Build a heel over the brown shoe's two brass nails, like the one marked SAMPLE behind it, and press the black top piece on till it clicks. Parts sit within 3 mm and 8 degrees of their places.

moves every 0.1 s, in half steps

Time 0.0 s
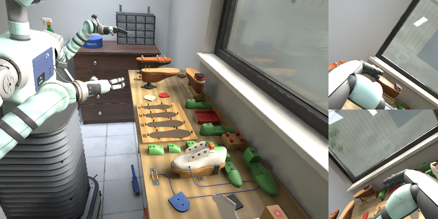C531 R460573418503515599600502497081t513490603i518589604m503590605e391595323 L441567573567514427426499432081t513510603i518411604m503411605e344613573

R498496500 L498496500
Lm500501500
Li498500500m500516499
Li496500500m500537488
Li496500500m501547468
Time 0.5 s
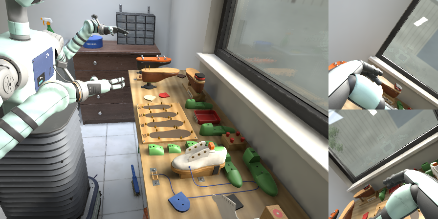C531 R460573418503515599600502496081t513490603i518589604m503590605e392595323 L441567574567515427426499432073t513510603i515411604m503439599e344613573

Li497500500m502535463
Lm501515474
hold
Lm500501495
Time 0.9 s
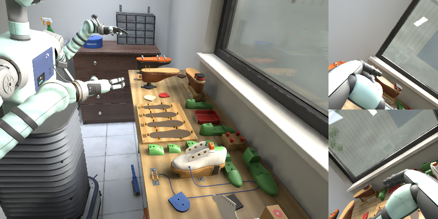C531 R460573418503515599600502497081t513490603i518589604m503590605e392595323 L441567574567515427426499432061t513510603i513411604m505463566e344613573

Lm500500496
L498506498506502503500t500496501i500504501
L501520494514506510500
L506528489527510519500t500495501i500505501
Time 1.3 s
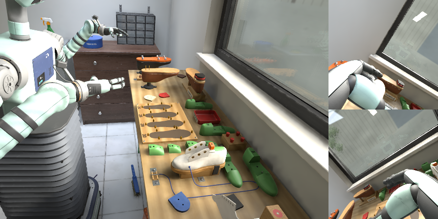C531 R460573418503515599600502497081t513490603i518589604m503590605e392595323 L442570573564524427424500434055t513507604i513415605m505463563e344612574

L511532484541512525500t500494501i500506501m500500499
L516530478546510526500t500498500i500501500
L518526475551508525500e511448530
L519524471553508521500e518452527
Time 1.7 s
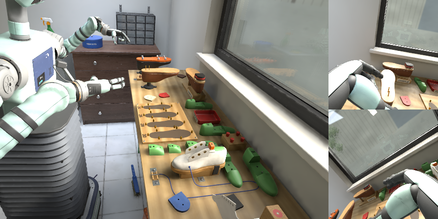C531 R460573418503515599600502496081t513490603i518589604m503590605e392595323 L445579568551560438419508442051t513504604i513417605m505463562e345602580

L521524469552508519500e520450526
L524526465552510517500e526452525
L525526461553510513500
L529528456553512511500
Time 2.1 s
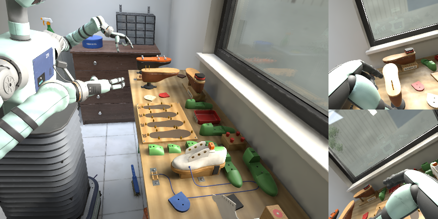C531 R460573418503515599600502496081t513490603i518589604m503590605e392595323 L451586561539585464414520454051t513504604i513417605m505463562e351592585

L534534451553516509500
L537540447550518504500
L542544442544522503500e563448512
L542542442534524502500
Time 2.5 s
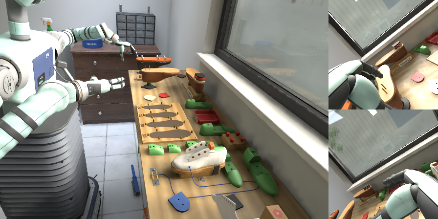C531 R460573418503515599600502496081t513490603i518589604m503590605e392595323 L460596550531595492407529476051t513504604i513417605m505463562e362579589

L539538450524524502500
L536536455515522505500
R496498499 L537536457511522506500e565502497
L545546451512526512500e585550490
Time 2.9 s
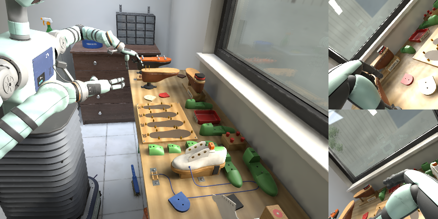C531 R460573418503515599600502496081t513490603i518589604m503590605e391595323 L468606541527596500404527496051t513504604i513417605m505463562e376573589

L555558438517534519500e605580477
L560568433525536520500e614580462
L559574435533536520500
L548576445540534515500
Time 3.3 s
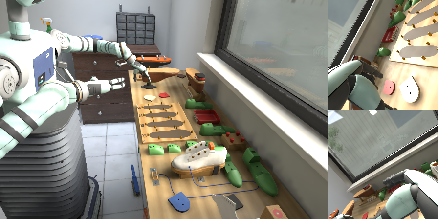C531 R460573418503515599600502496081t513490603i518589604m503590605e391595323 L481622528514598517404509526051t513504604i513417605m505463562e399589582

L537576457544530505500
L522566475536522500500
L510550491525514496500
L504528499513508496500
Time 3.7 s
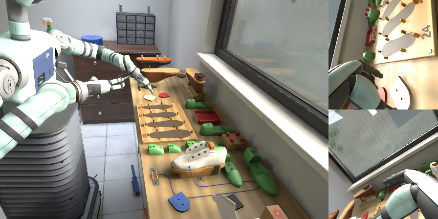C531 R460573418503515599600502496081t513490603i518589604m503590605e391595323 L486635524518591538409501541051t513504604i513417605m505463562e408598574

L500510500
hold
L498498500
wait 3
L496494501
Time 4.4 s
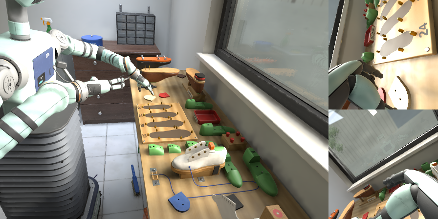C531 R460573418503515599600502497081t513490603i518589604m503590605e391595323 L486636524518591538409501541051t513504604i513417605m505463562e408599573

hold
hold
L500500502
L507516507
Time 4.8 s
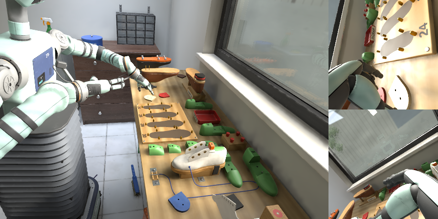C531 R460573418503515599600502497081t513490603i518589604m503590605e391595323 L486636525518591538409501541051t513504604i513417605m505463562e408599574

L516532515
L519538517
L516538517500502498500
L510530514
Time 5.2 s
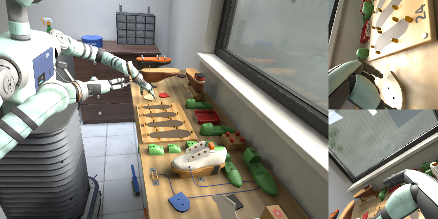C531 R460573418503515599600502496081t513490603i518589604m503590605e391595323 L490644528518591538409501542051t513504604i513417605m505463562e407602572

L504518511
L501506504
hold
hold
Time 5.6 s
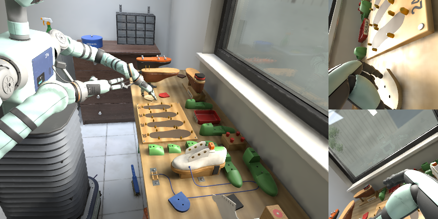C531 R460573418503515599600502496081t513490603i518589604m503590605e391595323 L491646529519590539409501542053t511505604i513417605m505463562e407603572

Lt502498501
Lt502495501i500504501
Lt501489500i500510500
Lt501487500i500513500
L497504504t502487500i501512500
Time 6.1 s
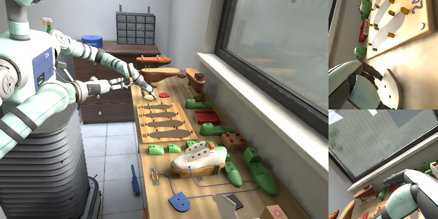C531 R460573418503515599600502497081t513490603i518589604m503590605e391595323 L491646529519590539409501542043t510499604i512424605m505463562e407603572

Lt502494501i501505501
Lt503489501i502510501m500500498
Lt503484500i502515500m500500497
Li502515500
Lm501500497
Lt504485500
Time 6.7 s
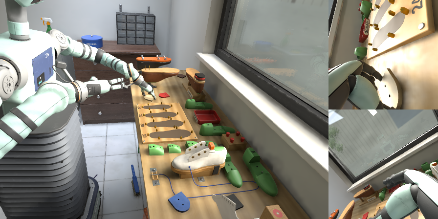C531 R460573418503515599600502497081t513490603i518589604m503590605e391595323 L491646529519590538409502542039t509496604i512426605m505463558e407603572

hold
Lm500500497
hold
L498500502
L495480495500498500500m500500498
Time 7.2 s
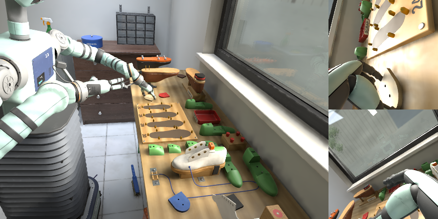C531 R460573418503515599600502496081t513490603i518589604m503590605e391595323 L491646529519590539409501542039t511496604i512426606m506463555e407603572

L491452490498496500500
L490418500495492495500
L488396514491486492500t501486499i501515499m500499499
L486390536484482487500
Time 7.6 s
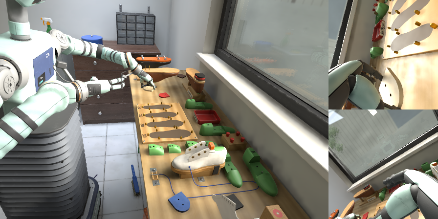C531 R460573418503515599600502497081t513490603i518589604m503590605e391595323 L489627530520592535406508534039t512496604i513426606m506462553e407596575

L485398556479480482500
L486410575480476485500
L488420587484472487500t500485500
L490432596492468497500
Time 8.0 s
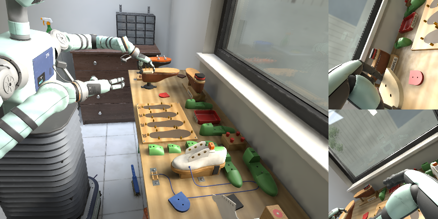C531 R460573418503515599600502497081t513490603i518589604m503590605e391595323 L486609547524593527403521514040t512497604i513427605m506462553e396584584

L492444600503464509500
L495462590513462520500
L496480576520464528500
L498496552518470523500
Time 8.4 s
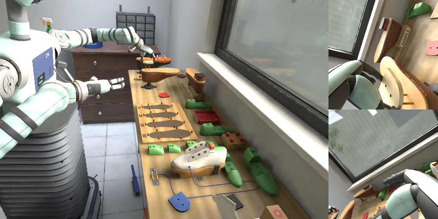C531 R460573418503515599600502496081t513490603i518589604m503590605e391595323 L485602566501592539401506488040t512497604i513427605m506462553e397575585

L499506530514478516500
L500506512507488509500
hold
L496498499502500500500
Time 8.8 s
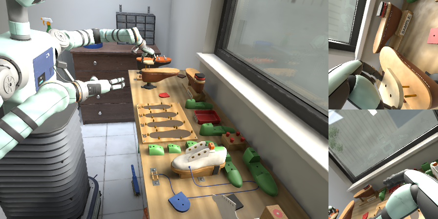C531 R460573418503515599600502497081t513490603i518589604m503590605e391595323 L485604569493590542402501481040t512497604i513427605m506462553e401575583

hold
hold
L498502500
L496504499
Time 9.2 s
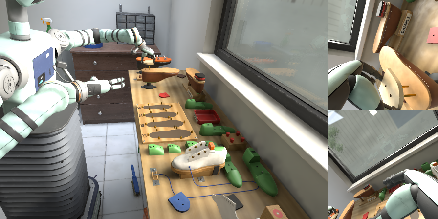C531 R460573418503515599600502497081t513490603i518589604m503590605e391595323 L485604569493590542402501481040t512497604i513427605m506462553e401575583

L494504499
L494506499
L494506497502502500500
L494506497
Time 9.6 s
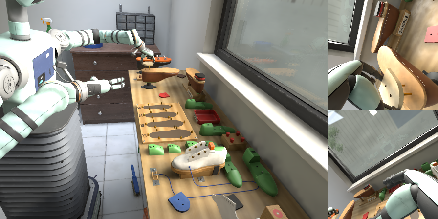C531 R460573418503515599600502497081t513490603i518589604m503590605e391595323 L484606569493590543402501482040t512497604i513427605m506462553e400576583

L496506499
L498506500
L498506500
L498504500
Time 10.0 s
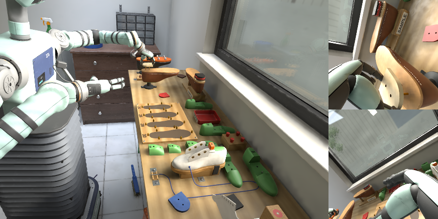C531 R460573418503515599600502497081t513490603i518589604m503590605e391595323 L484608569493590543402501482040t512497604i513427605m506462553e400577583

L498504500
L498504500t500484499
L498504500
L498506500
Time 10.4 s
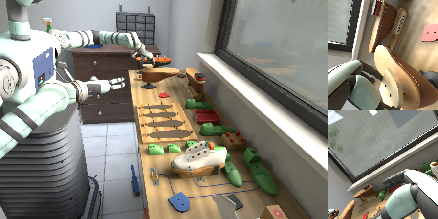C531 R460573418503515599600502497081t513490603i518589604m503590605e391595323 L484610569493590543402501482039t511496604i513427605m506462553e400577583

L498508500
L498508500
L498508500
L498508500
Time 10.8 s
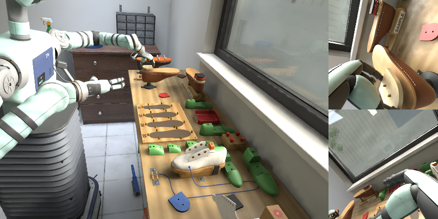C531 R460573418503515599600502497081t513490603i518589604m503590605e391595323 L484612568493590543402501482039t511496604i513427605m506462553e400578583

L498508502
L498508502
L498508500
L498508500
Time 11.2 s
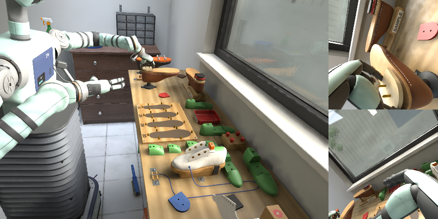C531 R460573418503515599600502497081t513490603i518589604m503590605e391595323 L484615568493590543402501482039t511496604i513427605m506462553e400580583

L498506502
L498504502
L498502500
hold
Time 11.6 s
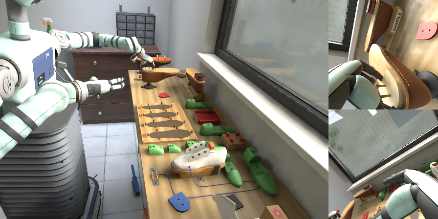C531 R460573418503515599600502497081t513490603i518589604m503590605e391595323 L484616568493590543402501482039t511496604i513427605m506462553e399580583

hold
L498500502t500489500i501511500
Lt500496500i500504500
Lt500501500i500499500
Lt500501500i500499500
Lt500501500i500498500
Lt500502500i500497500
Lt500505500i500494500m500500501
Lt501505500i501492500m500501504
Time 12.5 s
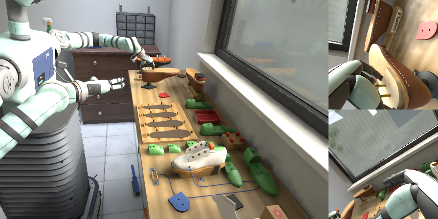C531 R460573418503515599600502497081t513490603i518589604m503590605e391595323 L484616569493590543402501482046t511501604i512422605m506462553e399580583

Li501493500m500502506
L498498500t501501501i501496500m500501506
Li501498500m500500505
Lt501499500i501500500
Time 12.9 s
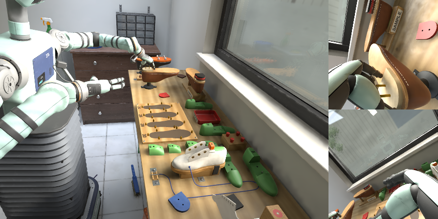C531 R460573418503515599600502497081t513490603i518589604m503590605e391595323 L484616569493590543402501482052t512504605i513415605m506464559e399580583

Li501501500m500500503
Li500503500
Lm499499502
L498494502m499499502
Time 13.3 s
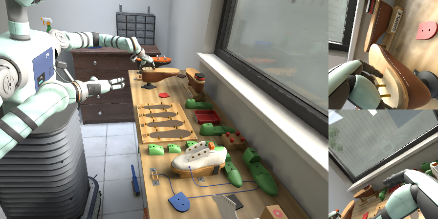C531 R460573418503515599600502497081t513490603i518589604m503590605e391595323 L484616568493590543402501482050t513503604i513418605m505464562e399580583

L496476510499500496500
L496456522495502491500
L491450543492504485500m500500499
L487454565489504478500
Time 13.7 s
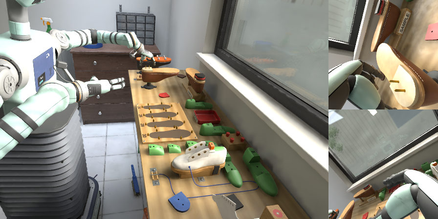C531 R460573418503515599600502497081t513490603i518589604m503590605e391595323 L483609574500591540402507483050t513503604i513418605m505463563e394575586

L487456581490504476500
L487458591491504480500
L489456602
L490454610502500502500
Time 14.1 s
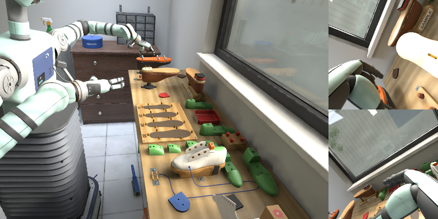C531 R460573418503515599600502497081t513490603i518589604m503590605e391595323 L481600593513593534403519485050t513503604i513418605m505463563e380564588

L492452610508496515500
L493454602512494524500
L496460576514494525500
L497466546511496520500
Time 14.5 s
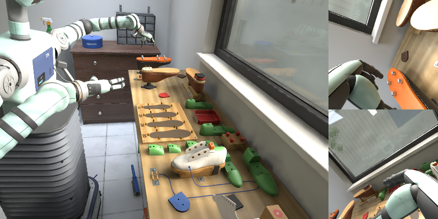C531 R460573418503515599600502496081t513490603i518589604m503590605e391595323 L480591616498591541402506483050t513503604i513418605m505463563e385564588

L497478520506498511500
L497490504503498505500
hold
hold
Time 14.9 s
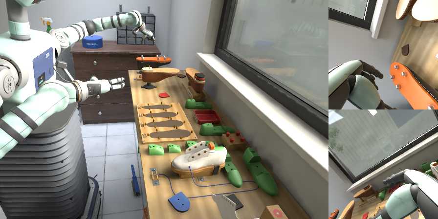C531 R460573418503515599600502496081t513490603i518589604m503590605e391595323 L479588619493590543402501482050t513503604i513418605m505463563e389564587

hold
L498498498
L499498496
hold
hold
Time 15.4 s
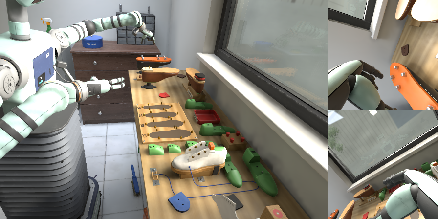C531 R460573418503515599600502497081t513490603i518589604m503590605e391595323 L480588618493590543402501482050t513503604i513418605m505463563e389564587

hold
B503502501
B512507505
B525514510
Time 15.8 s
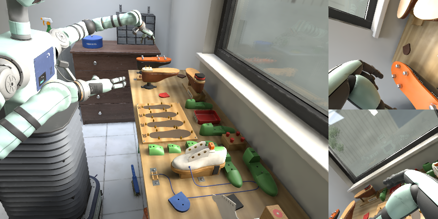C531 R462572420502514599600501498081t513490603i518589604m503590605e394595325 L480587621493590544402502480050t513503604i513418605m505463563e390564589

B536520515
B544525519
L509508508 B549528521
B550529521
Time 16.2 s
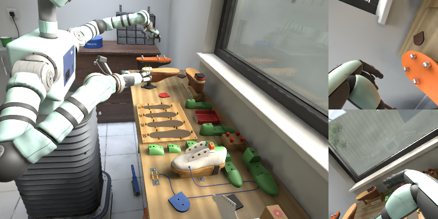C531 R485573441496515599600502503081t513490603i518589604m503590605e418595339 L490589642490590543403501475050t513503604i513418605m505463563e400565602

B547527519
B540523517
B530517513
B519511508
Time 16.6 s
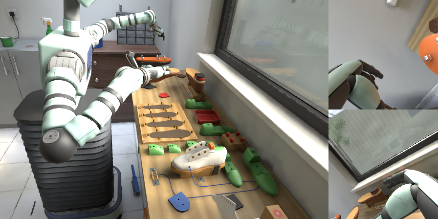C531 R500573458492515598600502508081t513490603i518589604m503590605e440595354 L497589659488590542404501470050t513503604i513418605m505463563e408564616

hold
hold
hold
hold
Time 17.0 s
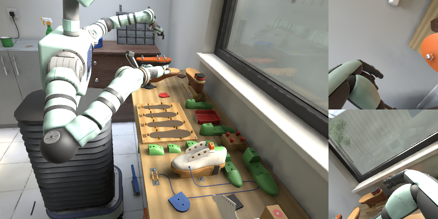C531 R499573457492515599600501508081t513490603i518589604m503590605e442595355 L495587658488590542405501470050t513503604i513418605m505463563e409564617

hold
hold
hold
hold
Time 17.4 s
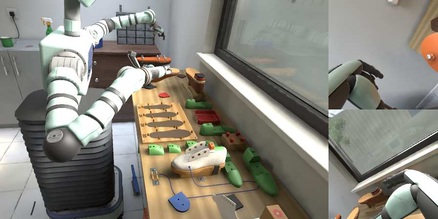C531 R501573458492515598600502508081t513490603i518589604m503590605e443595356 L496589659488590542405501470050t513503604i513418605m505463563e410564617

hold
hold
hold
L503498503504502499500
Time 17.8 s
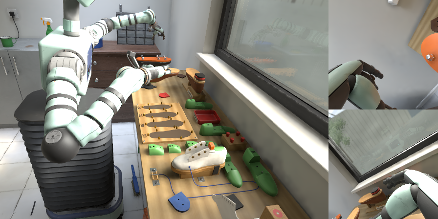C531 R500573458492515599600502508081t513490603i518589604m503590605e443595356 L496588659488590543405501470050t513503604i513418605m505463563e410564617

L508494509511504499500
L513490514519508499500e504500499
L521488521528514498500e511500499
L531482523538520498500e511504499
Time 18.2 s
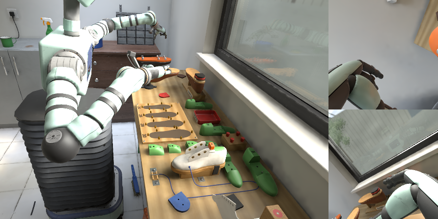C531 R500572458492515599600502508081t513490603i518589604m503590605e443594356 L501586663493581558402507479050t513503604i513418605m505463563e411565617

L538476526548526499500e509500498
L547474524560532501500e511506499
L558460517570540503500e513502498
L565456500579548508500e513500498
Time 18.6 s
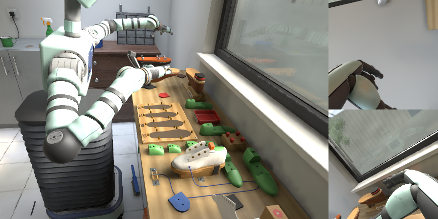C531 R501572458492515599600502508081t513490603i518589604m503590605e443595355 L513579669512546588401507509050t513503604i513418605m505463563e413565617

L568458480585554514500e516500496
L566482467588558521500e520506497
L555514462588556527500e513508498
L541556458583556536500e511514499
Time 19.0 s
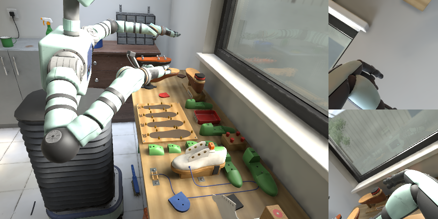C531 R500573458492515599600502508081t513490603i518589604m503590605e443594356 L528577662547491588415471543050t513503604i513418605m505463563e416565616

L533584451582558546500e515512498
L536594440595560554500
L552590421620566559500
L564586406637574558500
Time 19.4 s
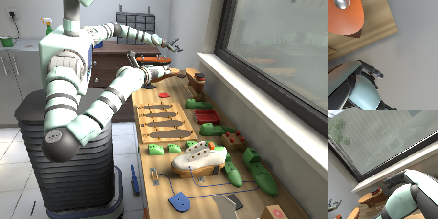C531 R500573458492515599600502508081t513490603i518589604m503590605e443595355 L540597646589468534460412524050t513503604i513418605m505463563e422569615

L560588401642582555500
L545594407640586555500
L529594421636586554500
L513588441629584551500
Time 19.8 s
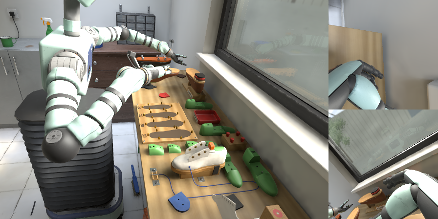C531 R500573458492515599600502508081t513490603i518589604m503590605e443595355 L549620624589516457485421441050t513503604i513418605m505463563e437573609

L500578463619580551500
L492562483608574550500
L489544501597566547500
L488528513585558543500
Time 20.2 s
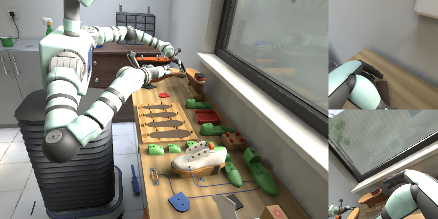C531 R500573458492515599600502508081t513490603i518589604m503590605e443595355 L546635622545579458462474411050t513503604i513418605m505463563e448571602

L488512519572548539500e535498473
L492500521559538534500e528502475
L493496519547528526500e523500479
L494492513532518518500
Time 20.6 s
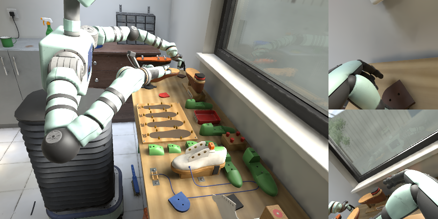C531 R500573458492515599600502508081t513490603i518589604m503590605e443595355 L544637627516598487442499419050t513503604i513418605m505463563e454570598

L496494507516510509500
L498494501505504504500
hold
hold
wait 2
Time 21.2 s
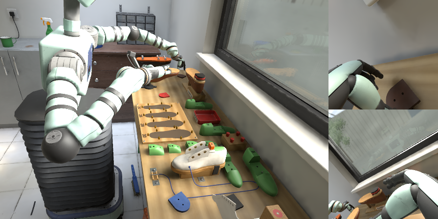C531 R500573458492515599600502508081t513490603i518589604m503590605e443595355 L544637628513599491439501420050t513503604i513418605m505463563e455569596

hold
L496496501
hold
hold
L498500499t500498500i500501500
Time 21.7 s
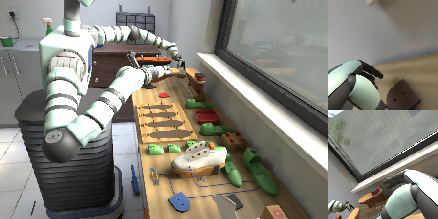C531 R500573458492515599600502508081t513490603i518589604m503590605e443595355 L544637629513599491439501420050t513503604i513418605m505463563e455569597

L499512496t500497501i500503501
L502526492501500498500t500492501i500508501m501500499
L504534495t500497500i500502500m501500500
L504532495t500494500i500505500m500500499
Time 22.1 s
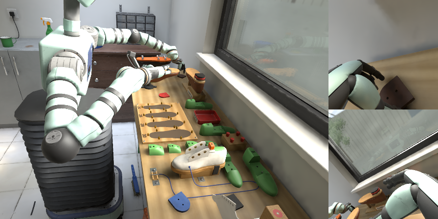C531 R500573458492515599600502508081t513490603i518589604m503590605e443595355 L545643628514599491439501420042t513498605i513423606m506463562e456574595

L501524496t500502499i500497499m500501500
L499516496t500503500
Lm500500501
L497504497t500504500
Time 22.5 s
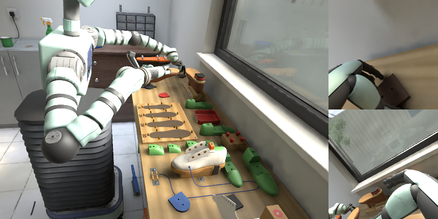C531 R500573458492515599600502508081t513490603i518589604m503590605e443595355 L545645627514599491439501420043t513497605i513421605m505464562e458577593

hold
Lt500504499
Lt500501499i500504500
Lt500494500i500510500
Lt500488500i500513500
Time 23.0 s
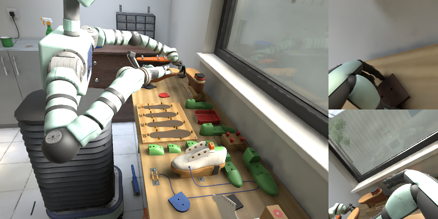C531 R500573458492515599600502508081t513490603i518589604m503590605e443595356 L545646627513599491439501420041t513498604i513425605m505463563e458577593

Lt500494500i500504500m500500499
Lt501488500i500507500m500500498
Lt501484499i501511499m500500497
Lt501484499i501512499m500500497
Lt501483499i501513499m500500497
Lt501482499m500500497
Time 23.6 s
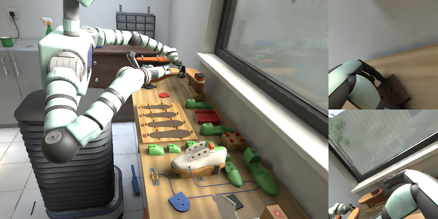C531 R500573457492515599600502508081t513490603i518589604m503590605e443595355 L545646627513599491439501420034t512494604i513432605m505463559e458577593

hold
Lm500500497
L498500501
L495482503
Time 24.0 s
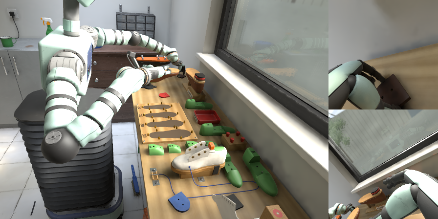C531 R500573458492515599600502508081t513490603i518589604m503590605e443595355 L545645627513599491439501420034t512494604i513431606m505463555e458577593

L492456506m500500498
L488422505501498498500
L481400501502494499500
L472396488505488497500t501484498m500499499
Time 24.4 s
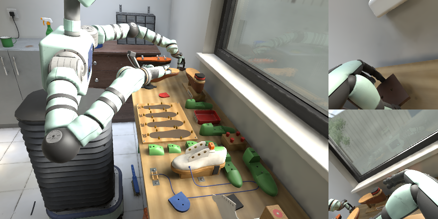C531 R500573458492515599600502508081t513490603i518589604m503590605e443595355 L543628628515599493442503418033t512493605i513431606m505463554e453565598

L465402476506484493500
L457416467509482490500
L452430457510480488500
L442438448510476486500
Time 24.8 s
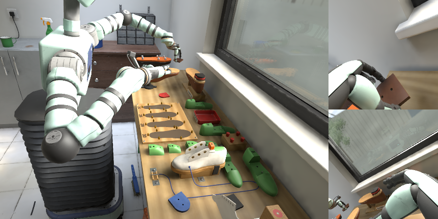C531 R500573458492515599600502508081t513490603i518589604m503590605e443595355 L534611620524597503455513412034t512493604i513431606m505462553e443549603

L432444439508474486500
L426450431506474487500
L421458425503474490500
L418468422498472493500
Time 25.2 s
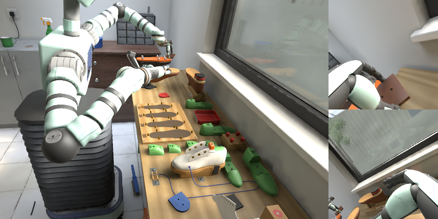C531 R500573458492515599600502508081t513490603i518589604m503590605e443595356 L518602605532594512475520405034t512493604i513431606m505462553e434539605

L418474422495472496500
L419482421491472502500
L417488420486472504500
L417496420485472510500
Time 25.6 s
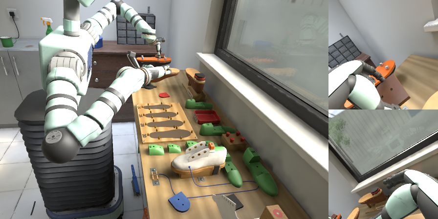C531 R500573458492515599600502508081t513490603i518589604m503590605e443595356 L500598588530595511495513401034t512493604i513431606m505462553e432533603

L420504423484470514500
L427514429483470516500
L438522441485472516500
L457526461490478514500
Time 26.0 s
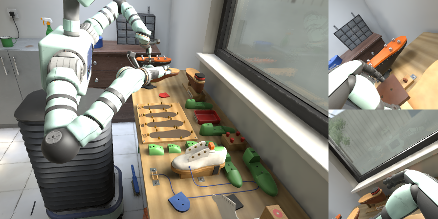C531 R500573458492515599600502508081t513490603i518589604m503590605e443595356 L485602574518598506515503401034t512493604i513431606m505462553e436531599

L476526476493484509500
L489516488496490505500
L494504498
hold
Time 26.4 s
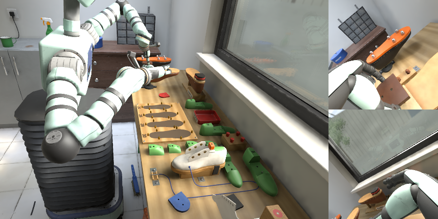C531 R500573458492515599600502508081t513490603i518589604m503590605e443595355 L483605572515599505521502402034t512493604i513431606m505462553e440533598

hold
hold
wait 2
L499498502
hold
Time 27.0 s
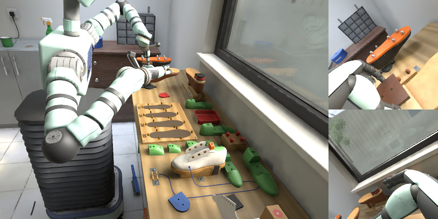C531 R500573458492515599600502508081t513490603i518589604m503590605e443595355 L483606572515599505521502402034t512493604i513431606m505462553e440533598

hold
L498498499
L499498496
L500500494
L500500492
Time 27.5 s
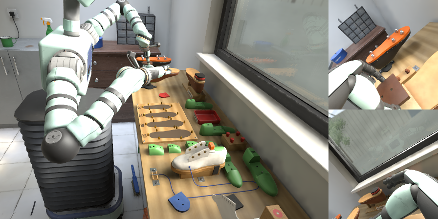C531 R500573458492515599600502508081t513490603i518589604m503590605e443595355 L484606571515599505521502402034t512493604i513431606m505462553e441533598

L501500490501500498500
L501500490
L500500492
L499502496
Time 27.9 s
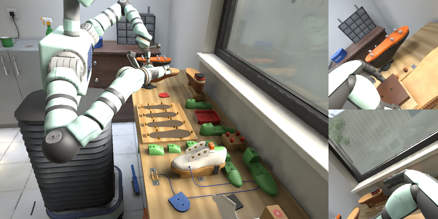C531 R500573458492515599600502508081t513490603i518589604m503590605e443595355 L484607569516599505521502402034t512493604i513431606m505462553e443533596

L498504499
L498504501
L498504501
L498504501
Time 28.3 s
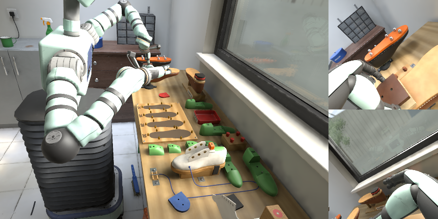C531 R500573458492515599600502508081t513490603i518589604m503590605e443595355 L484608569516599505521502402034t512493604i513431606m505462553e443534596

L498504501
L498506499
L498508499
L498508501
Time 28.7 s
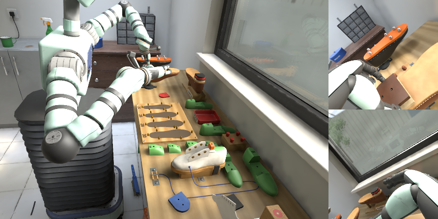C531 R500573458492515599600502508081t513490603i518589604m503590605e443595355 L484610569516599505521502402034t512493604i513431606m505462553e444535596

L498508501
L498508501
L498508501
L498508499
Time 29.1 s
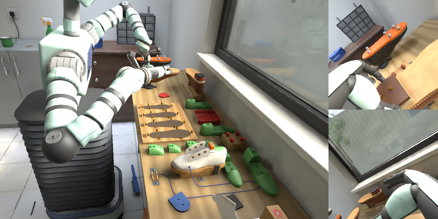C531 R500573458492515599600502508081t513490603i518589604m503590605e443595355 L484612569516599505521502402034t512493604i513431606m505462553e445536596

L498506501
L498502501
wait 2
Lt500489500i500511499
Lt500496500i500504500
Lt500501500i500499500
Lt500501500i500499500
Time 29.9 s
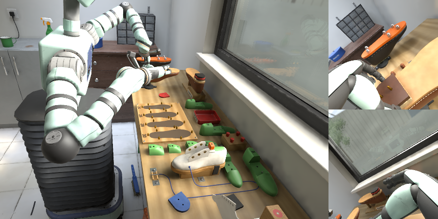C531 R500573458492515599600502508081t513490603i518589604m503590605e443595356 L484613569516599505521502402036t512494604i513429606m505462553e446537596

Lt500502500i500498500
Lt500502500i500498500
Lt500505500i500494500m500500501
Lm500501505
Lm500502506
Lm500501506
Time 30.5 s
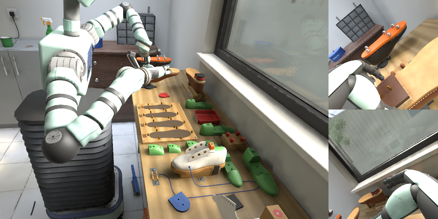C531 R500573458492515599600502508081t513490603i518589604m503590605e443595355 L484613569516599505521502402044t512499604i513423606m505463557e446537596

Li500499500m500500505
hold
hold
L501476496501496496500
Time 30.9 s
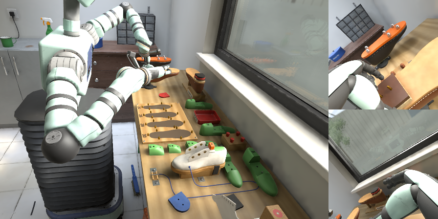C531 R500573458492515599600502508081t513490603i518589604m503590605e443595355 L484613569516599505521502402045t512500604i513422606m505464562e446537596

L506458485502494492500
L523468455502490484500
L542494425502484478500
L552520413502482480500
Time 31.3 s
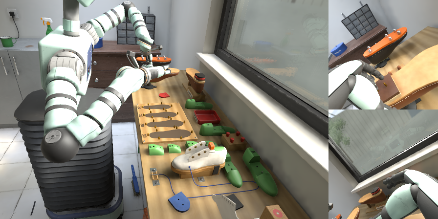C531 R500573458492515599600502508081t513490603i518589604m503590605e443595356 L490608559526596509529501404045t512500604i513422606m505463562e453535589

L555542416502482484500
L553560426504484487500
L547572437505486489500
L540580455505490491500
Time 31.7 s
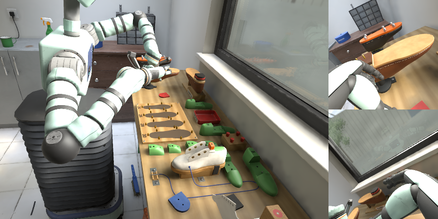C531 R500573457492515599600502508081t513490603i518589604m503590605e443594355 L502621543533593516542501409045t512500604i513422606m505463562e470546571

L532582474505492491500
L520566489502494492500
L511544499
L503522503
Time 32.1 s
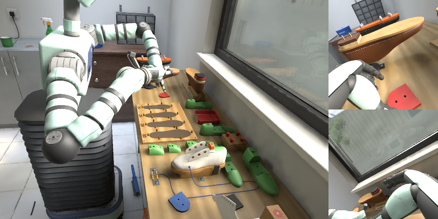C531 R500573457492515599600502508081t513490603i518589604m503590605e443594355 L508635539536591520546502411045t512500604i513422606m505463562e475558563

L499506504
hold
hold
L505514505
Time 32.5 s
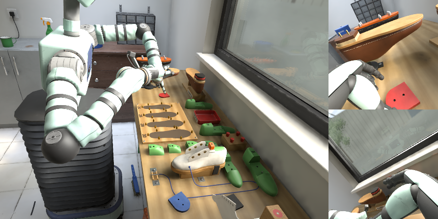C531 R500573457492515599600502508081t513490603i518589604m503590605e443595355 L508637539536591520546501411045t512500604i513422606m505463562e475559563

L512530510e502530501
L514534510e502536499
L510532509e503532497
L509524507501502498500
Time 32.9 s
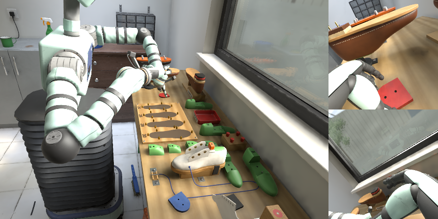C531 R500573458492515599600502508081t513490603i518589604m503590605e443595355 L511644541536591520546501411045t512500604i513422606m505463562e475566563

L505514505
L501504502
L499504502
hold
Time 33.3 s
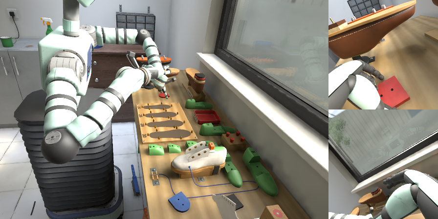C531 R500573457492515599600502508081t513490603i518589604m503590605e443595356 L512646541537591519545501411045t513500604i513422606m505463562e475567563

Lt499499501
Lt499496501i500501500
Lt500491500i500507500
Lt500490500i500511500
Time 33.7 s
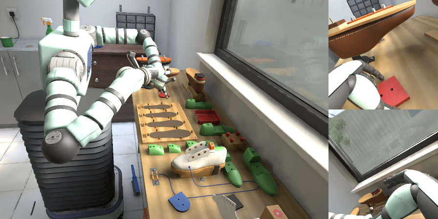C531 R500573457492515599600502508081t513490603i518589604m503590605e443595356 L512646541538591519545500411043t513499605i513424606m505463562e475567563

Lt500489500i500510500
Lt499489500i500510500
Lt499489500i500504500
Lt498495500i500504500
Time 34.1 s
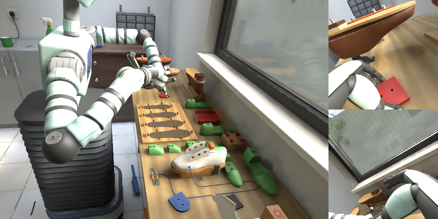C531 R500573457492515599600502508081t513490603i518589604m503590605e443595356 L512646541538591520545501411033t515493605i513431606m505463562e475567563

Lt498498500
Lt498493500i500509499m500500498
Lt499487499i501514498m500500497
hold
Lt499485498i501514498m500500497
hold
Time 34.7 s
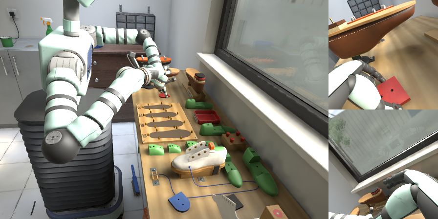C531 R500573457492515599600502508081t513490603i518589604m503590605e443595356 L512646541538591520545501411032t515493605i513433605m505463558e475567563

Lt498484498m500500497
hold
L497500503
L492482500m500500498
L484456498
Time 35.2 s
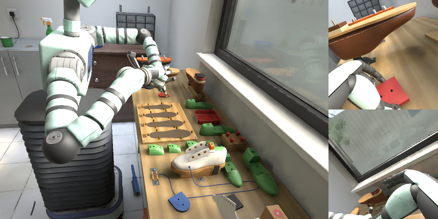C531 R500573458492515599600502508081t513490603i518589604m503590605e443595356 L511643541537591520545501411031t513492604i513433605m505463555e475566563

L477424502498504499500
L468404510496506499500t501485499m500499498
L460400524496508499500
L454404537494510498500e454428566
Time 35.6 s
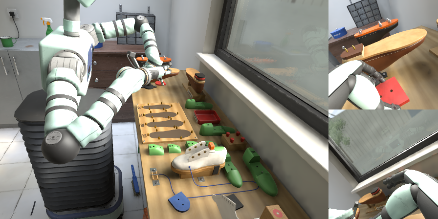C531 R500573457492515599600502508081t513490603i518589604m503590605e443595355 L504624544540591515540498408032t513492604i513433605m505462553e471550570

Re502500501 L446412549496512499500e444436571
L442422558498512499500
L438432565501512502500t502485499
L436444571503512503500
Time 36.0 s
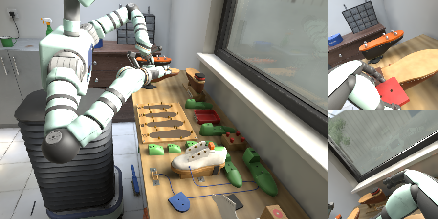C531 R500573458492515599600502508081t513490603i518589604m503590605e443595356 L492608556541591510530497405032t513492604i513433605m505462553e456537586

L438460570506512502500
L446476564508512502500
L462496545506510502500
L475510528504508501500
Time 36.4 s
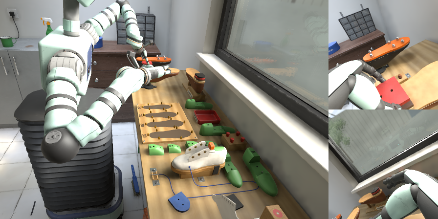C531 R500573458492515599600502508081t513490603i518589604m503590605e443595356 L482605568541591509522500402032t514492605i513433605m505462553e441532597

L488508513
L495502503
hold
hold
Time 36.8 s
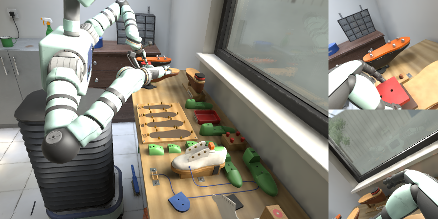C531 R500573458492515599600502508081t513490603i518589604m503590605e443595356 L481606569541591510521501402032t514492605i513433605m505462553e439533598

hold
L499498502
L504498501
L506500502
L506500502
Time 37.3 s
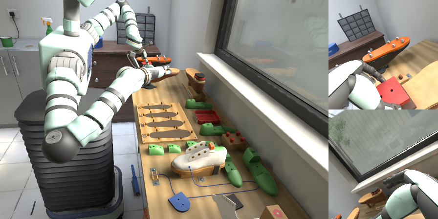C531 R500573458492515599600502508081t513490603i518589604m503590605e443595356 L482606569541591510521501402032t514492605i513433605m505462553e440533598

L506500500499500498500
L504502499
L502504501
L499504502
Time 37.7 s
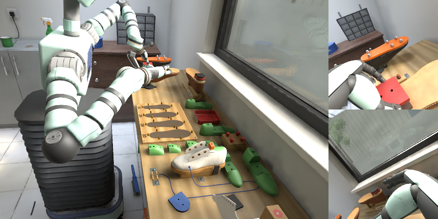C531 R500573458492515599600502508081t513490603i518589604m503590605e443595356 L484607569542590509521500402032t514492605i513433605m505462553e441534598

L498504501
L496504499t502485498
L496504499
L498504501
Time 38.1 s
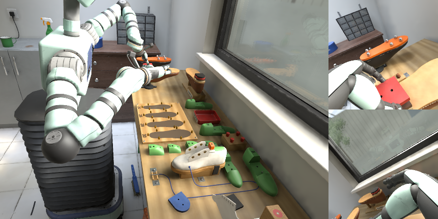C531 R500573458492515599600502508081t513490603i518589604m503590605e443595356 L484608569542590509521500402032t515492604i513433605m505462553e442534598

L498506501
L498508501
L498508501
L498508501
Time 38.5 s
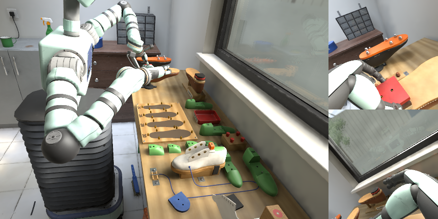C531 R500573458492515599600502508081t513490603i518589604m503590605e443595356 L484610569542590509521500402032t515492604i513433605m505462553e443536598

L498506501
hold
hold
hold
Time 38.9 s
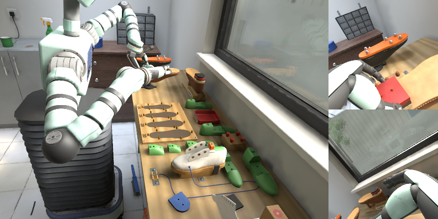C531 R500573458492515599600502508081t513490603i518589604m503590605e443595356 L484611569542590509521500402032t515492604i513433605m505462553e443536598

E489501
E466504
Lt499485499 E444506
E437507
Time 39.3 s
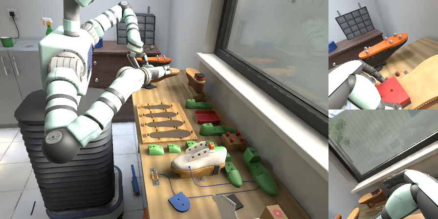C531 R500573458492515599600502508081t513490603i518589604m503590605e443595356 L484611569542590509521500402032t515492604i513433605m505462553e443536598

E452505
hold
hold
hold
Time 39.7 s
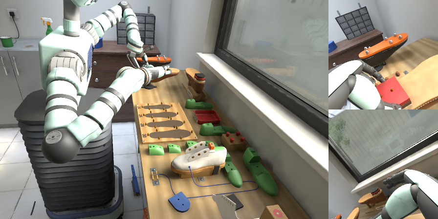C531 R500573458492515599600502508081t513490603i518589604m503590605e443595356 L484611569542590509521500402032t514492604i513433605m505462553e443536598

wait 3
Lt501487499i501512499
Lt500494500i500505500
Lt500501500i500499500
Lt500501500i500499500
Lt500502500i500498500
Lt500502500i500498500
Lt500504500i500495500
Lt499506500i500492500m500501504
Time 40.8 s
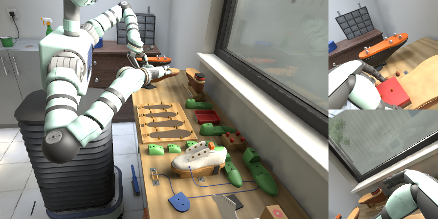C531 R500573458492515599600502508081t513490603i518589604m503590605e443595356 L484611569542590509521500402039t514497605i513428606m505462553e443536598

Lt499503500i500494500m500500505
Lm500500505
Lt499499500m500500505
Lm500501504
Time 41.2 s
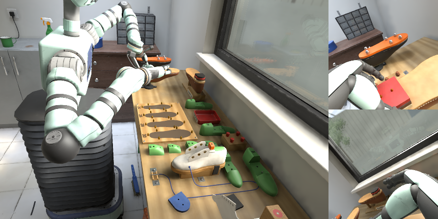C531 R500573458492515599600502508081t513490603i518589604m503590605e443595356 L484611569542590509521500402043t513499604i513423606m505463560e443536598

Lm500500503
Lm500500502
hold
L498496500
L496476504500496500500
L494448508502492500500
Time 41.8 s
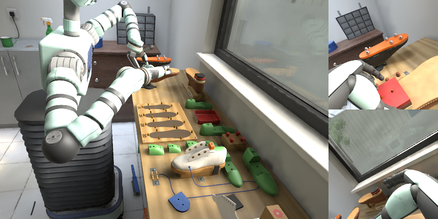C531 R500573458492515599600502508081t513490603i518589604m503590605e443595356 L484610569542590510522500403043t513499605i513423606m505463562e442535598

L482426528502482500500
L470412554502470500500
L460412574500462500500
L454420584498460500500
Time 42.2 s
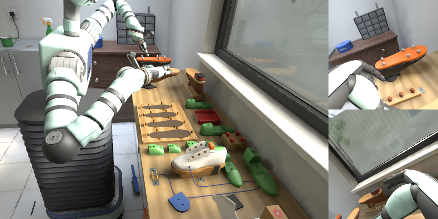C531 R500573457492515599600502508081t513490603i518589604m503590605e443595356 L478592580539590518541501409043t513499605i513423605m505463562e427528602

L452428588498458498500
L454434588500458498500
L464448572502462500500
L474464548504468502500
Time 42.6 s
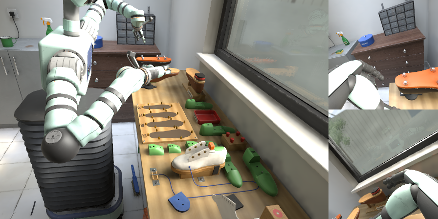C531 R500573458492515599600502508081t513490603i518589604m503590605e443595356 L470580596534590526564498423043t513499605i513423605m505463562e410528606

L486480524504480502500
L494492508
hold
hold
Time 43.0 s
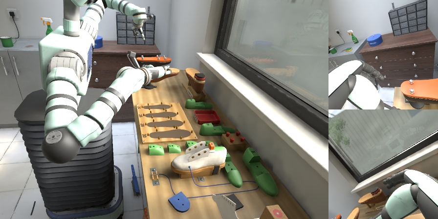C531 R500573458492515599600502508081t513490603i518589604m503590605e443595356 L467576601530590531572500431043t513499605i513423605m505463562e408527606

hold
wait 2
Ri499500500m500489500
Ri497500500m500467492
Ri496500500m501453473
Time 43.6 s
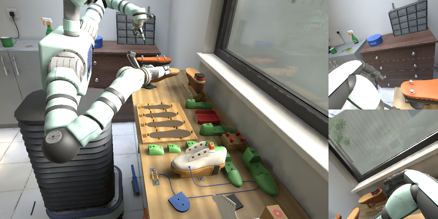C531 R500573458492515599600502508075t513490603i516589604m503566601e443595356 L467576601530590531572500431043t513499605i513423605m505463562e409527606

Ri496500500m502461461
Rm502481467
hold
Rm500499494
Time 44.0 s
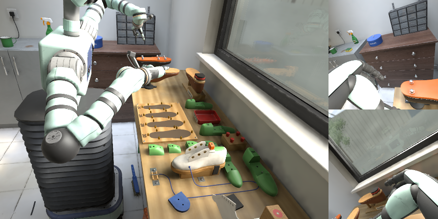C531 R500573458492515599600502508061t513490603i513589604m505537564e443595356 L467576601530590531572500431043t513499605i513423605m505463562e409527606

hold
R502498496498502500500t500504501i500491501
R516500486490510500500t500510501
R536502470484518498500t500508501i500492501
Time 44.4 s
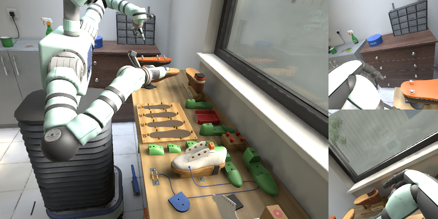C531 R503573456497520598600502503050t513496605i513580605m505536563e443593355 L467576601530590531572500431043t513499605i513423605m505463562e409527606

R560508450480522500500t500506500i500495500
R578512436478524500500t500505500
R582516428478526502500i500495501
R582518424478526502500t501518500i501482500m500500498
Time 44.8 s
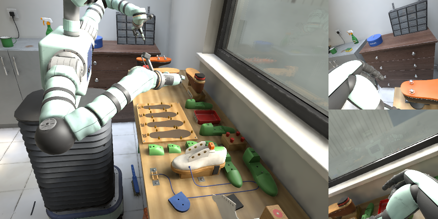C531 R521577441513535593599502485040t513502605i513574606m505536563e443585353 L467576601530590531572500431043t513499605i513423605m505463562e409527606

R582520422478524502500t500501500i499500500m500500499
R578522420478524504500i500505499
R576522418478526506500m500500501
R572524418478526506500
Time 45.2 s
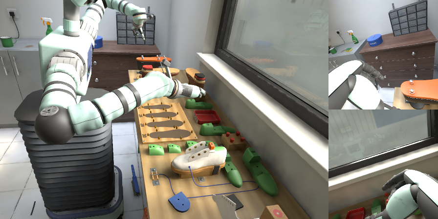C531 R539583423527550582595502468040t513503605i513575605m505536562e445576353 L467576601530590531572500431043t513499605i513423605m505463562e408527606

R570528416478526508500
R566530412476526508500
R562532410476528510500
R558536410478528510500
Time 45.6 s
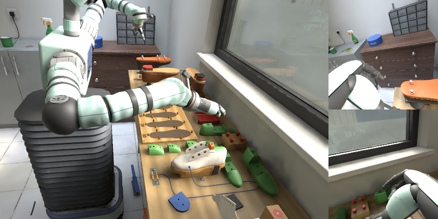C531 R554591404538565566587501450041t513503605i513576605m505536562e449569354 L467576601530590531572500431043t513499605i513423605m505463562e408527606

R552540410478528512500
R546544408476530514500
R540548408476532516500
R534554408478532518500
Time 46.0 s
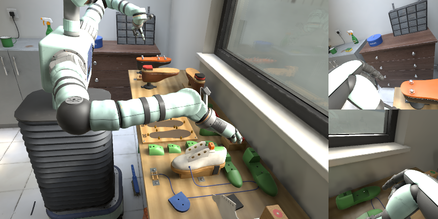C531 R564602383542578546573501432041t513503605i513576605m505536563e456571357 L467576601530590531572500431043t513499605i513423605m505463562e408527606

R524562410478532520500
R516568416478532522500
R506576422478532522500
R500584432480532522500e536540526
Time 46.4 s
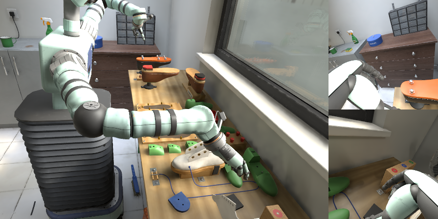C531 R568619363536590524555500417041t513503605i513576605m505536563e463576361 L467576601530590531572500431043t513499605i513423605m505463562e408527606

R496590450484528522500
R494584468488524518500
R496562486492516512500
R498538500494508506500e522510518
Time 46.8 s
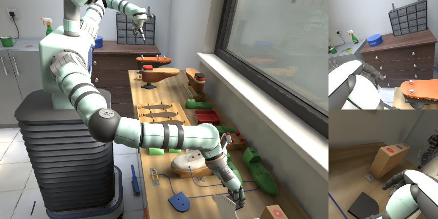C531 R567635357528595513543500409041t513503605i513576605m505536563e470584366 L467576601530590531572500431043t513499605i513423605m505463562e408527606

R498514502
hold
hold
R498498502
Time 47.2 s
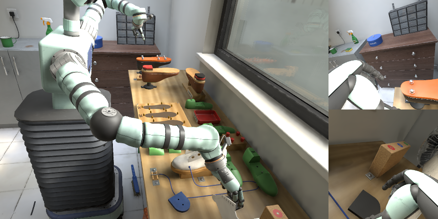C531 R567636357528595511542499409041t513503605i513576605m505536563e471583367 L467576601530590531572500431043t513499605i513423605m505463562e408527606

hold
hold
R496494502
hold
hold
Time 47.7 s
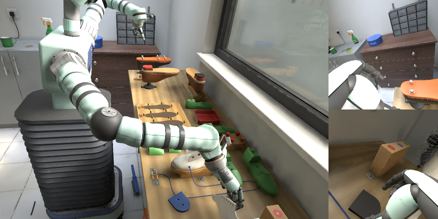C531 R567636357528595511542499409041t513503605i513576605m505536563e471583367 L467576601530590531572500431043t513499605i513423605m505463562e408527606

hold
R506512506t500502500i500498500
R512528510t500504500i500494500e520510518
R514532510t500513500i500486500m500500498
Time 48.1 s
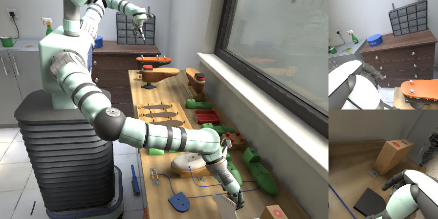C531 R569641358527595511542499409036t513505605i513572605m505536562e473584369 L467576601530590531572500431043t513499605i513423605m505463562e408527606

R512532510t500501500i499500500m501500500
R508524506500500500500i500505500m500500501
R502516504i500507500m500500501
R500516502i500506500
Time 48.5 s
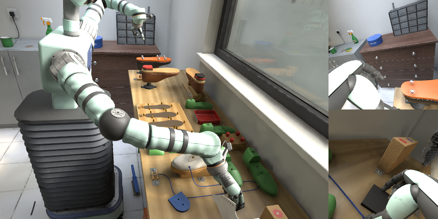C531 R570644360528595511542498409035t513506605i513571605m505536563e475587372 L466577602530590531572500431043t513499605i513423605m505463562e408527606

Ri499505500
Ri499505500 L504496496
hold
Ri499503501
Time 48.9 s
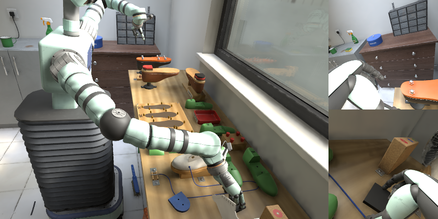C531 R571644360528595510542497409038t513505604i513576605m505536563e476588372 L467577602530590531572500431043t513499605i513423605m505463562e409527606

hold
Ri499500501
Ri498498501
Ri498496500
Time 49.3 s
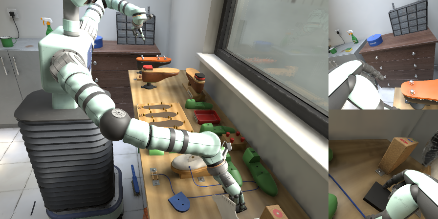C531 R571644360529595510542497409039t513505604i513578606m505536563e476588372 L467577602530590531572500431043t513499605i513423605m505463562e409527606

hold
Ri499495500
R496508498i499495500
R496494498i499494501
R498480498504502504500
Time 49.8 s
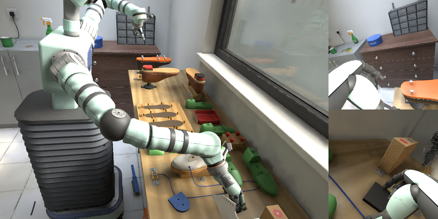C531 R571644359528595510542497409038t513505604i513575605m505536563e475587372 L467577601530590531572500431043t513499605i513423605m505463562e409527606

R500474490504504502500i499495501
R500476484502504500500i500499500
R498484488500504500500i501501499
Ri501502499
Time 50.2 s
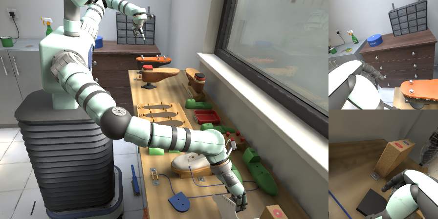C531 R571640357527596511539499408036t513505605i512571606m505536563e476585372 L467576601530590531572500431043t513499605i513423605m505463562e408527606

hold
hold
R498512498t500497500i500503500
R496526496500498500500
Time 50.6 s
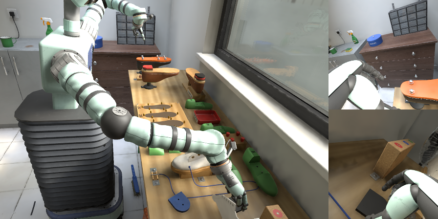C531 R571642357527596511539499408037t513505605i513574605m505536563e476586372 L467576601530590531572500431043t513499605i513423605m505463562e408527606

R498526498
R500518500
hold
hold
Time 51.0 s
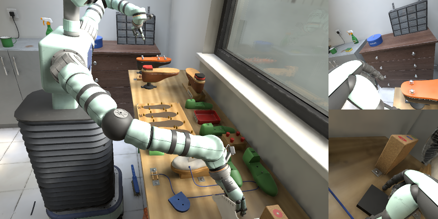C531 R571645356527596511540499408041t513503604i513575605m505536563e477588373 L467576601530590531572500431043t513499605i513423605m505463562e408527606

R500506502
Rt499500500
Rt500503500i500496500
Rt500509500i500490500
Rt500512500i500487500
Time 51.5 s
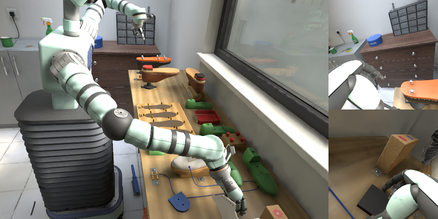C531 R571645356527596512540500408038t513503604i513572605m505536563e477588373 L467576601530590531572500431043t513499605i513423605m505463562e409527606

Rt500512500i500494500
Rt500511500i500495500
Rt499501500i500497500
Rt500506500i501492499m500500498
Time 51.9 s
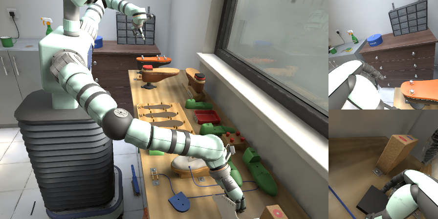C531 R571645356527596511540500408031t513507604i513566605m505536563e477588373 L467576601530590531572500431043t513499605i513423605m505463562e408527606

Rt500511499i501487498m500500497
Rt500514499i501487498
Rt500516499i501486498m500500497
hold
Rm500500497
hold
R498502500
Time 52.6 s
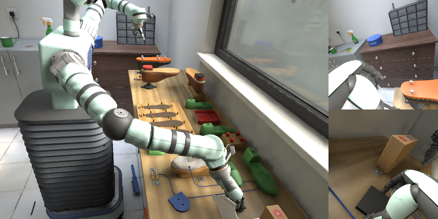C531 R571645356527596511540499408031t513507604i513563605m505537557e477588373 L467576601530590531572500431043t513499605i513423605m505463562e408527606

R496484498m500500497
R492458496
R486418494
R478390496
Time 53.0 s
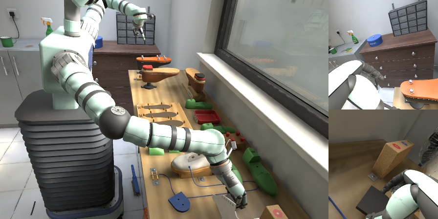C531 R570637355527596511540499408030t513508605i513564605m505537554e474582370 L468576601530590531572500431043t513499605i513423605m505463562e408527606

R472382510498496496500m500501499
R468388532494490496500
R464408562490488494500
R460430590486486490500
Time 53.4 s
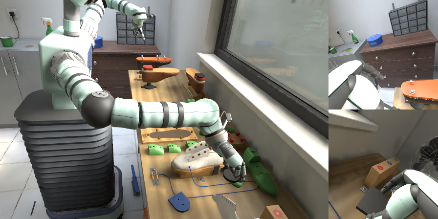C531 R564614362530595508545493411030t513508605i512564605m505538553e467568363 L467576601530590531572500431043t513499605i513423605m505463562e408527606

R456446608486486490500
R456458610486486492500
R464468594490488494500e506480504
R472476576492490496500e512468514
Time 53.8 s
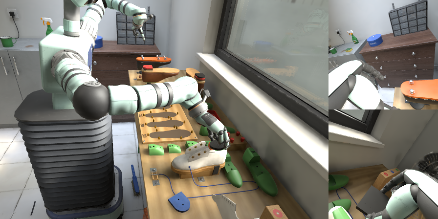C531 R556605384536593501552481417031t513508605i512564605m505538553e465562362 L467576601530590531572500431043t513499605i513423605m505463562e408527606

R476482566494492498500e516456518
R476482566496492500500e518450522
R472482576498490502500e522454526
R466478588498490502500e524456528
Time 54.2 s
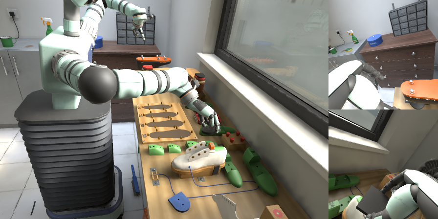C531 R550602399537593500557477421031t513508605i512564605m505538553e468552366 L467576601530590531572500431043t513499605i513423605m505463562e408527606

R462476602500486504500e532468534
R462476610502484506500
R462478614506482510500
R462478614512482512500
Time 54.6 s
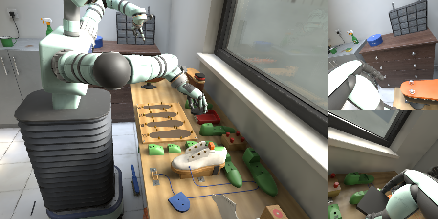C531 R542597423533594505567481428031t513508605i512564605m505538553e476547374 L467576601530590531572500431043t513499605i513423605m505463562e408527606

R464478608516480514500
R468478598516480516500
R476478572514482512500
R484480546512486508500
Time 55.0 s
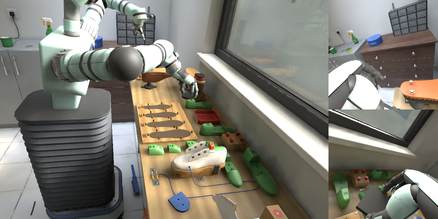C531 R535593444522596519577494437031t513508605i512564605m505538553e482545381 L467577601530590531572500431043t513499605i513423605m505463562e408527606

R490486522508492506500
hold
hold
hold
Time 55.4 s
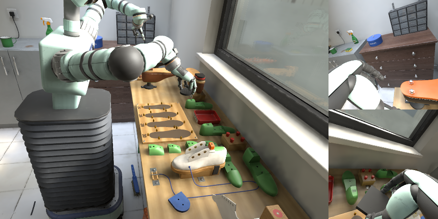C531 R534592447519595523580499440031t513508605i512564605m505538553e482545381 L467576601530590531572500431043t513499605i513423605m505463562e408527606

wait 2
R498496498
R498496496
hold
R498498498
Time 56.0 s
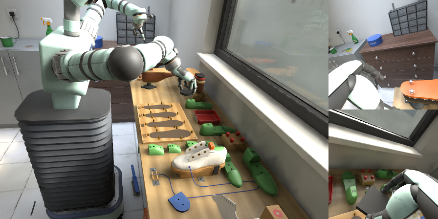C531 R534592447519595523580499440031t513508605i512564605m505538553e482545381 L467576601530590531572500431043t513499605i513423605m505463562e408527606

hold
hold
B499503501
B497511503
B493522507
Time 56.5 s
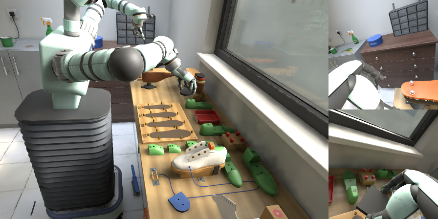C531 R534592448519595524580499440031t513508605i512564605m505538553e481545383 L466576602529590532572501431043t513499605i513423605m505463562e407527608

B489533511
B486543514
R492492510498500498500 B483551516
B481556517
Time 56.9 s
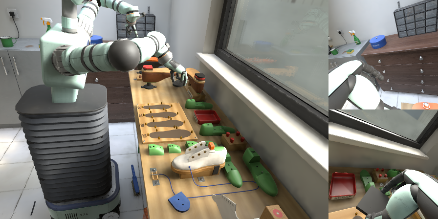C531 R525592471518595524582498443031t513508605i512564605m505538553e476544403 L451576622528590533575500434043t513499605i513423605m505463562e392527625

B480559519
B479560519
B480558519
B481555518
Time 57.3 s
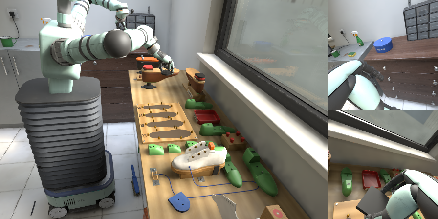C531 R511592502517595524585498448031t513508605i512564605m505538553e465545431 L429577649526590534579500438043t513499605i513423605m505463562e370527647

B483549516
B486540513
B490531510
B494520506
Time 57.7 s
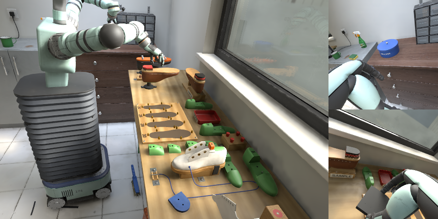C531 R501591523516596525587498451031t513508605i512564605m505538553e457545450 L412577666525590535581500442043t513499605i513423605m505463562e353526663

B497509503
hold
hold
hold
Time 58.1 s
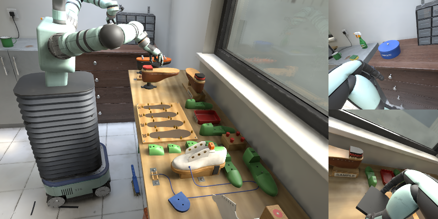C531 R500592526516595525588498452031t513508605i512564605m505538553e456545453 L410576668525590535582500442043t513499605i513423605m505463562e351526665

hold
hold
hold
hold
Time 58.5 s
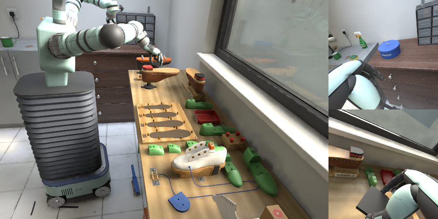C531 R499591526516595525588498452031t513508605i512564605m505538553e457545453 L409577669525590535582500442043t513499605i513423605m505463562e351527665

hold
R492504511500514498500
R483510530500528498500
R470514562502542498500e539484601
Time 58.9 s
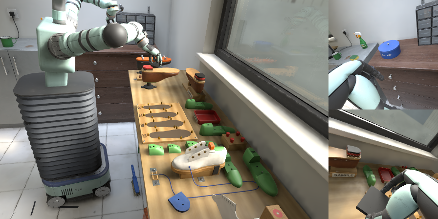C531 R498593529519595524582498443030t513508605i512564605m505538553e460544459 L410576668525590535582500442043t513499605i513423605m505463562e351527665

R460514591502552498500e536464649
R456514607502558500500e521458671
R453514608504558503500e505476669
R455520600503556505500e491494656
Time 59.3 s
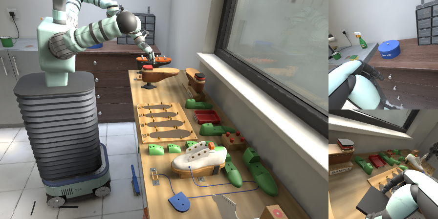C531 R489597551527595516552500414030t513508605i512564605m505538553e464537493 L410577669525590535582500442043t513499605i513423605m505463562e351527665

R461524585501552504500
R471528558501540504500
R483526532502526502500
R492516511500514500500
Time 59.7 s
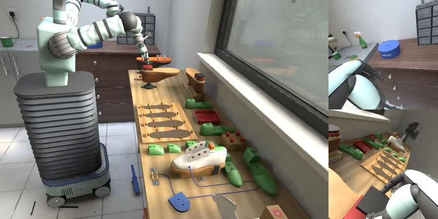C531 R483603565528596507522501402030t513508605i512564605m505538553e462541515 L410577669525590535582500442043t513499605i513423605m505463562e351527665

R498504500
R499498496502500500500
R498496498
hold
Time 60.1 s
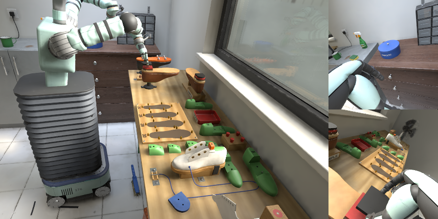C531 R483604565528596507520501402030t513508605i512564605m505538553e462542516 L410576669525590535582500442043t513499605i513423605m505463562e351527665

R502498500
R504500503
R503502505500498498500
R501502504
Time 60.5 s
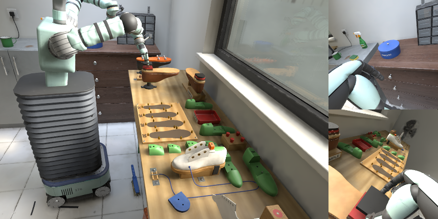C531 R484605566529596507521501402030t513508605i512564605m505538553e461542517 L410577669525590535582500442043t513499605i513423605m505463562e351527665

R501502504
R501504504
R502504502
R500504498
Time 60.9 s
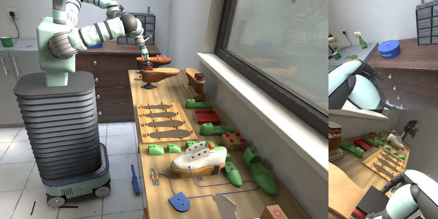C531 R484606568529595507521501402030t513508605i512564605m505538553e461543519 L410577669525590535582500442043t513499605i513423605m505463562e351527665

R499504496
R498504498
R498504498
R498506498
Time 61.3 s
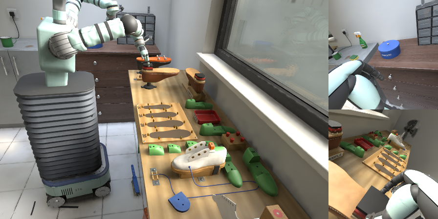C531 R485608568529595507521501402030t513508605i512564605m505538553e461544519 L410577669525590535582500442043t513499605i513423605m505463562e351527665

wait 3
Rt500508500i501493499
Rt500499500i500499500
Ri500501500
Rt500498500i500501500
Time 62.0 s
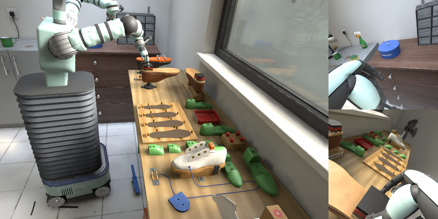C531 R485608568529595507521501402034t513506605i512566605m505538553e462545519 L410577669525590535582500442043t513499605i513423605m505463562e351527665

Rt500498500i500502500
Rt500497500i500502500
Rt500493500i500511500m500499503
Rt500495500i500510500m500500505
Rt500499500m500500505
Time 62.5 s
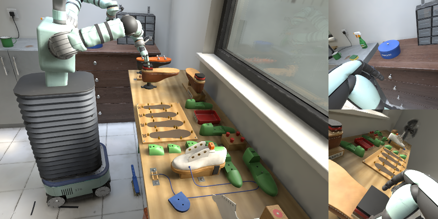C531 R485608568529595507521501402043t513500605i512575606m505537556e462545519 L410577669525590535582500442043t513499605i513423605m505463562e351527665

Ri500501500m500500505
Rm500499504
hold
Rm500500502
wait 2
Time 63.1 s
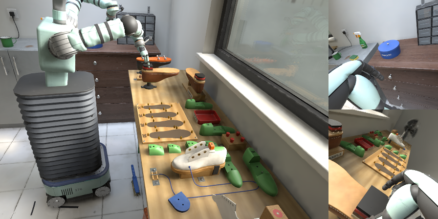C531 R485608568529595507521501402042t513502605i512576606m505537562e462545519 L410577669525590535582500442043t513499605i513423605m505463562e351527665

hold
hold
R499498496
hold
R499496496
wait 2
R498488498t500501500i500499500
R498482498t500507500i500493500
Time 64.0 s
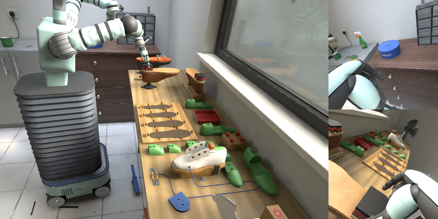C531 R485608568529595507521501402042t513502605i512576606m505537562e461544518 L410577669525590535582500442043t513499605i513423605m505463562e351527665

R498484498t500511500i500490500
R496490497t500510500i500490500
Rt500509500i500490500
R496494497t500508500i500488500
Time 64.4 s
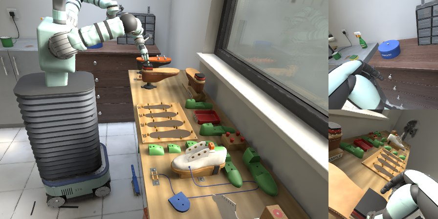C531 R484606568529595507521501402025t513513605i512564606m505537562e461543518 L410577669525590535582500442043t513499605i513423605m505463562e351527665

Rt500508500i500493500
Rt500500499i500496499
R496498497t501514497i503483495m500500499
Rt500502500i500498500m499500500
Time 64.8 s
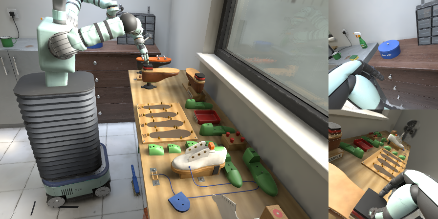C531 R484605568529595507521501402012t513520604i513553604m505537562e461543518 L410577669525590535582500442043t513499605i513423605m505463562e351527665

R496498499t500503501m500500501
R496500499t500509498i500494498m500500499
Rt500501500i500503500m501500500
R496502497
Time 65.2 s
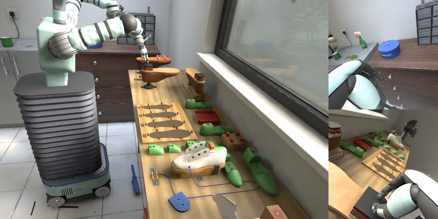C531 R483606568529595507521501402002t513528603i514548604m505537562e461543519 L410577669525590535582500442043t513499605i513423605m505463562e351527665

R496506497i499507502m500500501
R498508498
R499510496
R501514496t499498500
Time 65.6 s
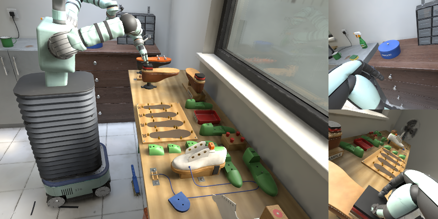C531 R483607568530595507521501402008t513525604i513554605m505537563e461544519 L409576669525590535582500442043t513499605i513423605m505463562e351527665

R500518498t499498501
R500520498t499498501
R500522498i499502500
R500524498t498496501
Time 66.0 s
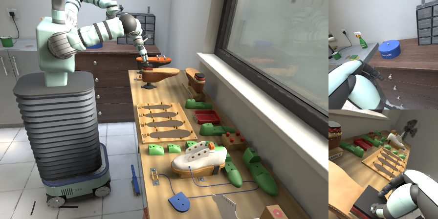C531 R483607568530595508521501402007t514525604i514554605m505537563e461544519 L409576669525590535582500442043t513499605i513423605m505463562e351527665

R500524498498500502500i498503501
hold
Rt497495501
hold
R503524492t496491501i497506501
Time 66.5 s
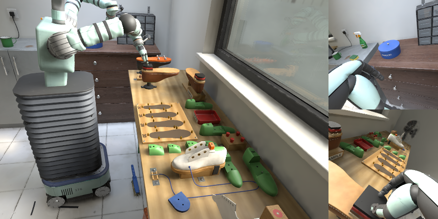C531 R483607568530595507521501402007t514525604i514554605m505537563e461544519 L409576669525590535582500442043t513499605i513423605m505463562e351527665

R509518469500500500500t497484500i497514500
R515512438503500496500t496476500i496523500e523506441
R525506405503500494500t496474498i497531498e528502411
R530498381503502494500t496478496i501518499
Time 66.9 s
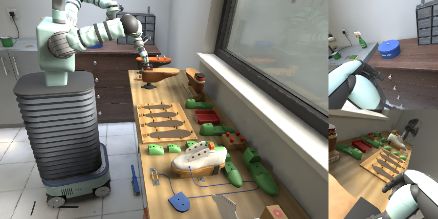C531 R486607557532594510522503402045t512498604i510575605m505537563e465543507 L410577670525590535582500442043t513499605i513423605m505463562e351526665

R529490373501502494500t498483495
R525482374501500494500t500496499i502502501
R524482378501500494500t502507503i501500501
R526486379t502511504i501499501
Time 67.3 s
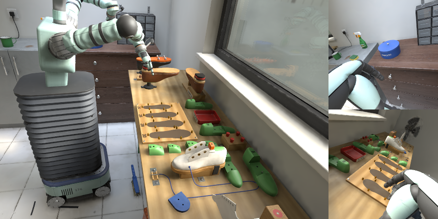C531 R493605530536592512522504403061t511487602i512584605m505537563e465540480 L410576669525590535582500442043t513499605i513423605m505463562e351527665

R529486377e470498388
R531488377498502502500e464504393
R531488377495502503500
R528488379495500505500
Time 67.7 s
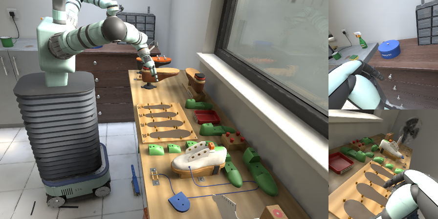C531 R499603503535593511521503402052t512495604i513583606m505537563e456539456 L410576669525590535582500442043t513499605i513423605m505463562e351527665

R528486383495500505500
R527486389495502507500
R522488408495502507500
R516492432
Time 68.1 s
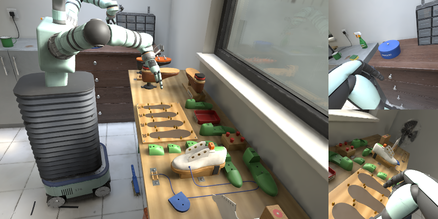C531 R505600480530595508521502402052t512495605i513583606m505537563e445540441 L410576669525590535582500442043t513499605i513423605m505463562e351527665

R507496465498500502500
hold
R498496500
hold
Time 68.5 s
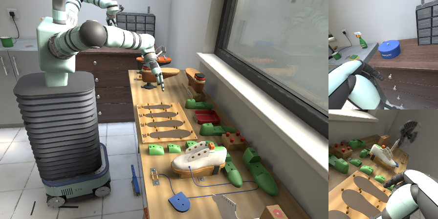C531 R506600475529595507521501402052t512495605i513583606m505537563e443541439 L410576669525590535582500442043t513499605i513423605m505463562e351527665

hold
hold
hold
hold
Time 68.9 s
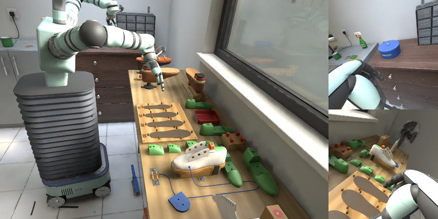C531 R506600475529595507521501402052t512495605i513583606m505537563e443541439 L410576669525590535582500442043t513499605i513423605m505463562e351527665

hold
hold
hold
hold
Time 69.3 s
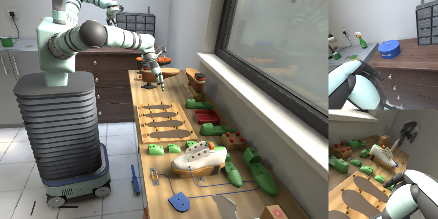C531 R506600475529595507521501402052t512495605i513583606m505537563e443541439 L410576669525590535582500442043t513499605i513423605m505463562e351527665

done
